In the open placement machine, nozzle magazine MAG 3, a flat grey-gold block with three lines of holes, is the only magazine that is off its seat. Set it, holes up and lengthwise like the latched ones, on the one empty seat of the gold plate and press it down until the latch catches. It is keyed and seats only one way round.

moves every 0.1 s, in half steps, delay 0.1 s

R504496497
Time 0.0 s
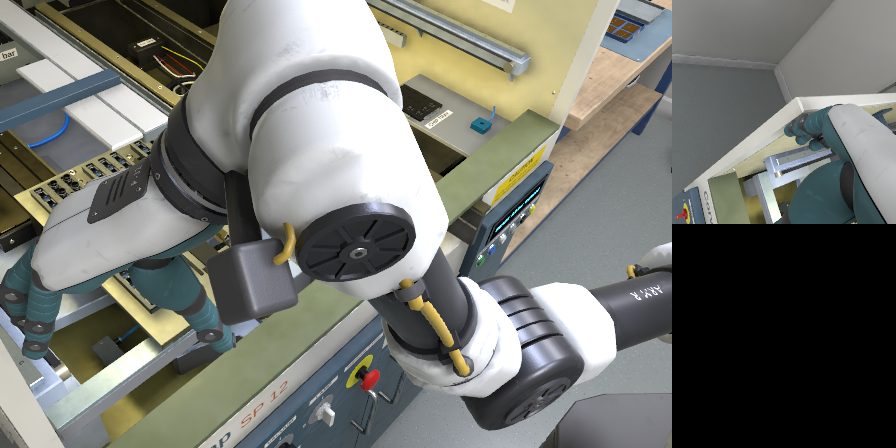C545 R477583303500600500400500494096t515488623i521606624m504606625r487607622l472604602e546598314

hold
Ri501500500r500489501l500498501
Ri502500500m501500500r500458494l502476507
Ri502500500m502500500r502437467l506446496
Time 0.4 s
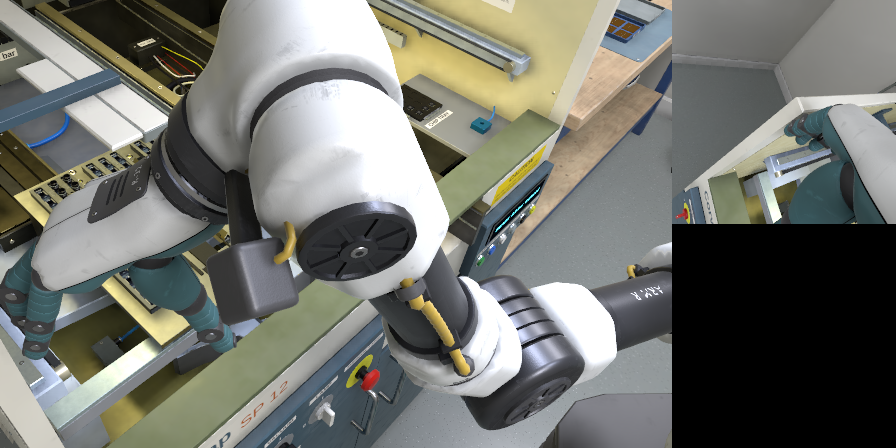C545 R477583303500600500400500494096t515488623i521606624m504606625r487604622l472604603e546598314

Rm502500500r503449447l507439468
Rr502477457l505461455
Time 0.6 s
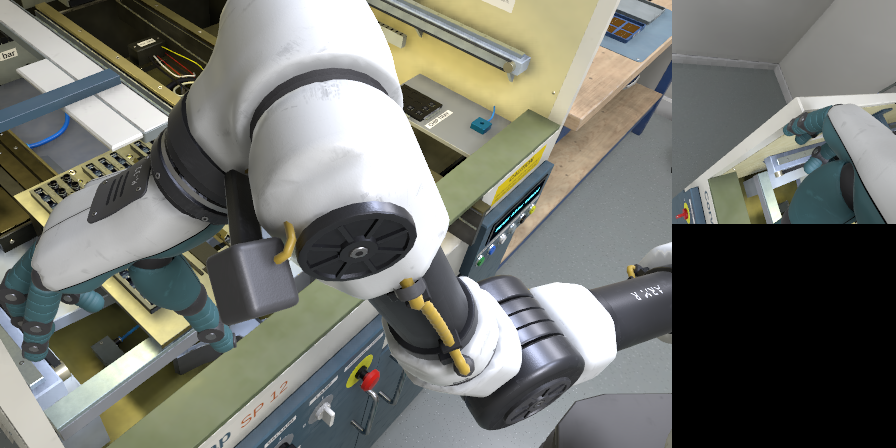C545 R477583303500600500400500494096t515488623i523605624m505606625r488563613l474577609e546598314

Rl501489465
Rr500500496l500500486
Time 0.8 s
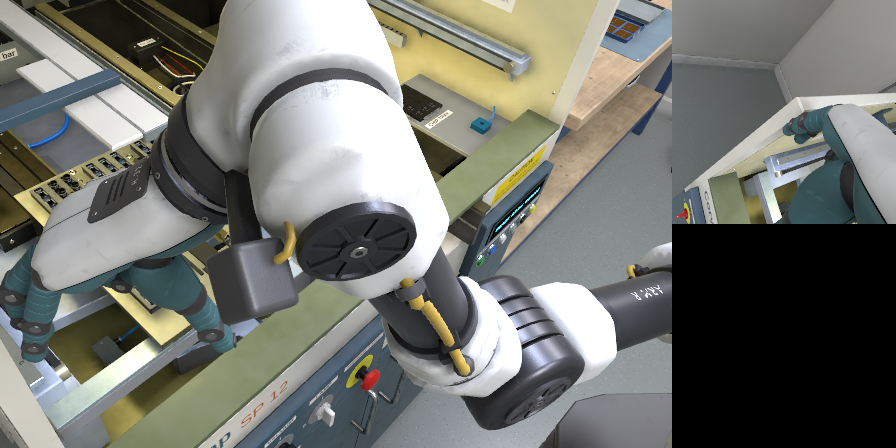C545 R477583303500600500400500494096t515488623i523606624m506606625r490539574l479538577e546598314

R503498499t500501500i501499500m500499500r500501495l500501493
R494506524499500506500t500505501i500492501m500495500
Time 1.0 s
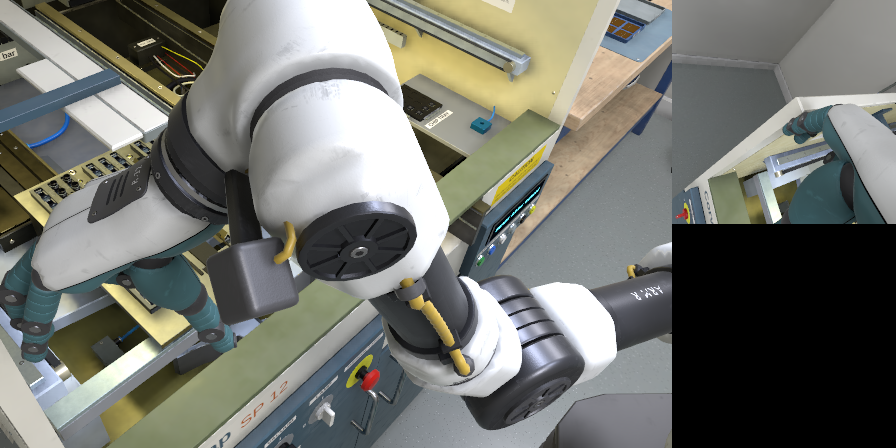C545 R477583303500600500400500494096t515488623i523606624m506606625r490540571l478538563e546598314

R479518566498500517500i500493501
R469536597498500524500t500506501m500495500
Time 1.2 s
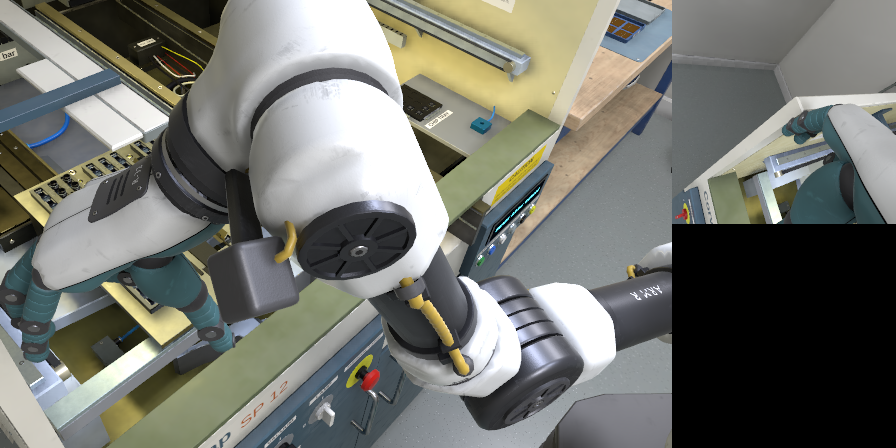C545 R476584304499600499400499494096t515489623i524603625m506605625r490540567l478539560e546599314

R469552606499496527500t500503501m500499500
R476566594501492523500t500509502i500495501m500496501r500500499
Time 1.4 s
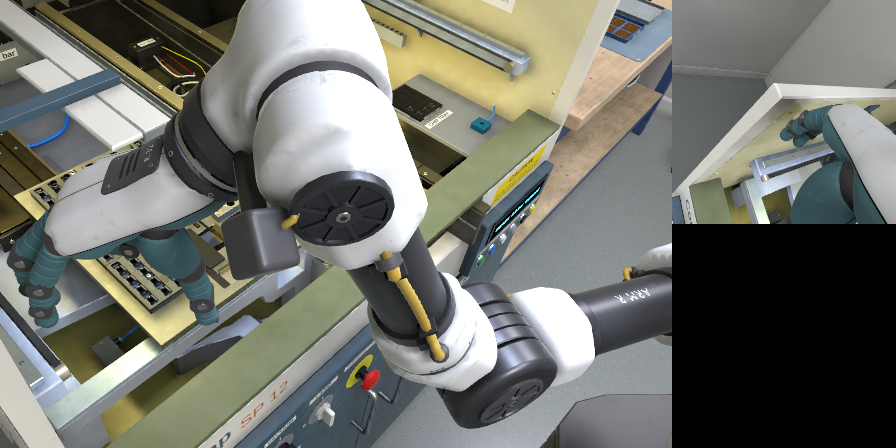C545 R473587314491600498401491494091t515493624i523598625m506601625r490540566l478539559e543607319

R483578584505490521500t500501500i500499500m500499500r500499500
R491588575507486516500t500507501i500497501m500496500r500500499
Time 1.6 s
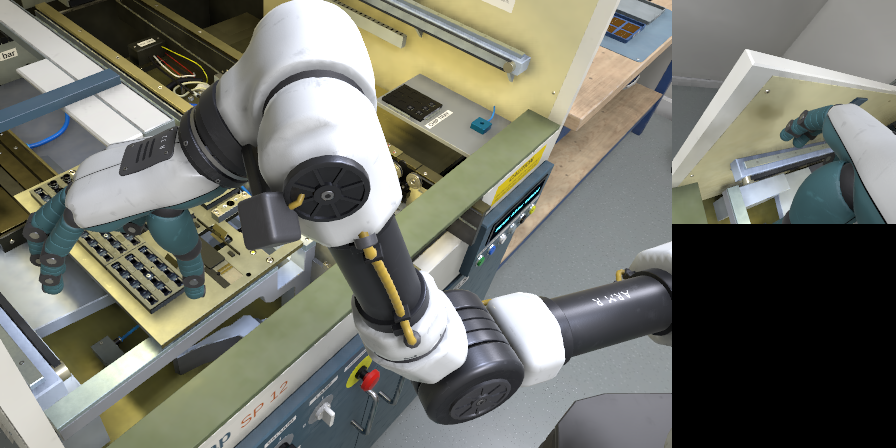C545 R469593324483598498402482492088t515496625i523597626m506600626r490540566l478539559e541617323

R499594568509486509500t500514501i500494501m500493500r500500497l501501498
R505600565507484504500t500497499i500502500m500499500r500501500l501500500
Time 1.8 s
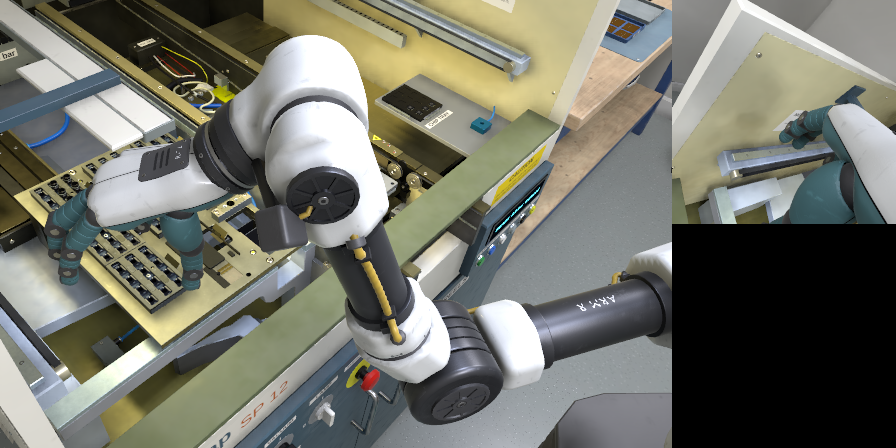C545 R468602332477597499404477488084t515498625i523596626m506598626r490540566l478539559e541627328

R512602561507484499500r500500501
R519602561509482496500
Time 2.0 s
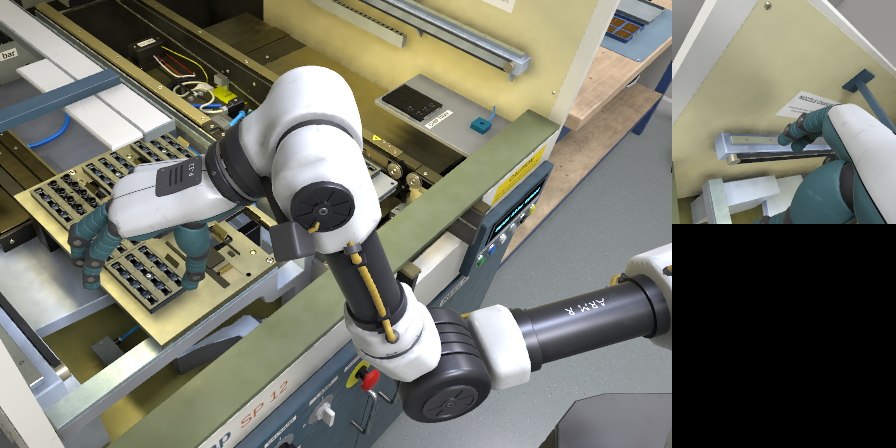C545 R468612338475597501405475482072t515506626i523593627m506594626r490540564l479539558e543637333

R523600563512482491500l500500501
R522594567511480488500t500499500
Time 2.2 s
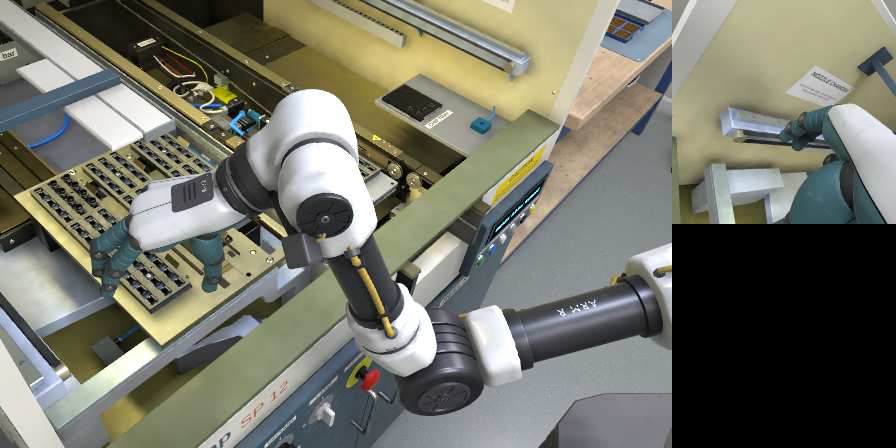C545 R469622344476597502406477476085t515497625i523598626m506597626r490540566l479539559e545646340

R518586574510480485500
R515576588510478482500
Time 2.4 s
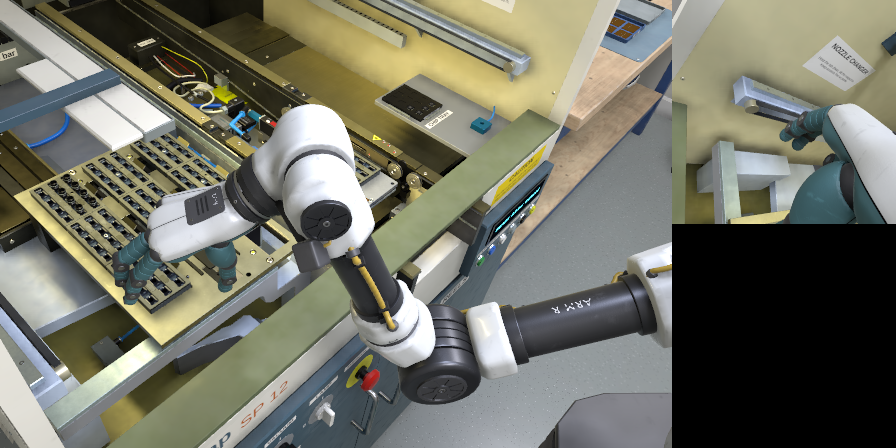C545 R471632351479598504407482469087t515496624i523598626m506597626r490540566l479539560e548652347

R509560599511480481500
R508546610508480482500
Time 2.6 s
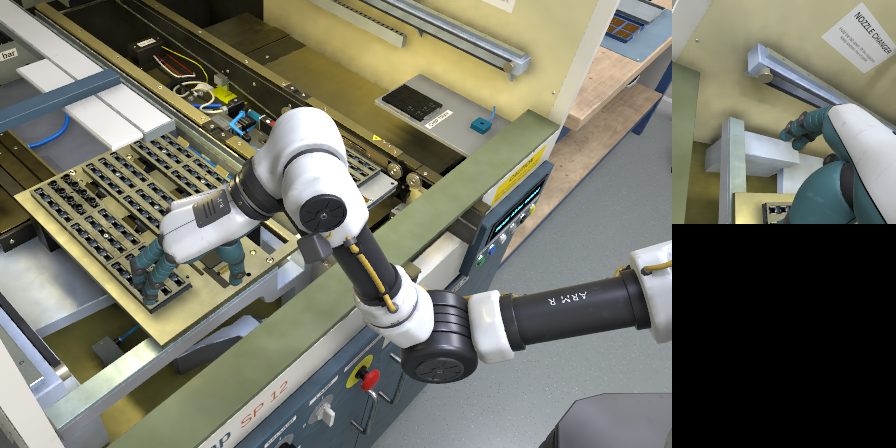C545 R473640359484599506408488462087t515496624i523598626m506597626r490540566l479539560e550656357

R510532615503482481500
R517518619498482483500
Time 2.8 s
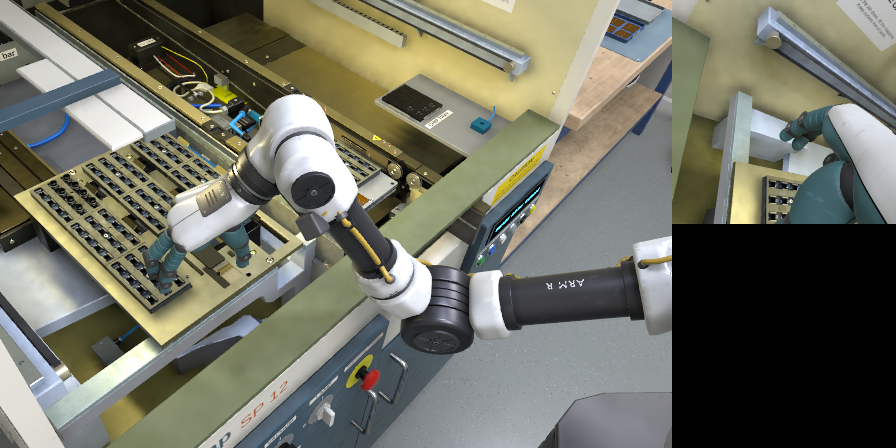C545 R474646370491599509411496455087t515496624i523598626m506597626r490540566l479539560e552655368

R523510620497482485500
R532506616493482487500
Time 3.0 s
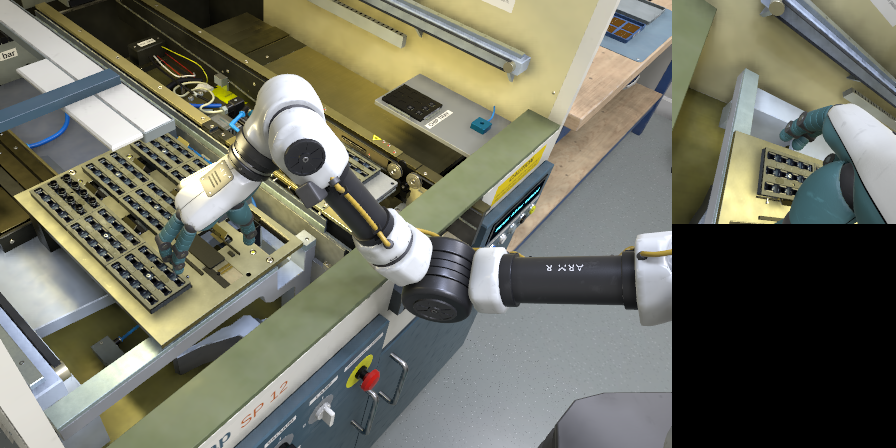C545 R475648382496600508414501450087t515496624i523598626m506597626r490540566l479539560e554652379

R540508614491482491500
R549510609489482494500
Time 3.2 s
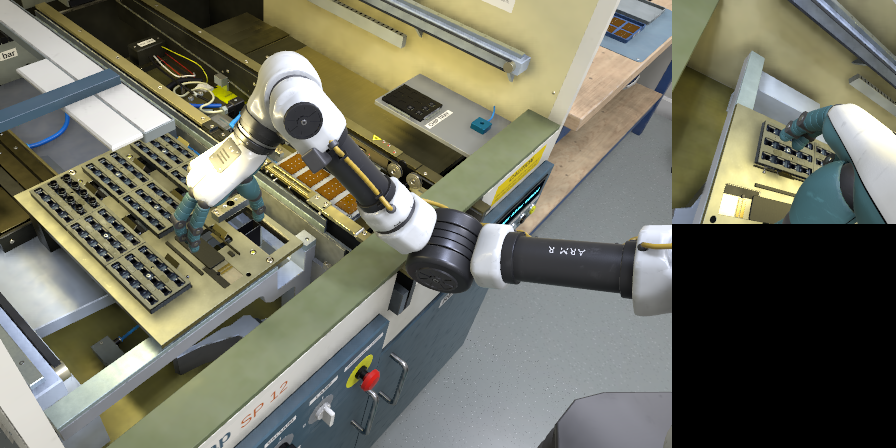C545 R478649394501600507417504444087t515496624i523598626m506597626r490540566l479539560e556648388

R557518604490484497500
R565522602492486498500
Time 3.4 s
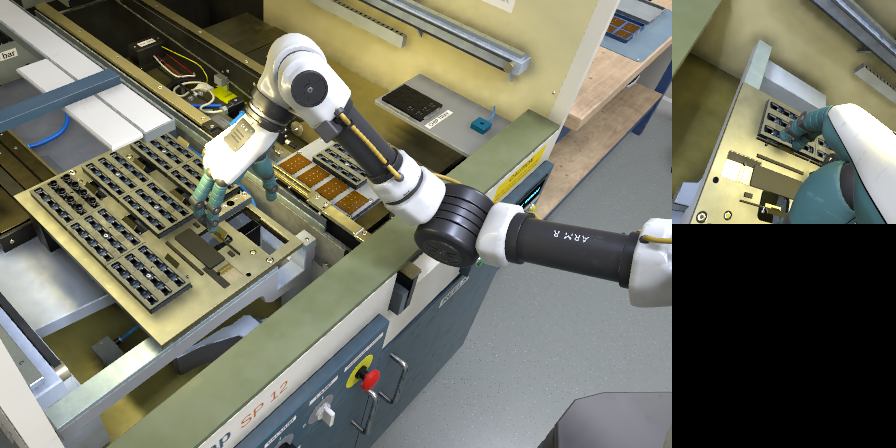C545 R482651405503600503421504439087t515496624i523598626m506597626r490540566l479539560e560645397

R572526597495488497500
R578526591496488498500
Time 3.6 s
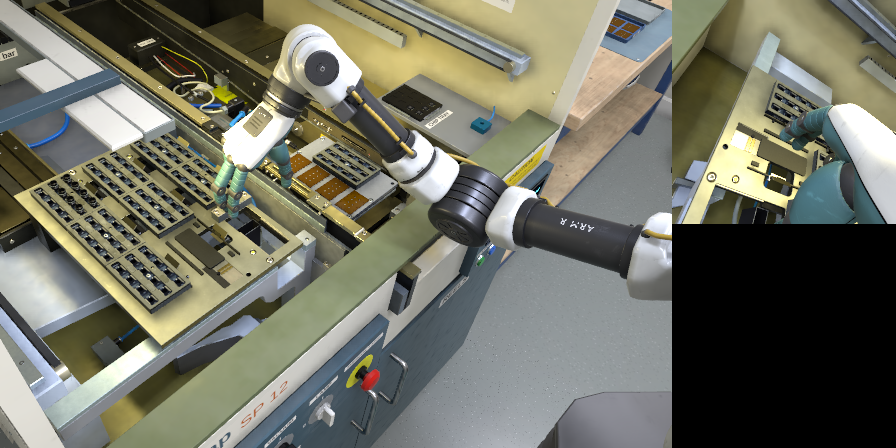C545 R488653415504600500424503435087t515496624i523598626m506597626r490540566l479539560e567643405

R581528586498488499500
R585526586498490499500
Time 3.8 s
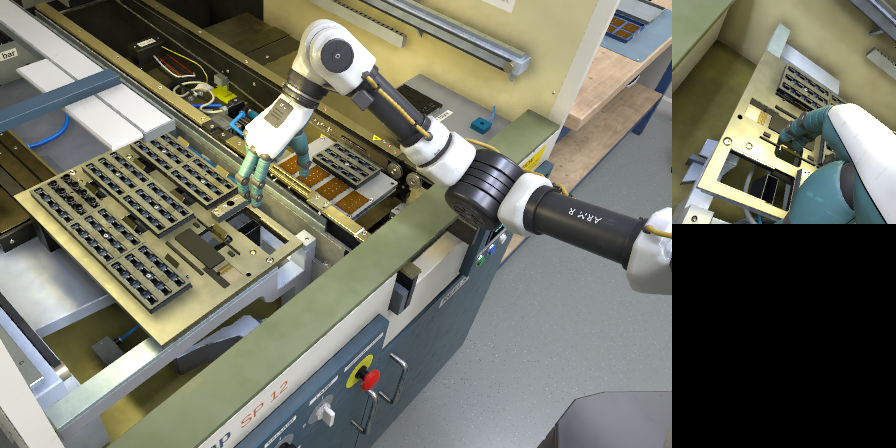C545 R495656424504600499427503432087t515496624i523598626m506597626r490540566l479539560e574641412

R586522584496490498500
R588516585496492500500
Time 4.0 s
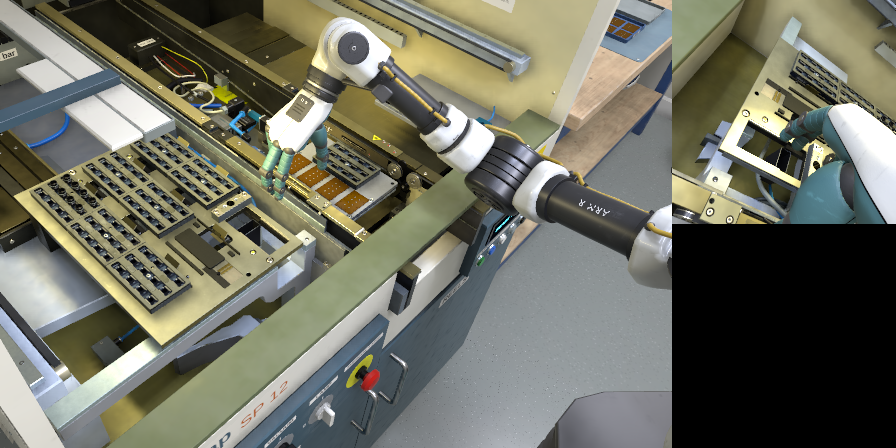C545 R503659433505600499429502429087t515496624i523598626m506597626r490540566l479539560e582638419

R589514583496492500500
R591506584
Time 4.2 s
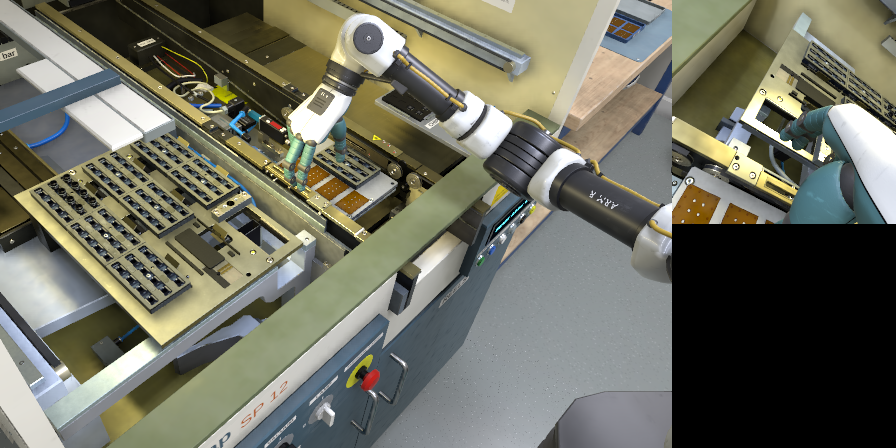C545 R511661441505600497432501427087t515496624i523598626m506597626r490540566l479539560e589634423

R592500583497496501500
R572496560
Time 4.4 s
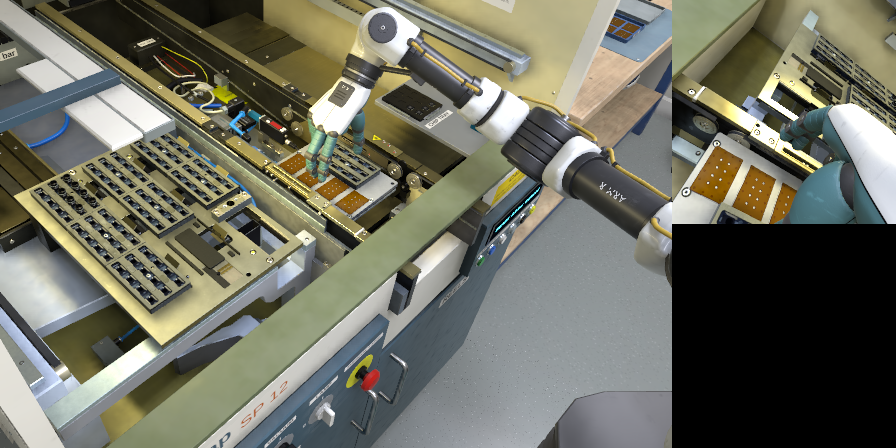C545 R520663450505600496433501426087t515496624i523598626m506597626r490540566l479539560e595630427

R539496528
R512498502
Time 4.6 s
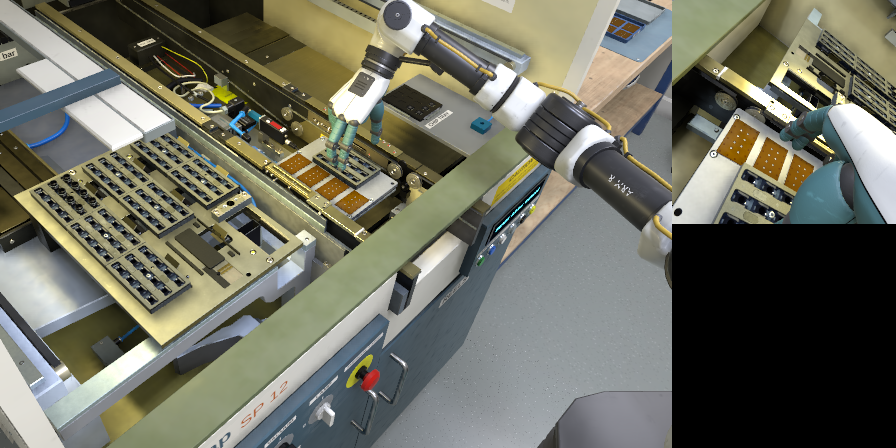C545 R527662457504600495434499425087t515496624i523598626m506597626r490540566l479539560e599625429

hold
hold
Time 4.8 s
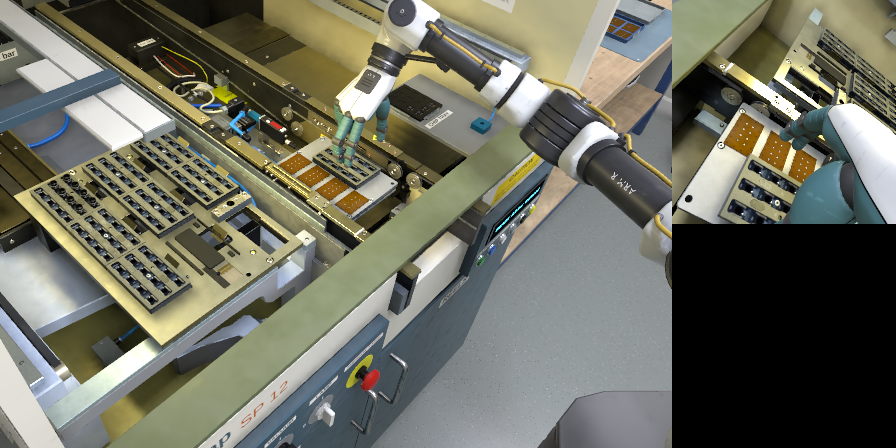C545 R529662458504600495434499425087t515496624i523598626m506597626r490540566l479539560e600625429

hold
hold
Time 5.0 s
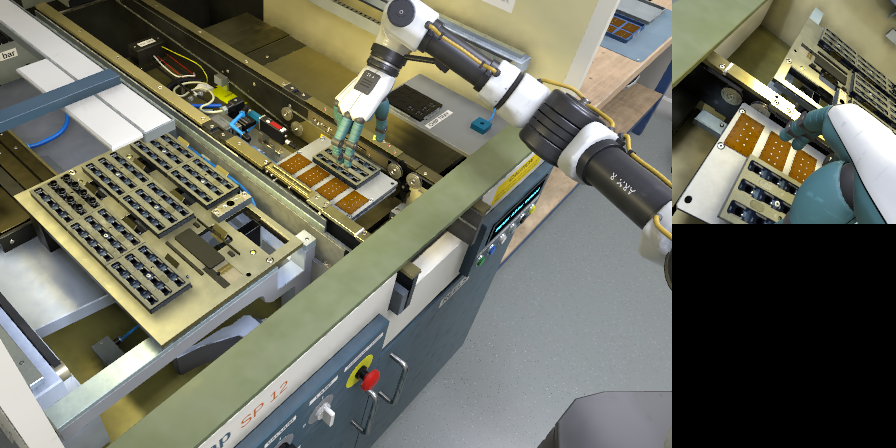C545 R529663458505600496434500425087t515496624i523598626m506597626r490540566l479539560e600625429

R506496494
R507494492
R507494492
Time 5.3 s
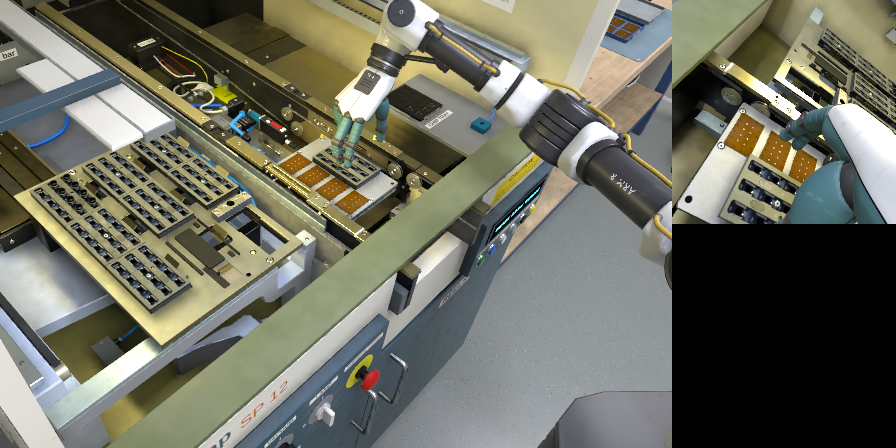C545 R529663458505600495434500425087t515496624i523598626m506597626r490540566l479539560e600625429

hold
hold
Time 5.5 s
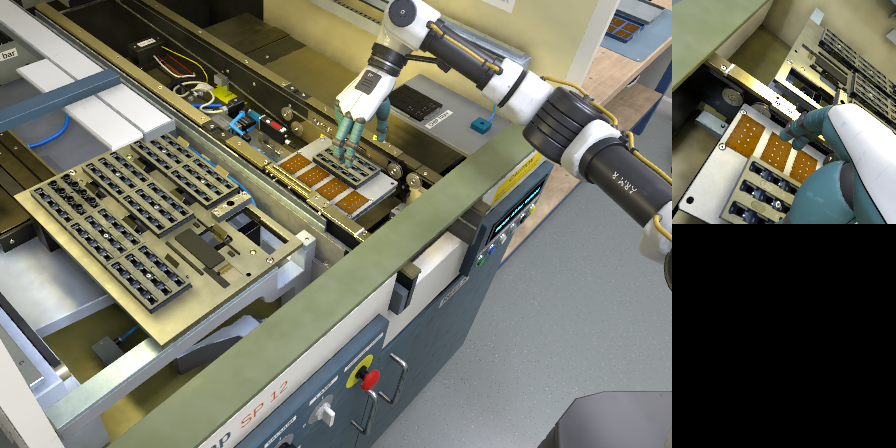C545 R529662458505600496434500425087t515496624i523598626m506597626r490540566l479539560e601624430

hold
R506522497497500501500
R507546495496500503500
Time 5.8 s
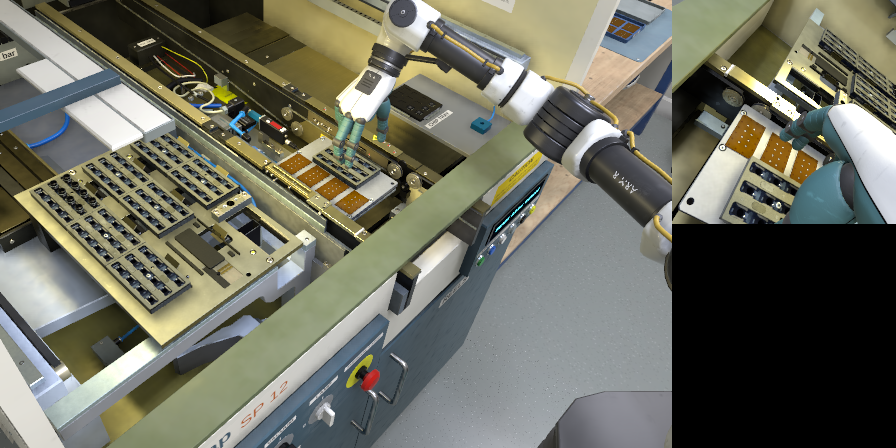C545 R529662458505600496434500425087t515496624i523598626m506597626r490540566l479539560e601624430

R507556495496498503500
R505546496
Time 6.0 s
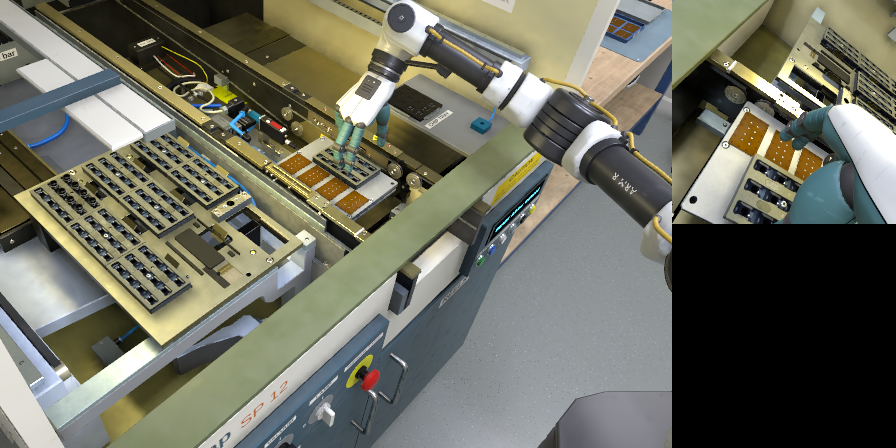C545 R529667458504600494434498425087t515496624i523598626m506597626r490540566l479539560e602625430

R503536495499500502500
R505528496
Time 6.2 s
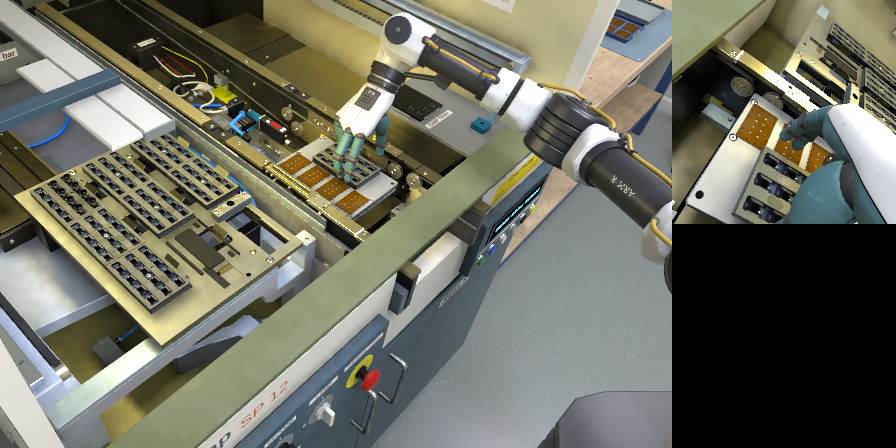C545 R529672458504600493434497425087t515496624i523598626m506597626r490540566l479539560e601626429

R505512496
hold
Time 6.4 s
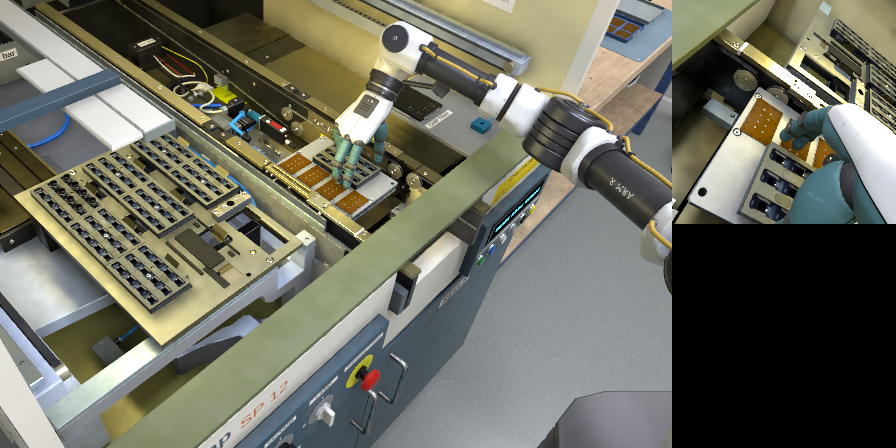C545 R529675458503600493434497425087t515496624i523598626m506597626r490540566l479539560e602627429

hold
hold
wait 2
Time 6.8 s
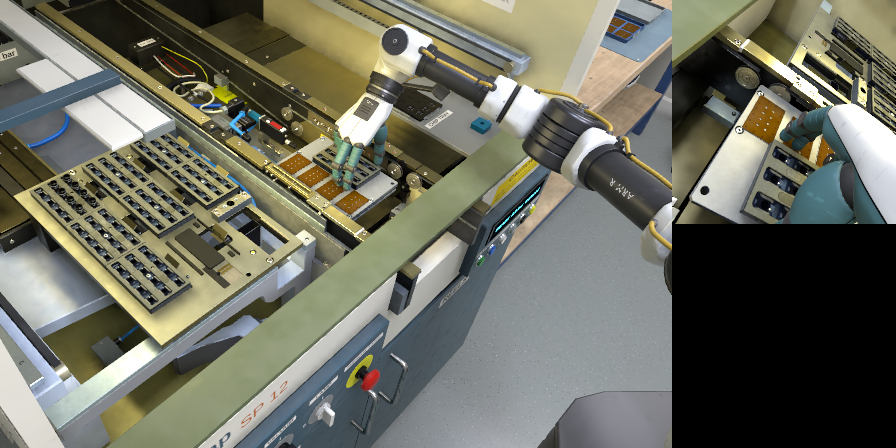C545 R529676458503600493434497425087t515496624i523598626m506597626r490540566l479539560e602628429

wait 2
Rt500505500i500497500m500495500
hold
Ri500497500
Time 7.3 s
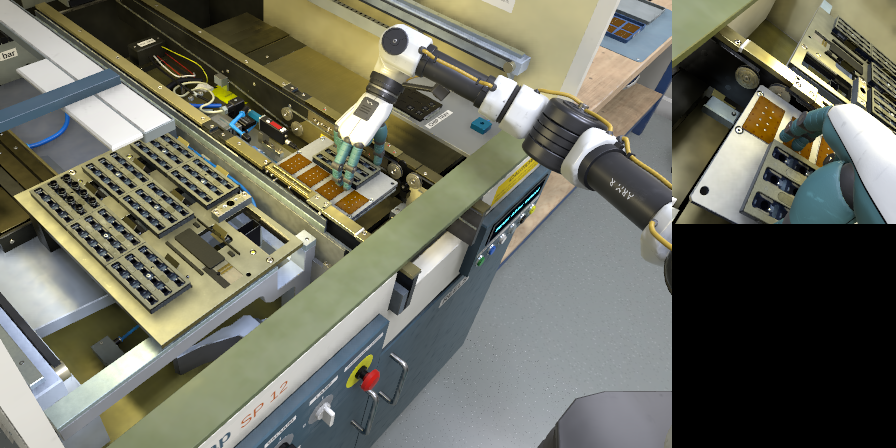C545 R529676458503600493434497425082t515499625i523596626m506595626r490540566l479539560e602628429

Rt500504500i500497500m500495500
Rt500504500m500495500
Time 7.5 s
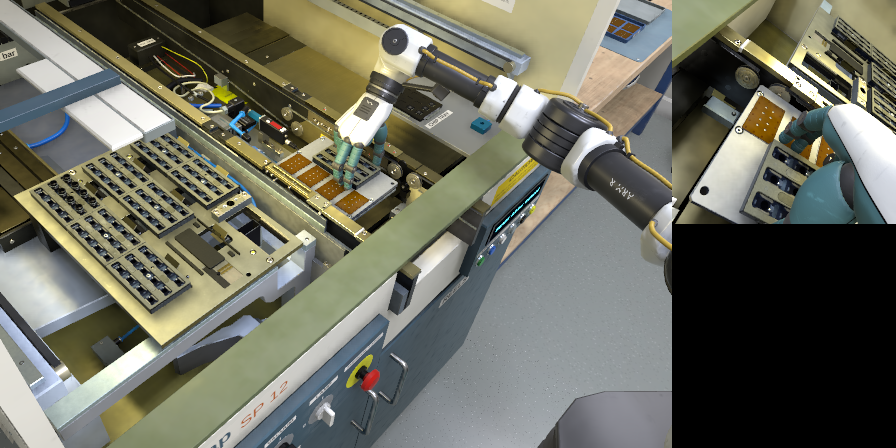C545 R529676458503600493434497425077t515501625i523594626m506593626r490540566l479539560e602628429

R503496495t500504500i500497500m500495500
Rt500504500i500497500m500495500
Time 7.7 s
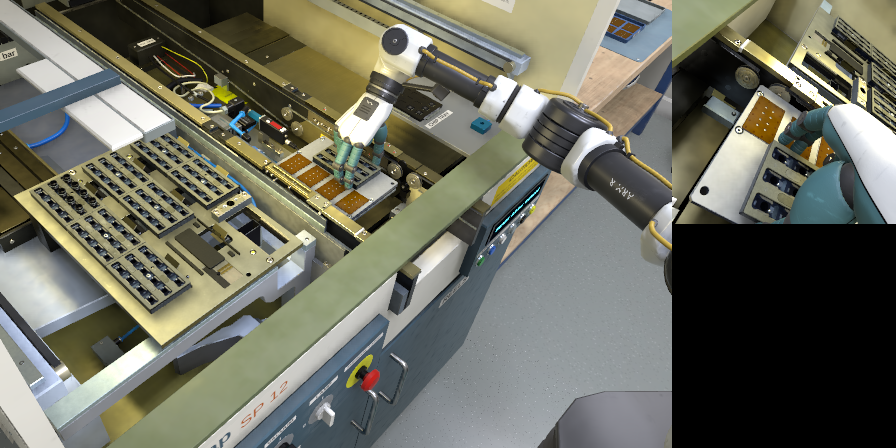C545 R529676458503600493434497425073t515503625i523593626m506589626r490540566l479539560e602628429

Rt500499500m501500500
Ri500497500m500501500
hold
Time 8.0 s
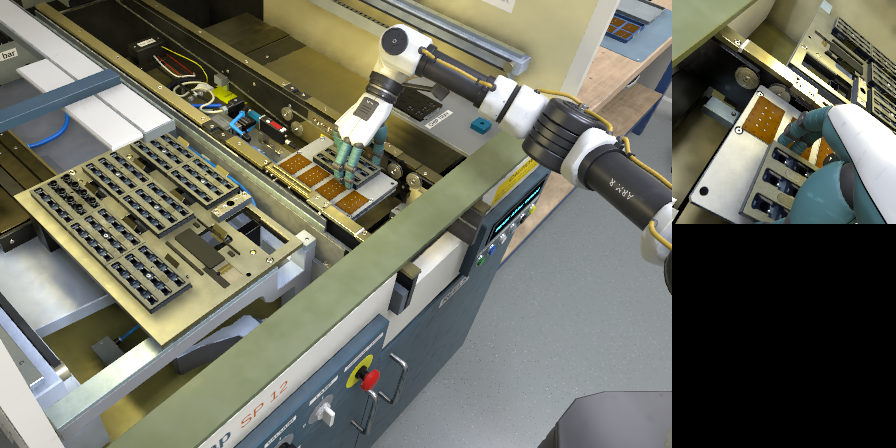C545 R529676457503600493434497425071t515503624i523590626m506589626r490540566l479539560e602628429

Ri500497500
hold
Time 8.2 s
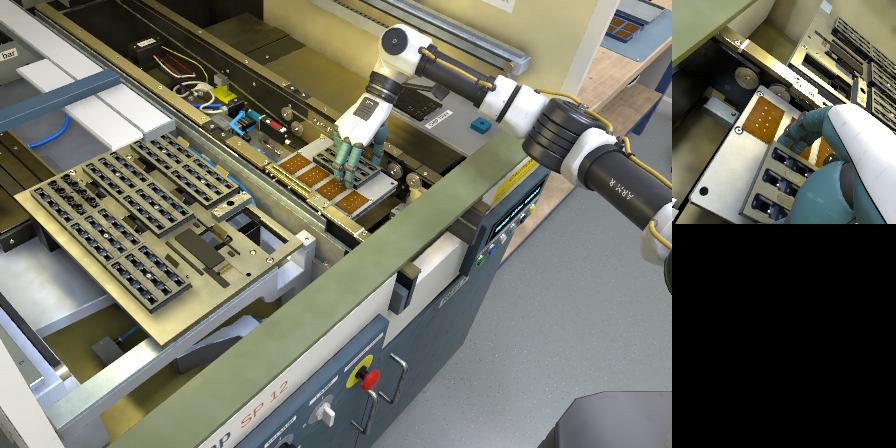C545 R529676457503600493434497425072t515502624i523589626m506590626r490540566l479539560e602628429

Rt500507501i500499500m500497500
Rt501526499i500490500m500488498r500500498l500501498
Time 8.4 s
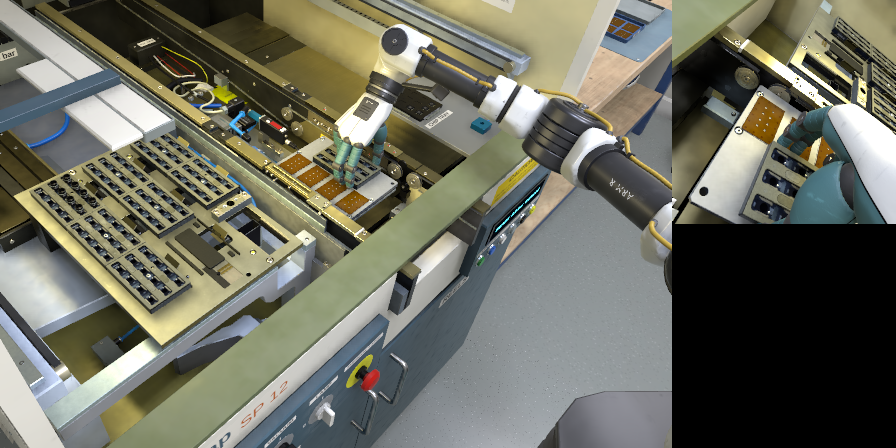C545 R529676457503600493434497425072t515502624i523588626m506590626r490540566l479539560e602628429

Rt502542493i499481499m500480496r500500497l501500497
Rt503546490i499477498m500477495l501500497
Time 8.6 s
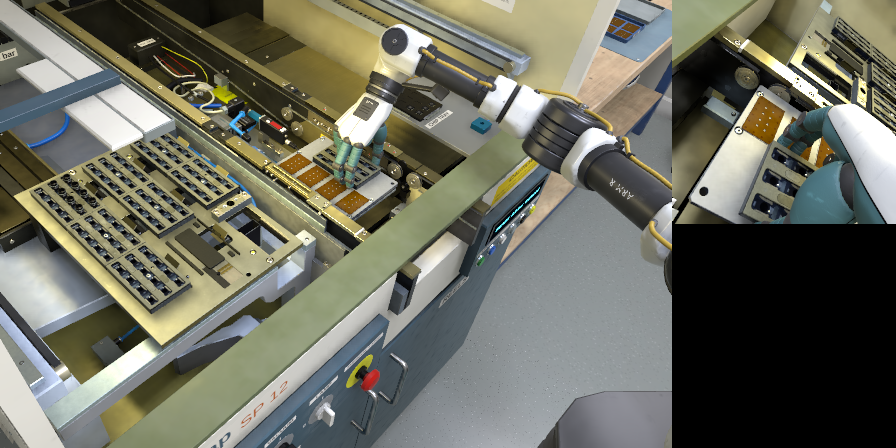C545 R529676457503600493434497425068t515505625i523588626m506588626r490540566l479539559e602628429

R503482495t503545489i498476497m500476494r500500497l501501497
R500460491t503545489i498475497r500500497l501500498
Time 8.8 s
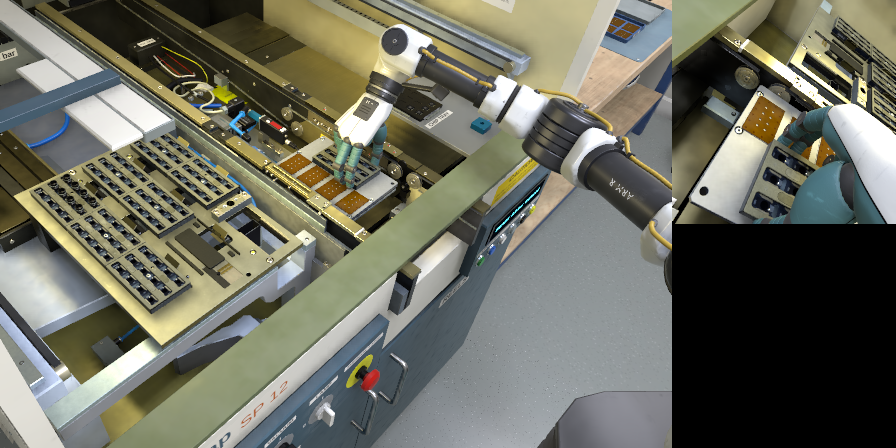C545 R529676458503600493434497425066t515507625i524588626m506588625r490540564l479539557e602628429

R487440482l500500498
R470432463m499476495r500500497l500500498
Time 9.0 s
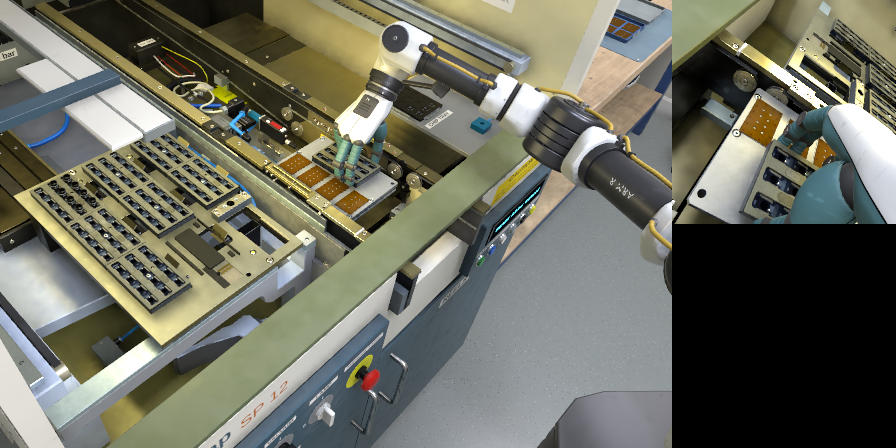C545 R529673457503600493434497425066t515506625i524587626m507588625r490540562l479540555e602627429

R450444442
R431466426503500499500r500501497l500501498
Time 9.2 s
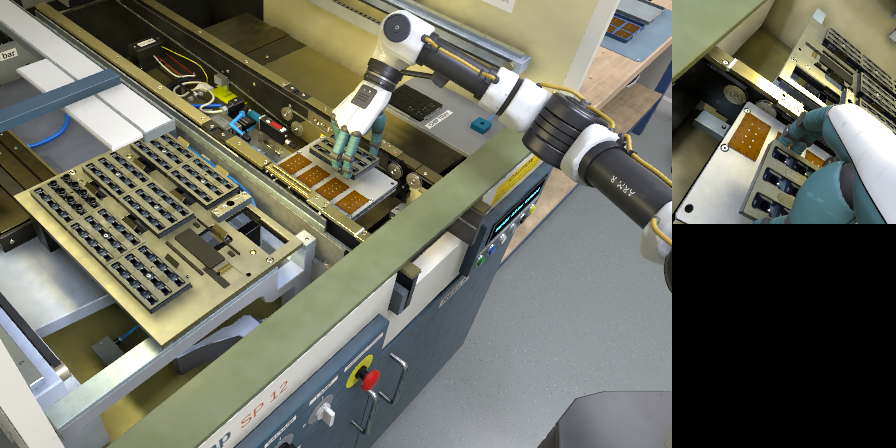C545 R526667455503600493434497425066t515506625i524587626m507588625r490540560l479540554e601626429

R420488417
R417496415
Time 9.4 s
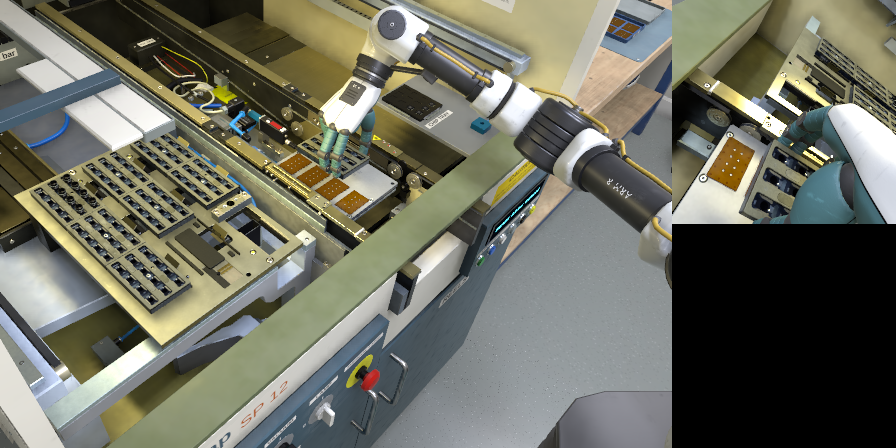C545 R520663448503600494434497425066t515506625i523587626m506587625r490540559l479540553e597629427

R416496412r500501498l500501499
R418496413503500499500
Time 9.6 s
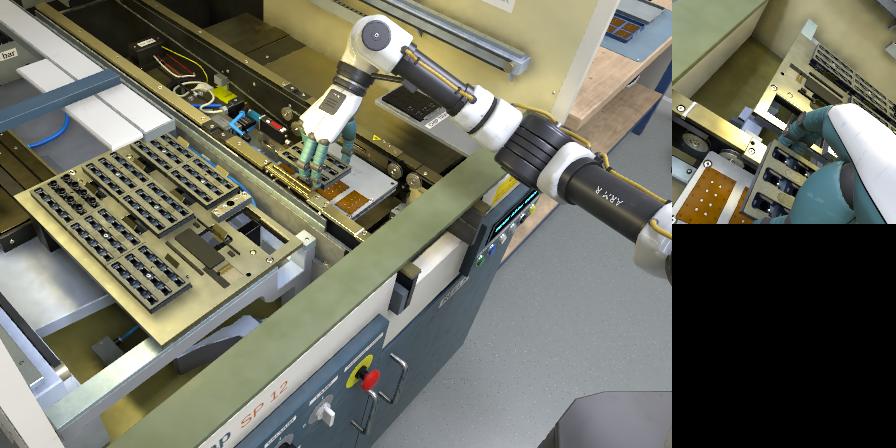C545 R512663440504600494434498425066t515506625i523587626m506587625r490541558l479541552e590635423

R418496413
R418496416r499501499l500501499
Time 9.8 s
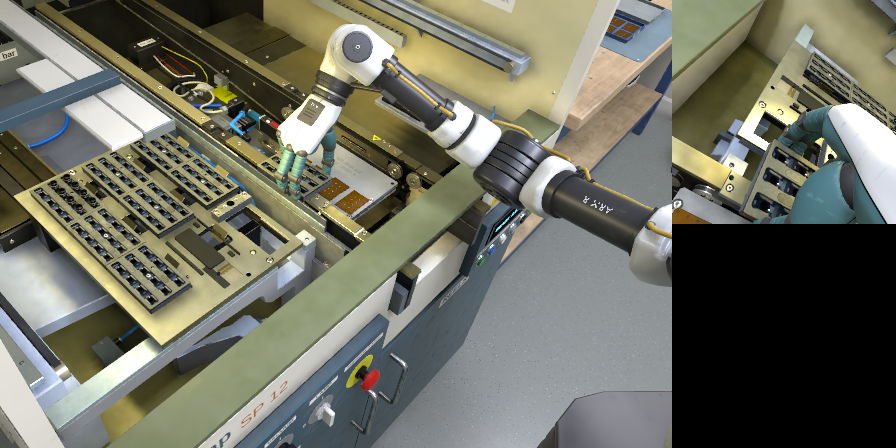C545 R503663432504600494434499425066t515506625i523587626m506587625r490541557l478541552e581639418

R417496415502500501500
R419496414
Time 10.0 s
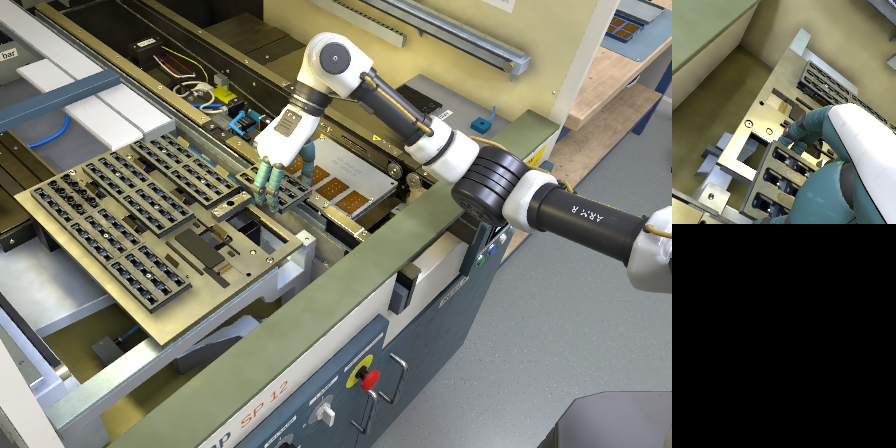C545 R495663424505600495434499425066t515506625i523587626m506587625r490542556l478542551e572641411

R424498419
R430504425502500501500
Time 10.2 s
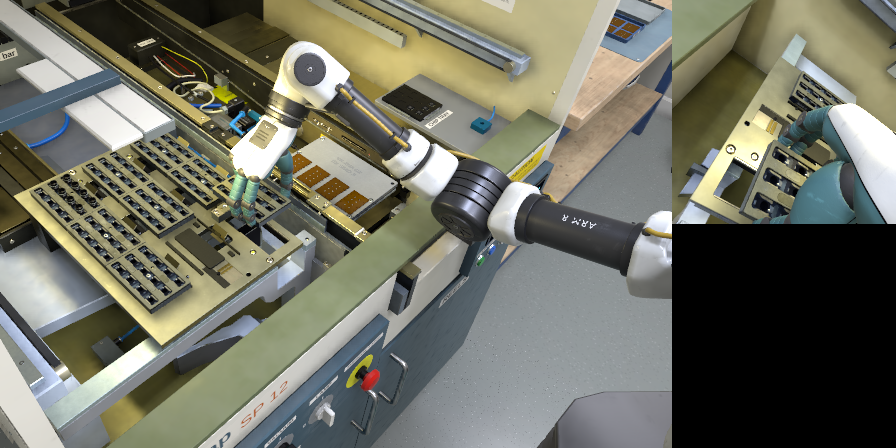C545 R487663416505600495434500425066t515506625i523587626m506587625r490542556l478542551e564642403

R438514434
R444522440502500501500
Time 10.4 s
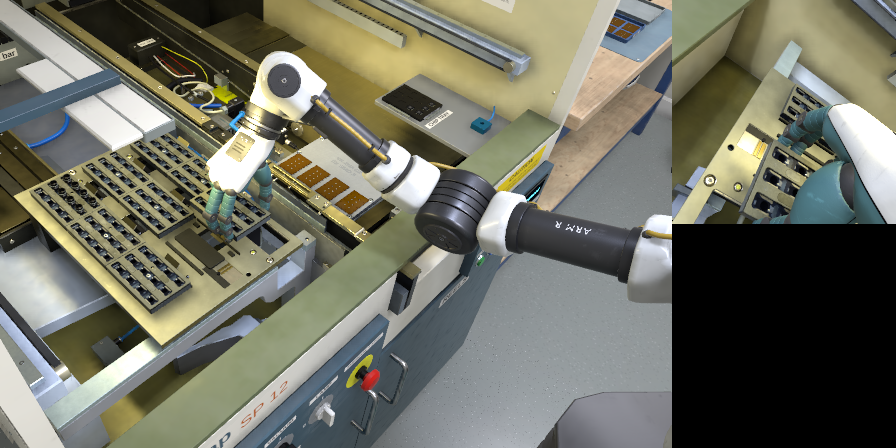C545 R479664409505600495434500425066t515506625i523587626m506587625r490542556l478542551e558641396

R461520458
R482510479
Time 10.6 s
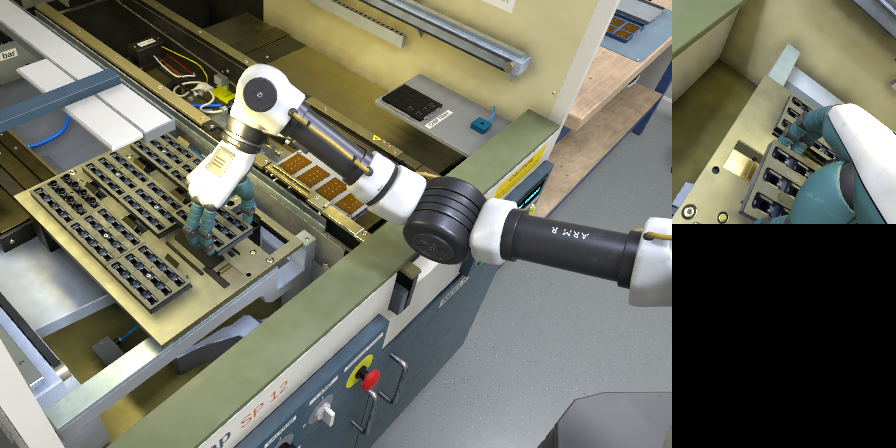C545 R473666403505600496434500425066t515506625i523587626m506587625r490542556l478542551e553639390

hold
hold
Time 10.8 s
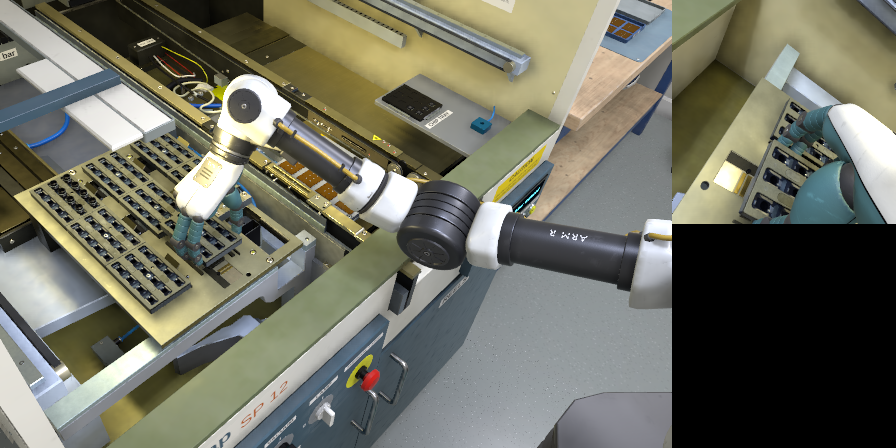C545 R471668400505600496434500425066t515506625i523587626m506587625r490542556l478542551e551638387

hold
hold
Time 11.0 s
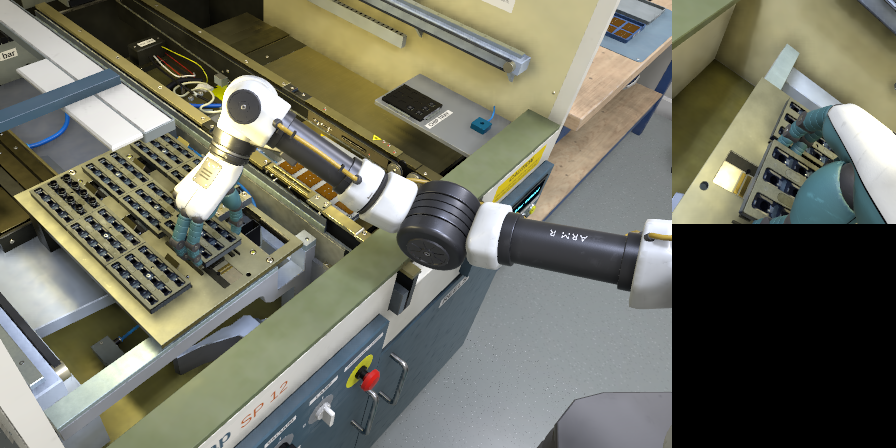C545 R471668400505600496434500425066t515506625i523587626m506587625r490542556l478542551e551638387

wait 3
R503496499
hold
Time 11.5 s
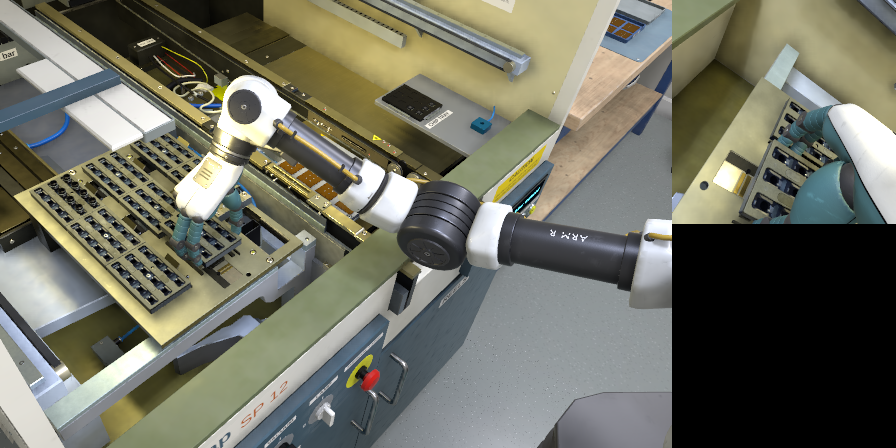C545 R471668400504600496434500425066t515506625i523587626m506587625r490542556l478542551e551638387

hold
hold
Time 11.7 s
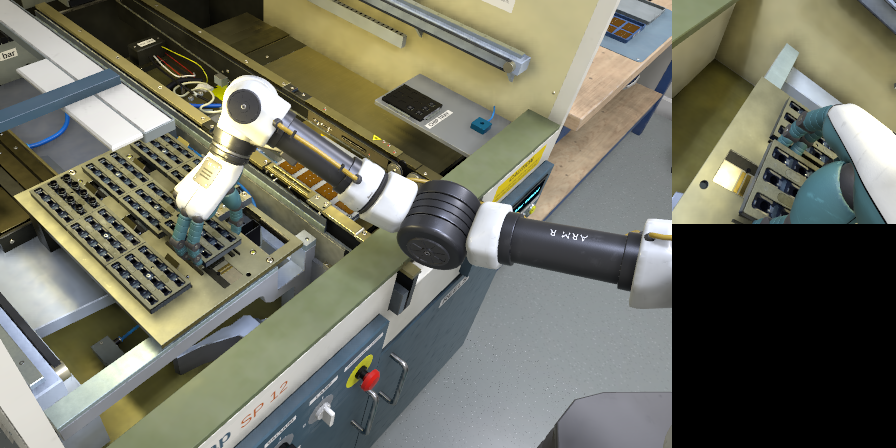C545 R471668401505600496434500425066t515506625i523587626m506587625r490542556l478542551e551638387

R502504496
R498514495
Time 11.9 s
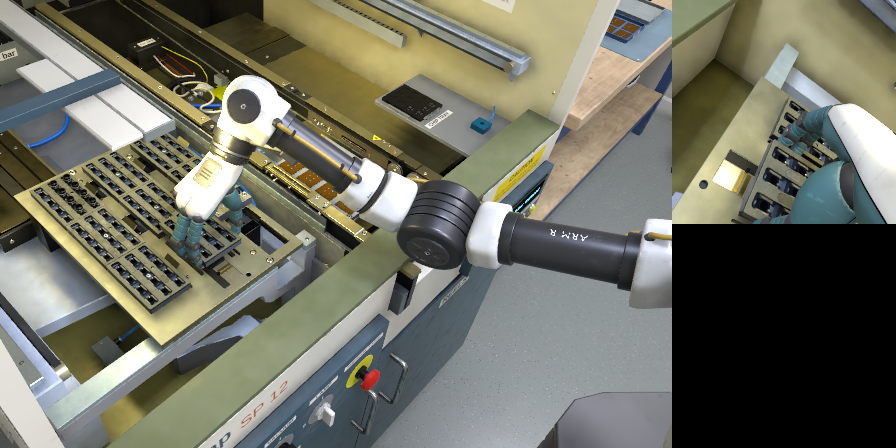C545 R471668401504600496434500425066t515506625i523587626m506587625r490542556l478542551e551638387

R497522496501502498500
R498518499
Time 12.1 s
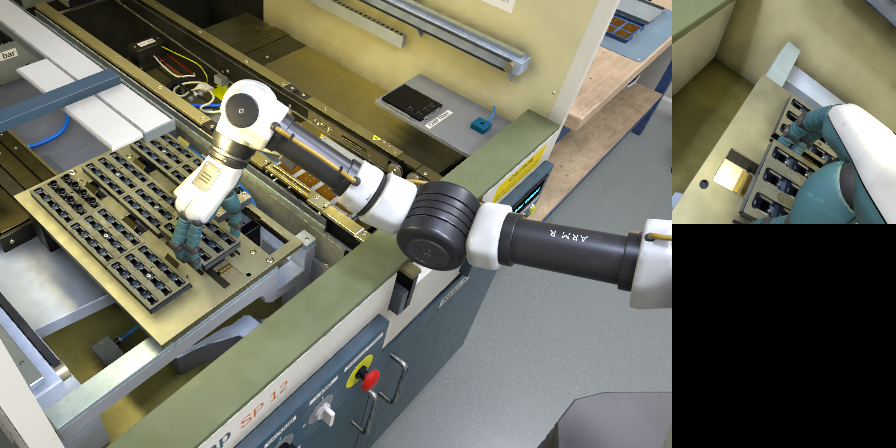C545 R470671400505600496434500425066t515506625i523587626m506587625r490542556l478542551e551638387

R502514501
R503510499
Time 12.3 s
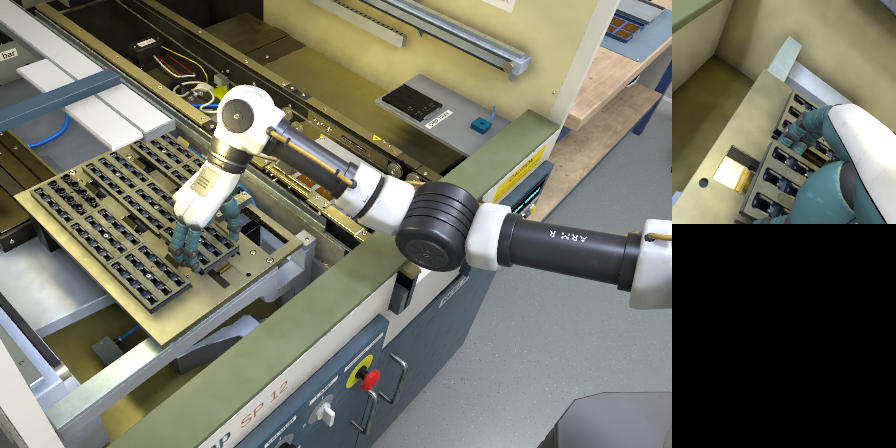C545 R470673401506600496433501426066t515506625i523587626m506587625r490542556l478542551e550638386

R503508499
R504506497
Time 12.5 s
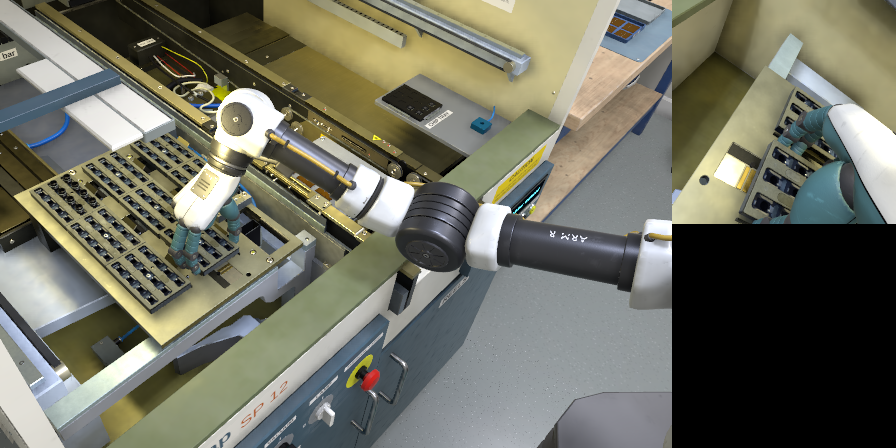C545 R469674401505600496433501426066t515506625i523587626m506587625r490542556l478542551e550638386

R504506497
R504508497
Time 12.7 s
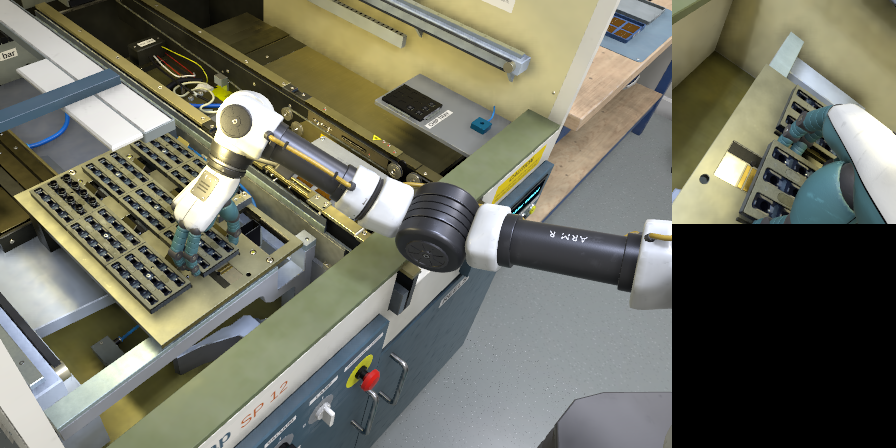C545 R469675401505600496433501426066t515506625i523587626m506588625r490542556l478542551e550638386

hold
hold
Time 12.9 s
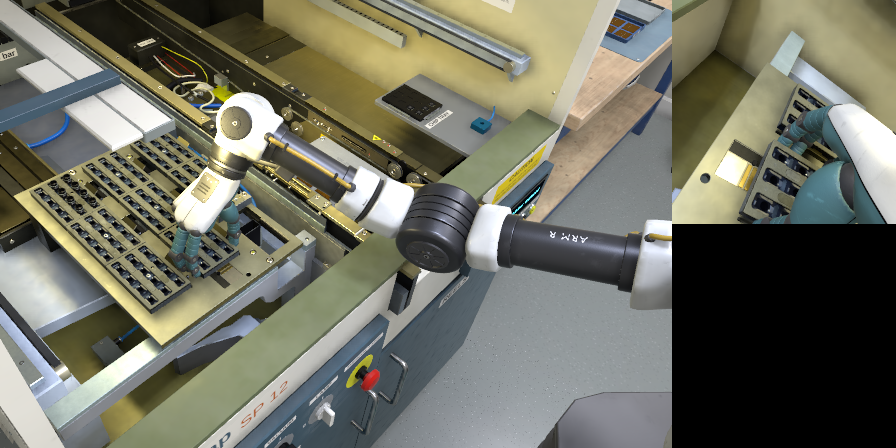C545 R469676401505600496433501426066t515506625i523587626m506587625r490542556l478542551e550638386

R504498497
R504496497
R504494497
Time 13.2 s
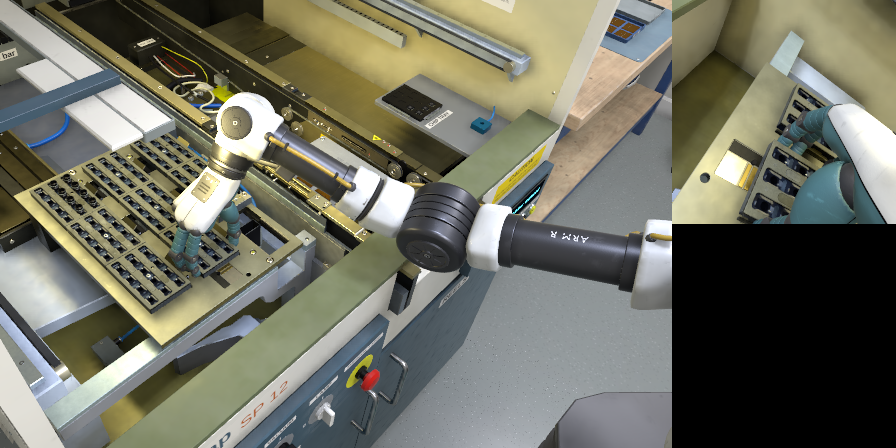C545 R469676401505600496433500426066t515506625i523587626m506587625r490542556l478542551e550638386

R505492496
R505490496
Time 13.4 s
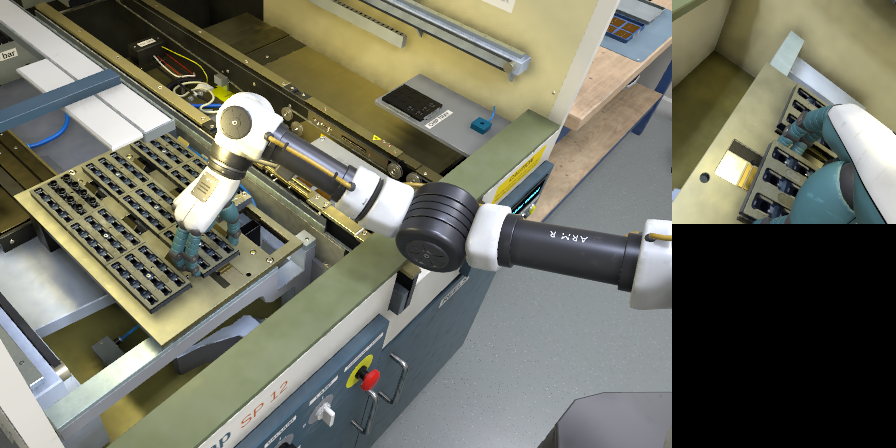C545 R469676401505600496433500426066t515506625i523587626m506587625r490542556l478542551e550638386

hold
hold
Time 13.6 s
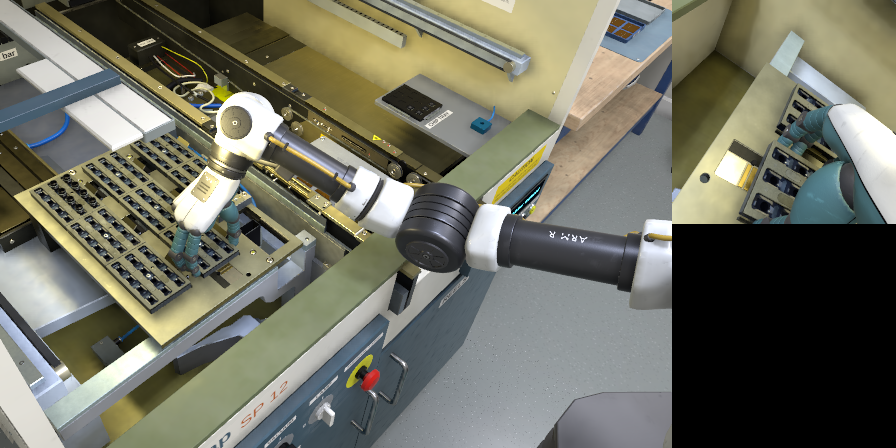C545 R469676401505600496433501426066t515506625i523587626m506587625r490542556l478542551e550638386

R505492496t501524498i499488500m500488499
Rt500501500i500500501m500499500
Rt500498500i500502500m500502500
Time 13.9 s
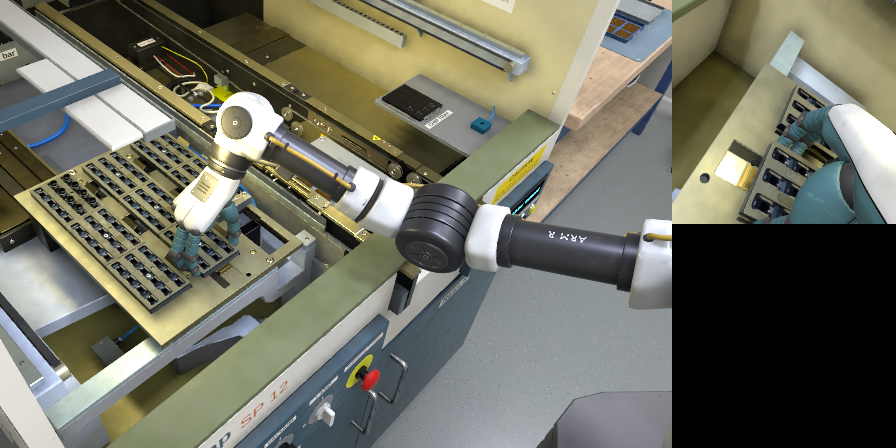C545 R469676401505600496433501426067t515505625i523588626m506588625r490542556l478542551e551639386

Rt500496500i500504500m500504500
R504494497t500490499i500509499m500509500r500499502l500499501
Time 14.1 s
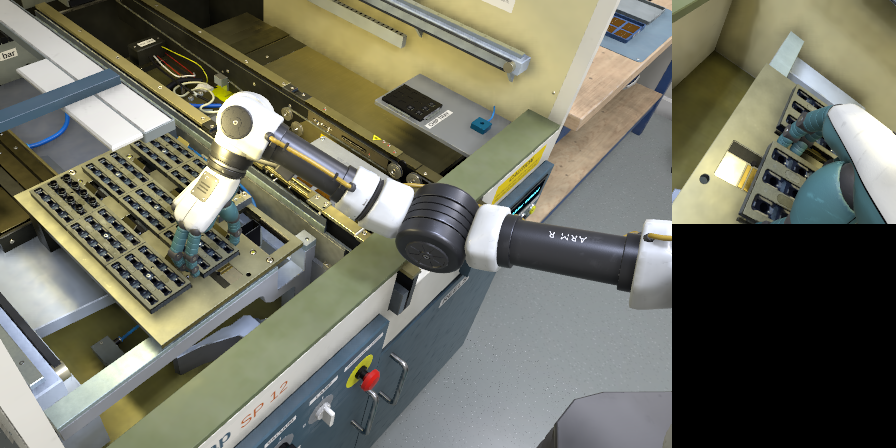C545 R469675401505600496433501426071t515503625i523589626m506589625r490542556l478542551e551639386

Rt500492500r500498506l501498505
Rt500497500i500502500m500503500r500499505l500499503
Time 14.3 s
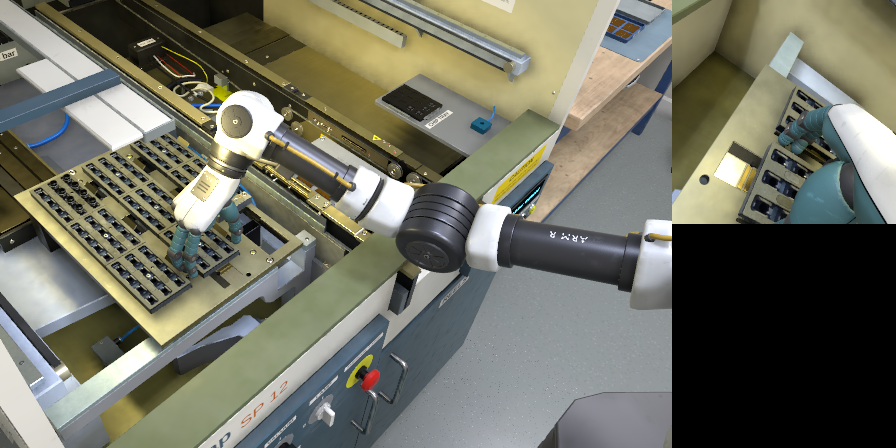C545 R469675401505600496433501426082t515498624i523595626m506595626r490542557l478542551e550638386

Rt500502500m500499500l501498505
Rt500503500r500500502l500500503
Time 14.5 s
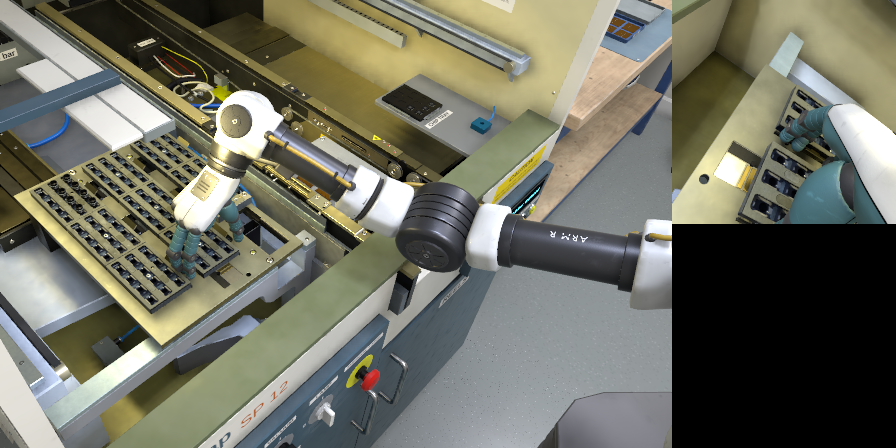C545 R469675401505600496433501426085t515496625i523596625m506596626r490541561l478541554e550638386

Rt500502500l500500502
Rr500500502l500500502
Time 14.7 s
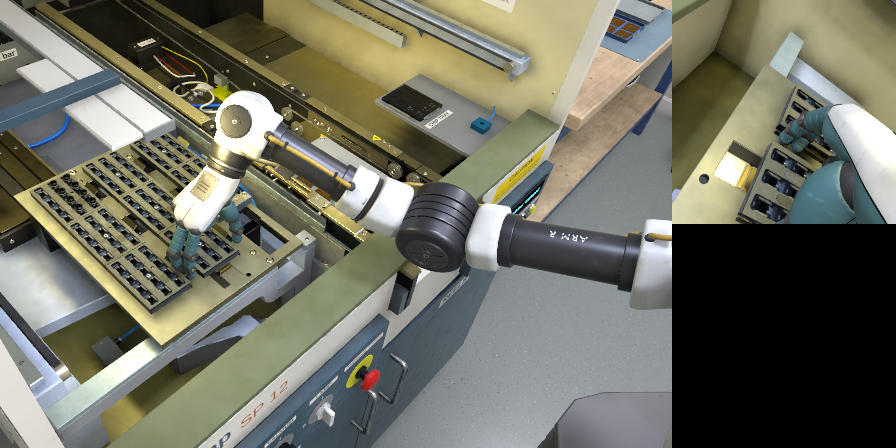C545 R469675401505600496433501426082t515498624i523595626m506595626r490541562l478540557e550638386

Rr500500502
R505486498
R505466498r500500502l501500501
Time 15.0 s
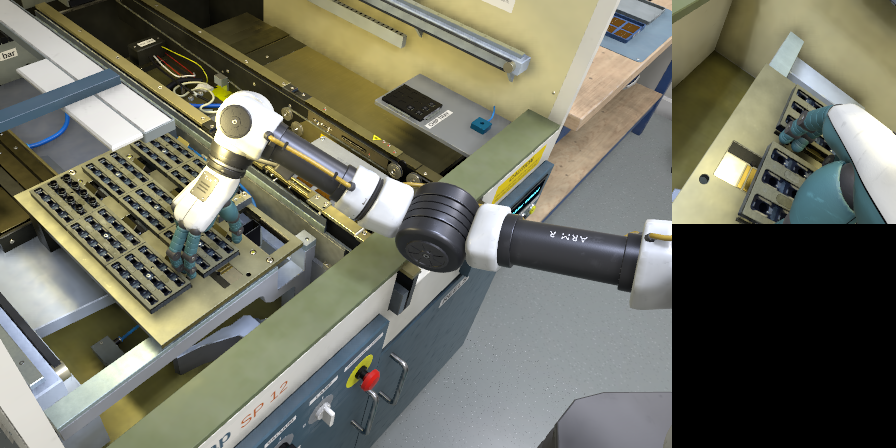C545 R469675401505600496433501426082t515498625i523595626m506595626r490541564l478540558e550638386

R506444497
R511428492r500500502
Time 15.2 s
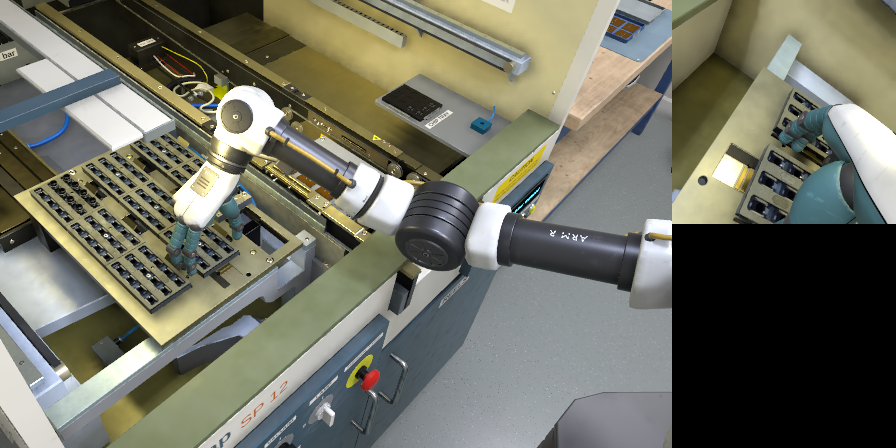C545 R469672401505600496433501426082t515498625i523595626m506595626r490541565l478540559e550637386

R522420489l500499501
R531414485
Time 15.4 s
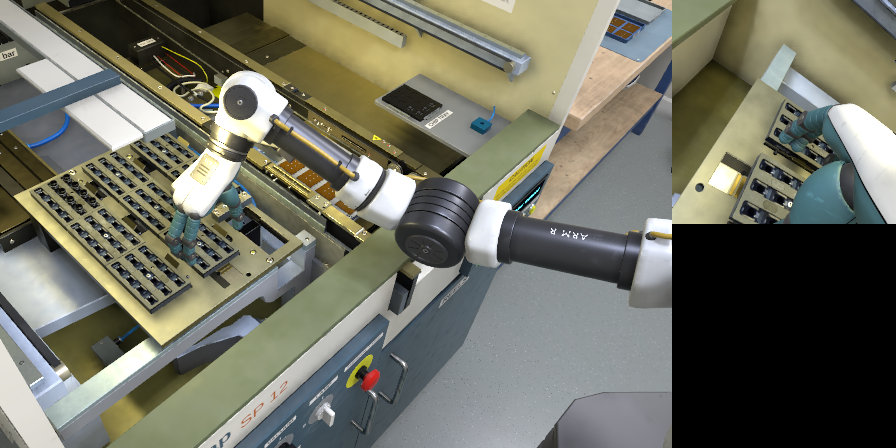C545 R470665400505600496433501426082t515498625i523595626m506595626r490540566l479540559e550636387

R536410484
R538408480
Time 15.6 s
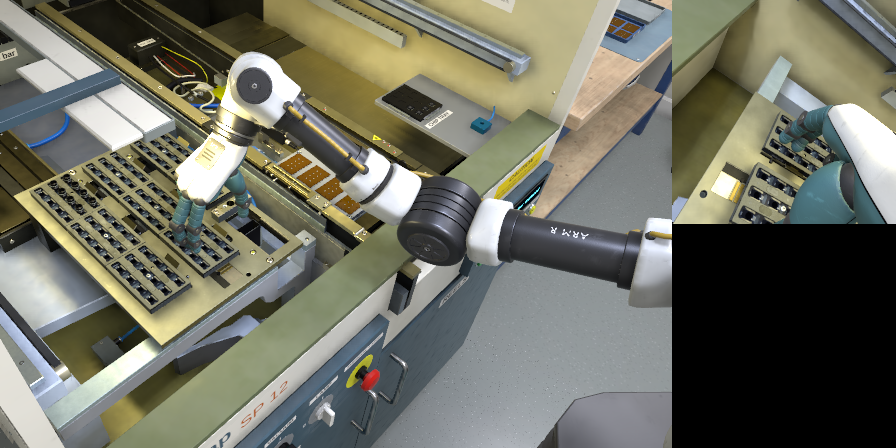C545 R473657399505600497433501426082t515498625i523595626m506595626r490540566l478539560e551637388

R531424485
R519456490
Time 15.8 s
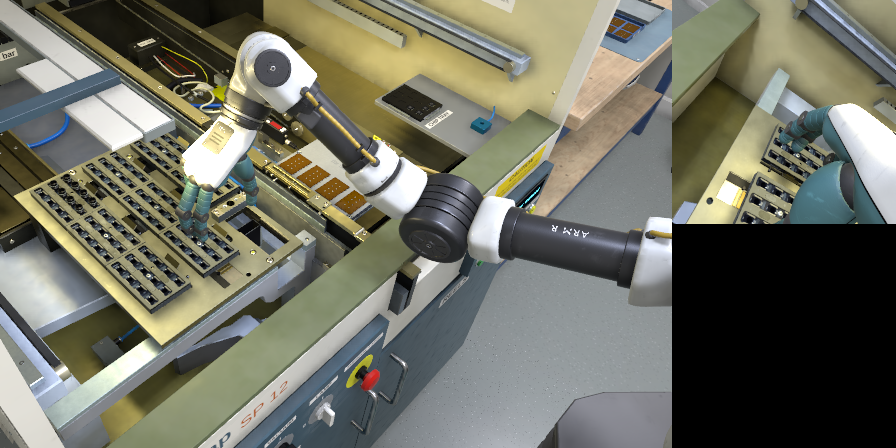C545 R477648398505600497433501426082t515498625i523595626m506595626r490540566l478539560e552637390

hold
hold
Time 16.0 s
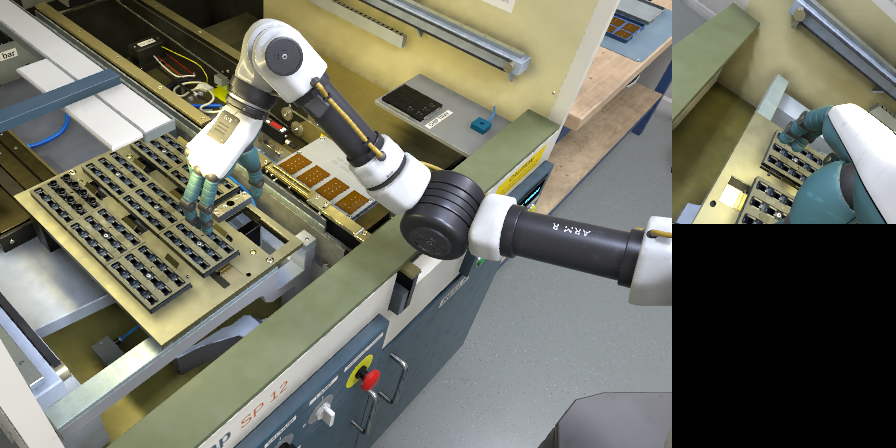C545 R478645397505600497433501426082t515498625i523595626m506595626r490540566l478539560e552636390

R501498498
hold
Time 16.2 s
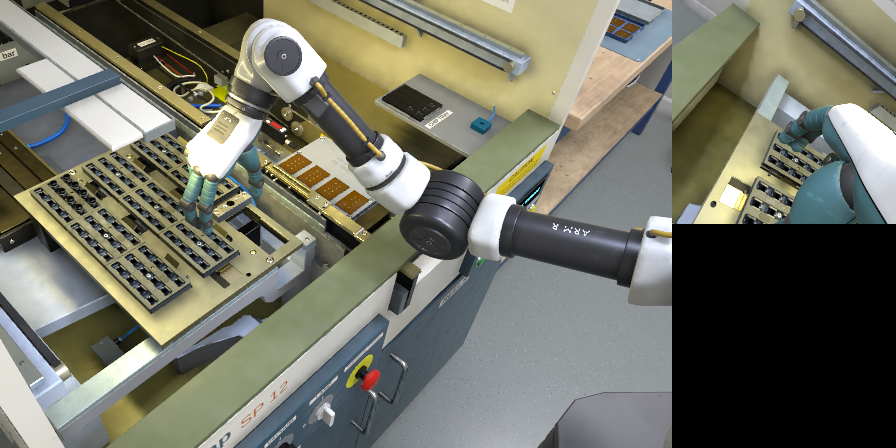C545 R478645397505600496433501426082t515498625i523595626m506595626r490540566l478539560e552636390

hold
hold
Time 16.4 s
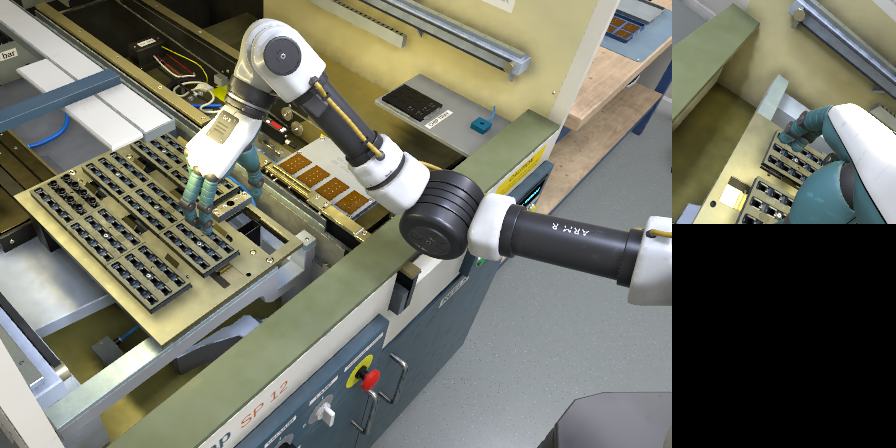C545 R478645397505600496433501426082t515498625i523595626m506595626r490540566l478539560e552636390

hold
hold
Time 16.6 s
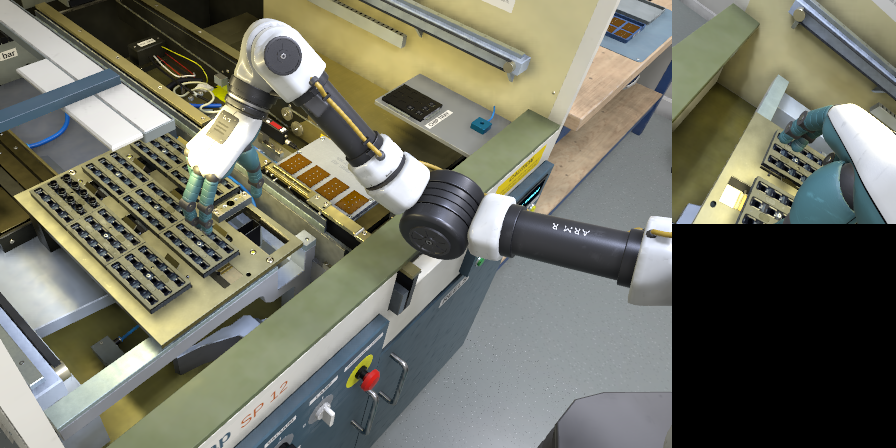C545 R478645397505600496433501426082t515498625i523595626m506595626r490540566l478539560e552636390

hold
hold
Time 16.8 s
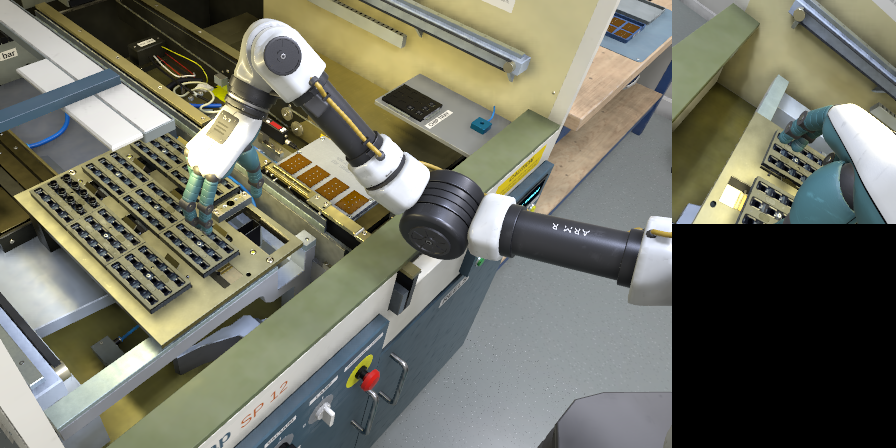C545 R478645397505600496433501426082t515498625i523595626m506595626r490540566l478539560e552636390

hold
hold
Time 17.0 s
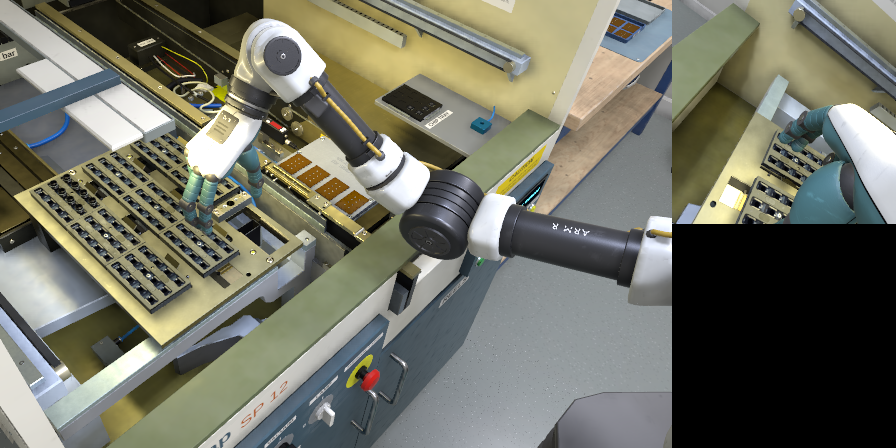C545 R478645397505600496433501426082t515498625i523595626m506595626r490540566l478539560e552636390

done
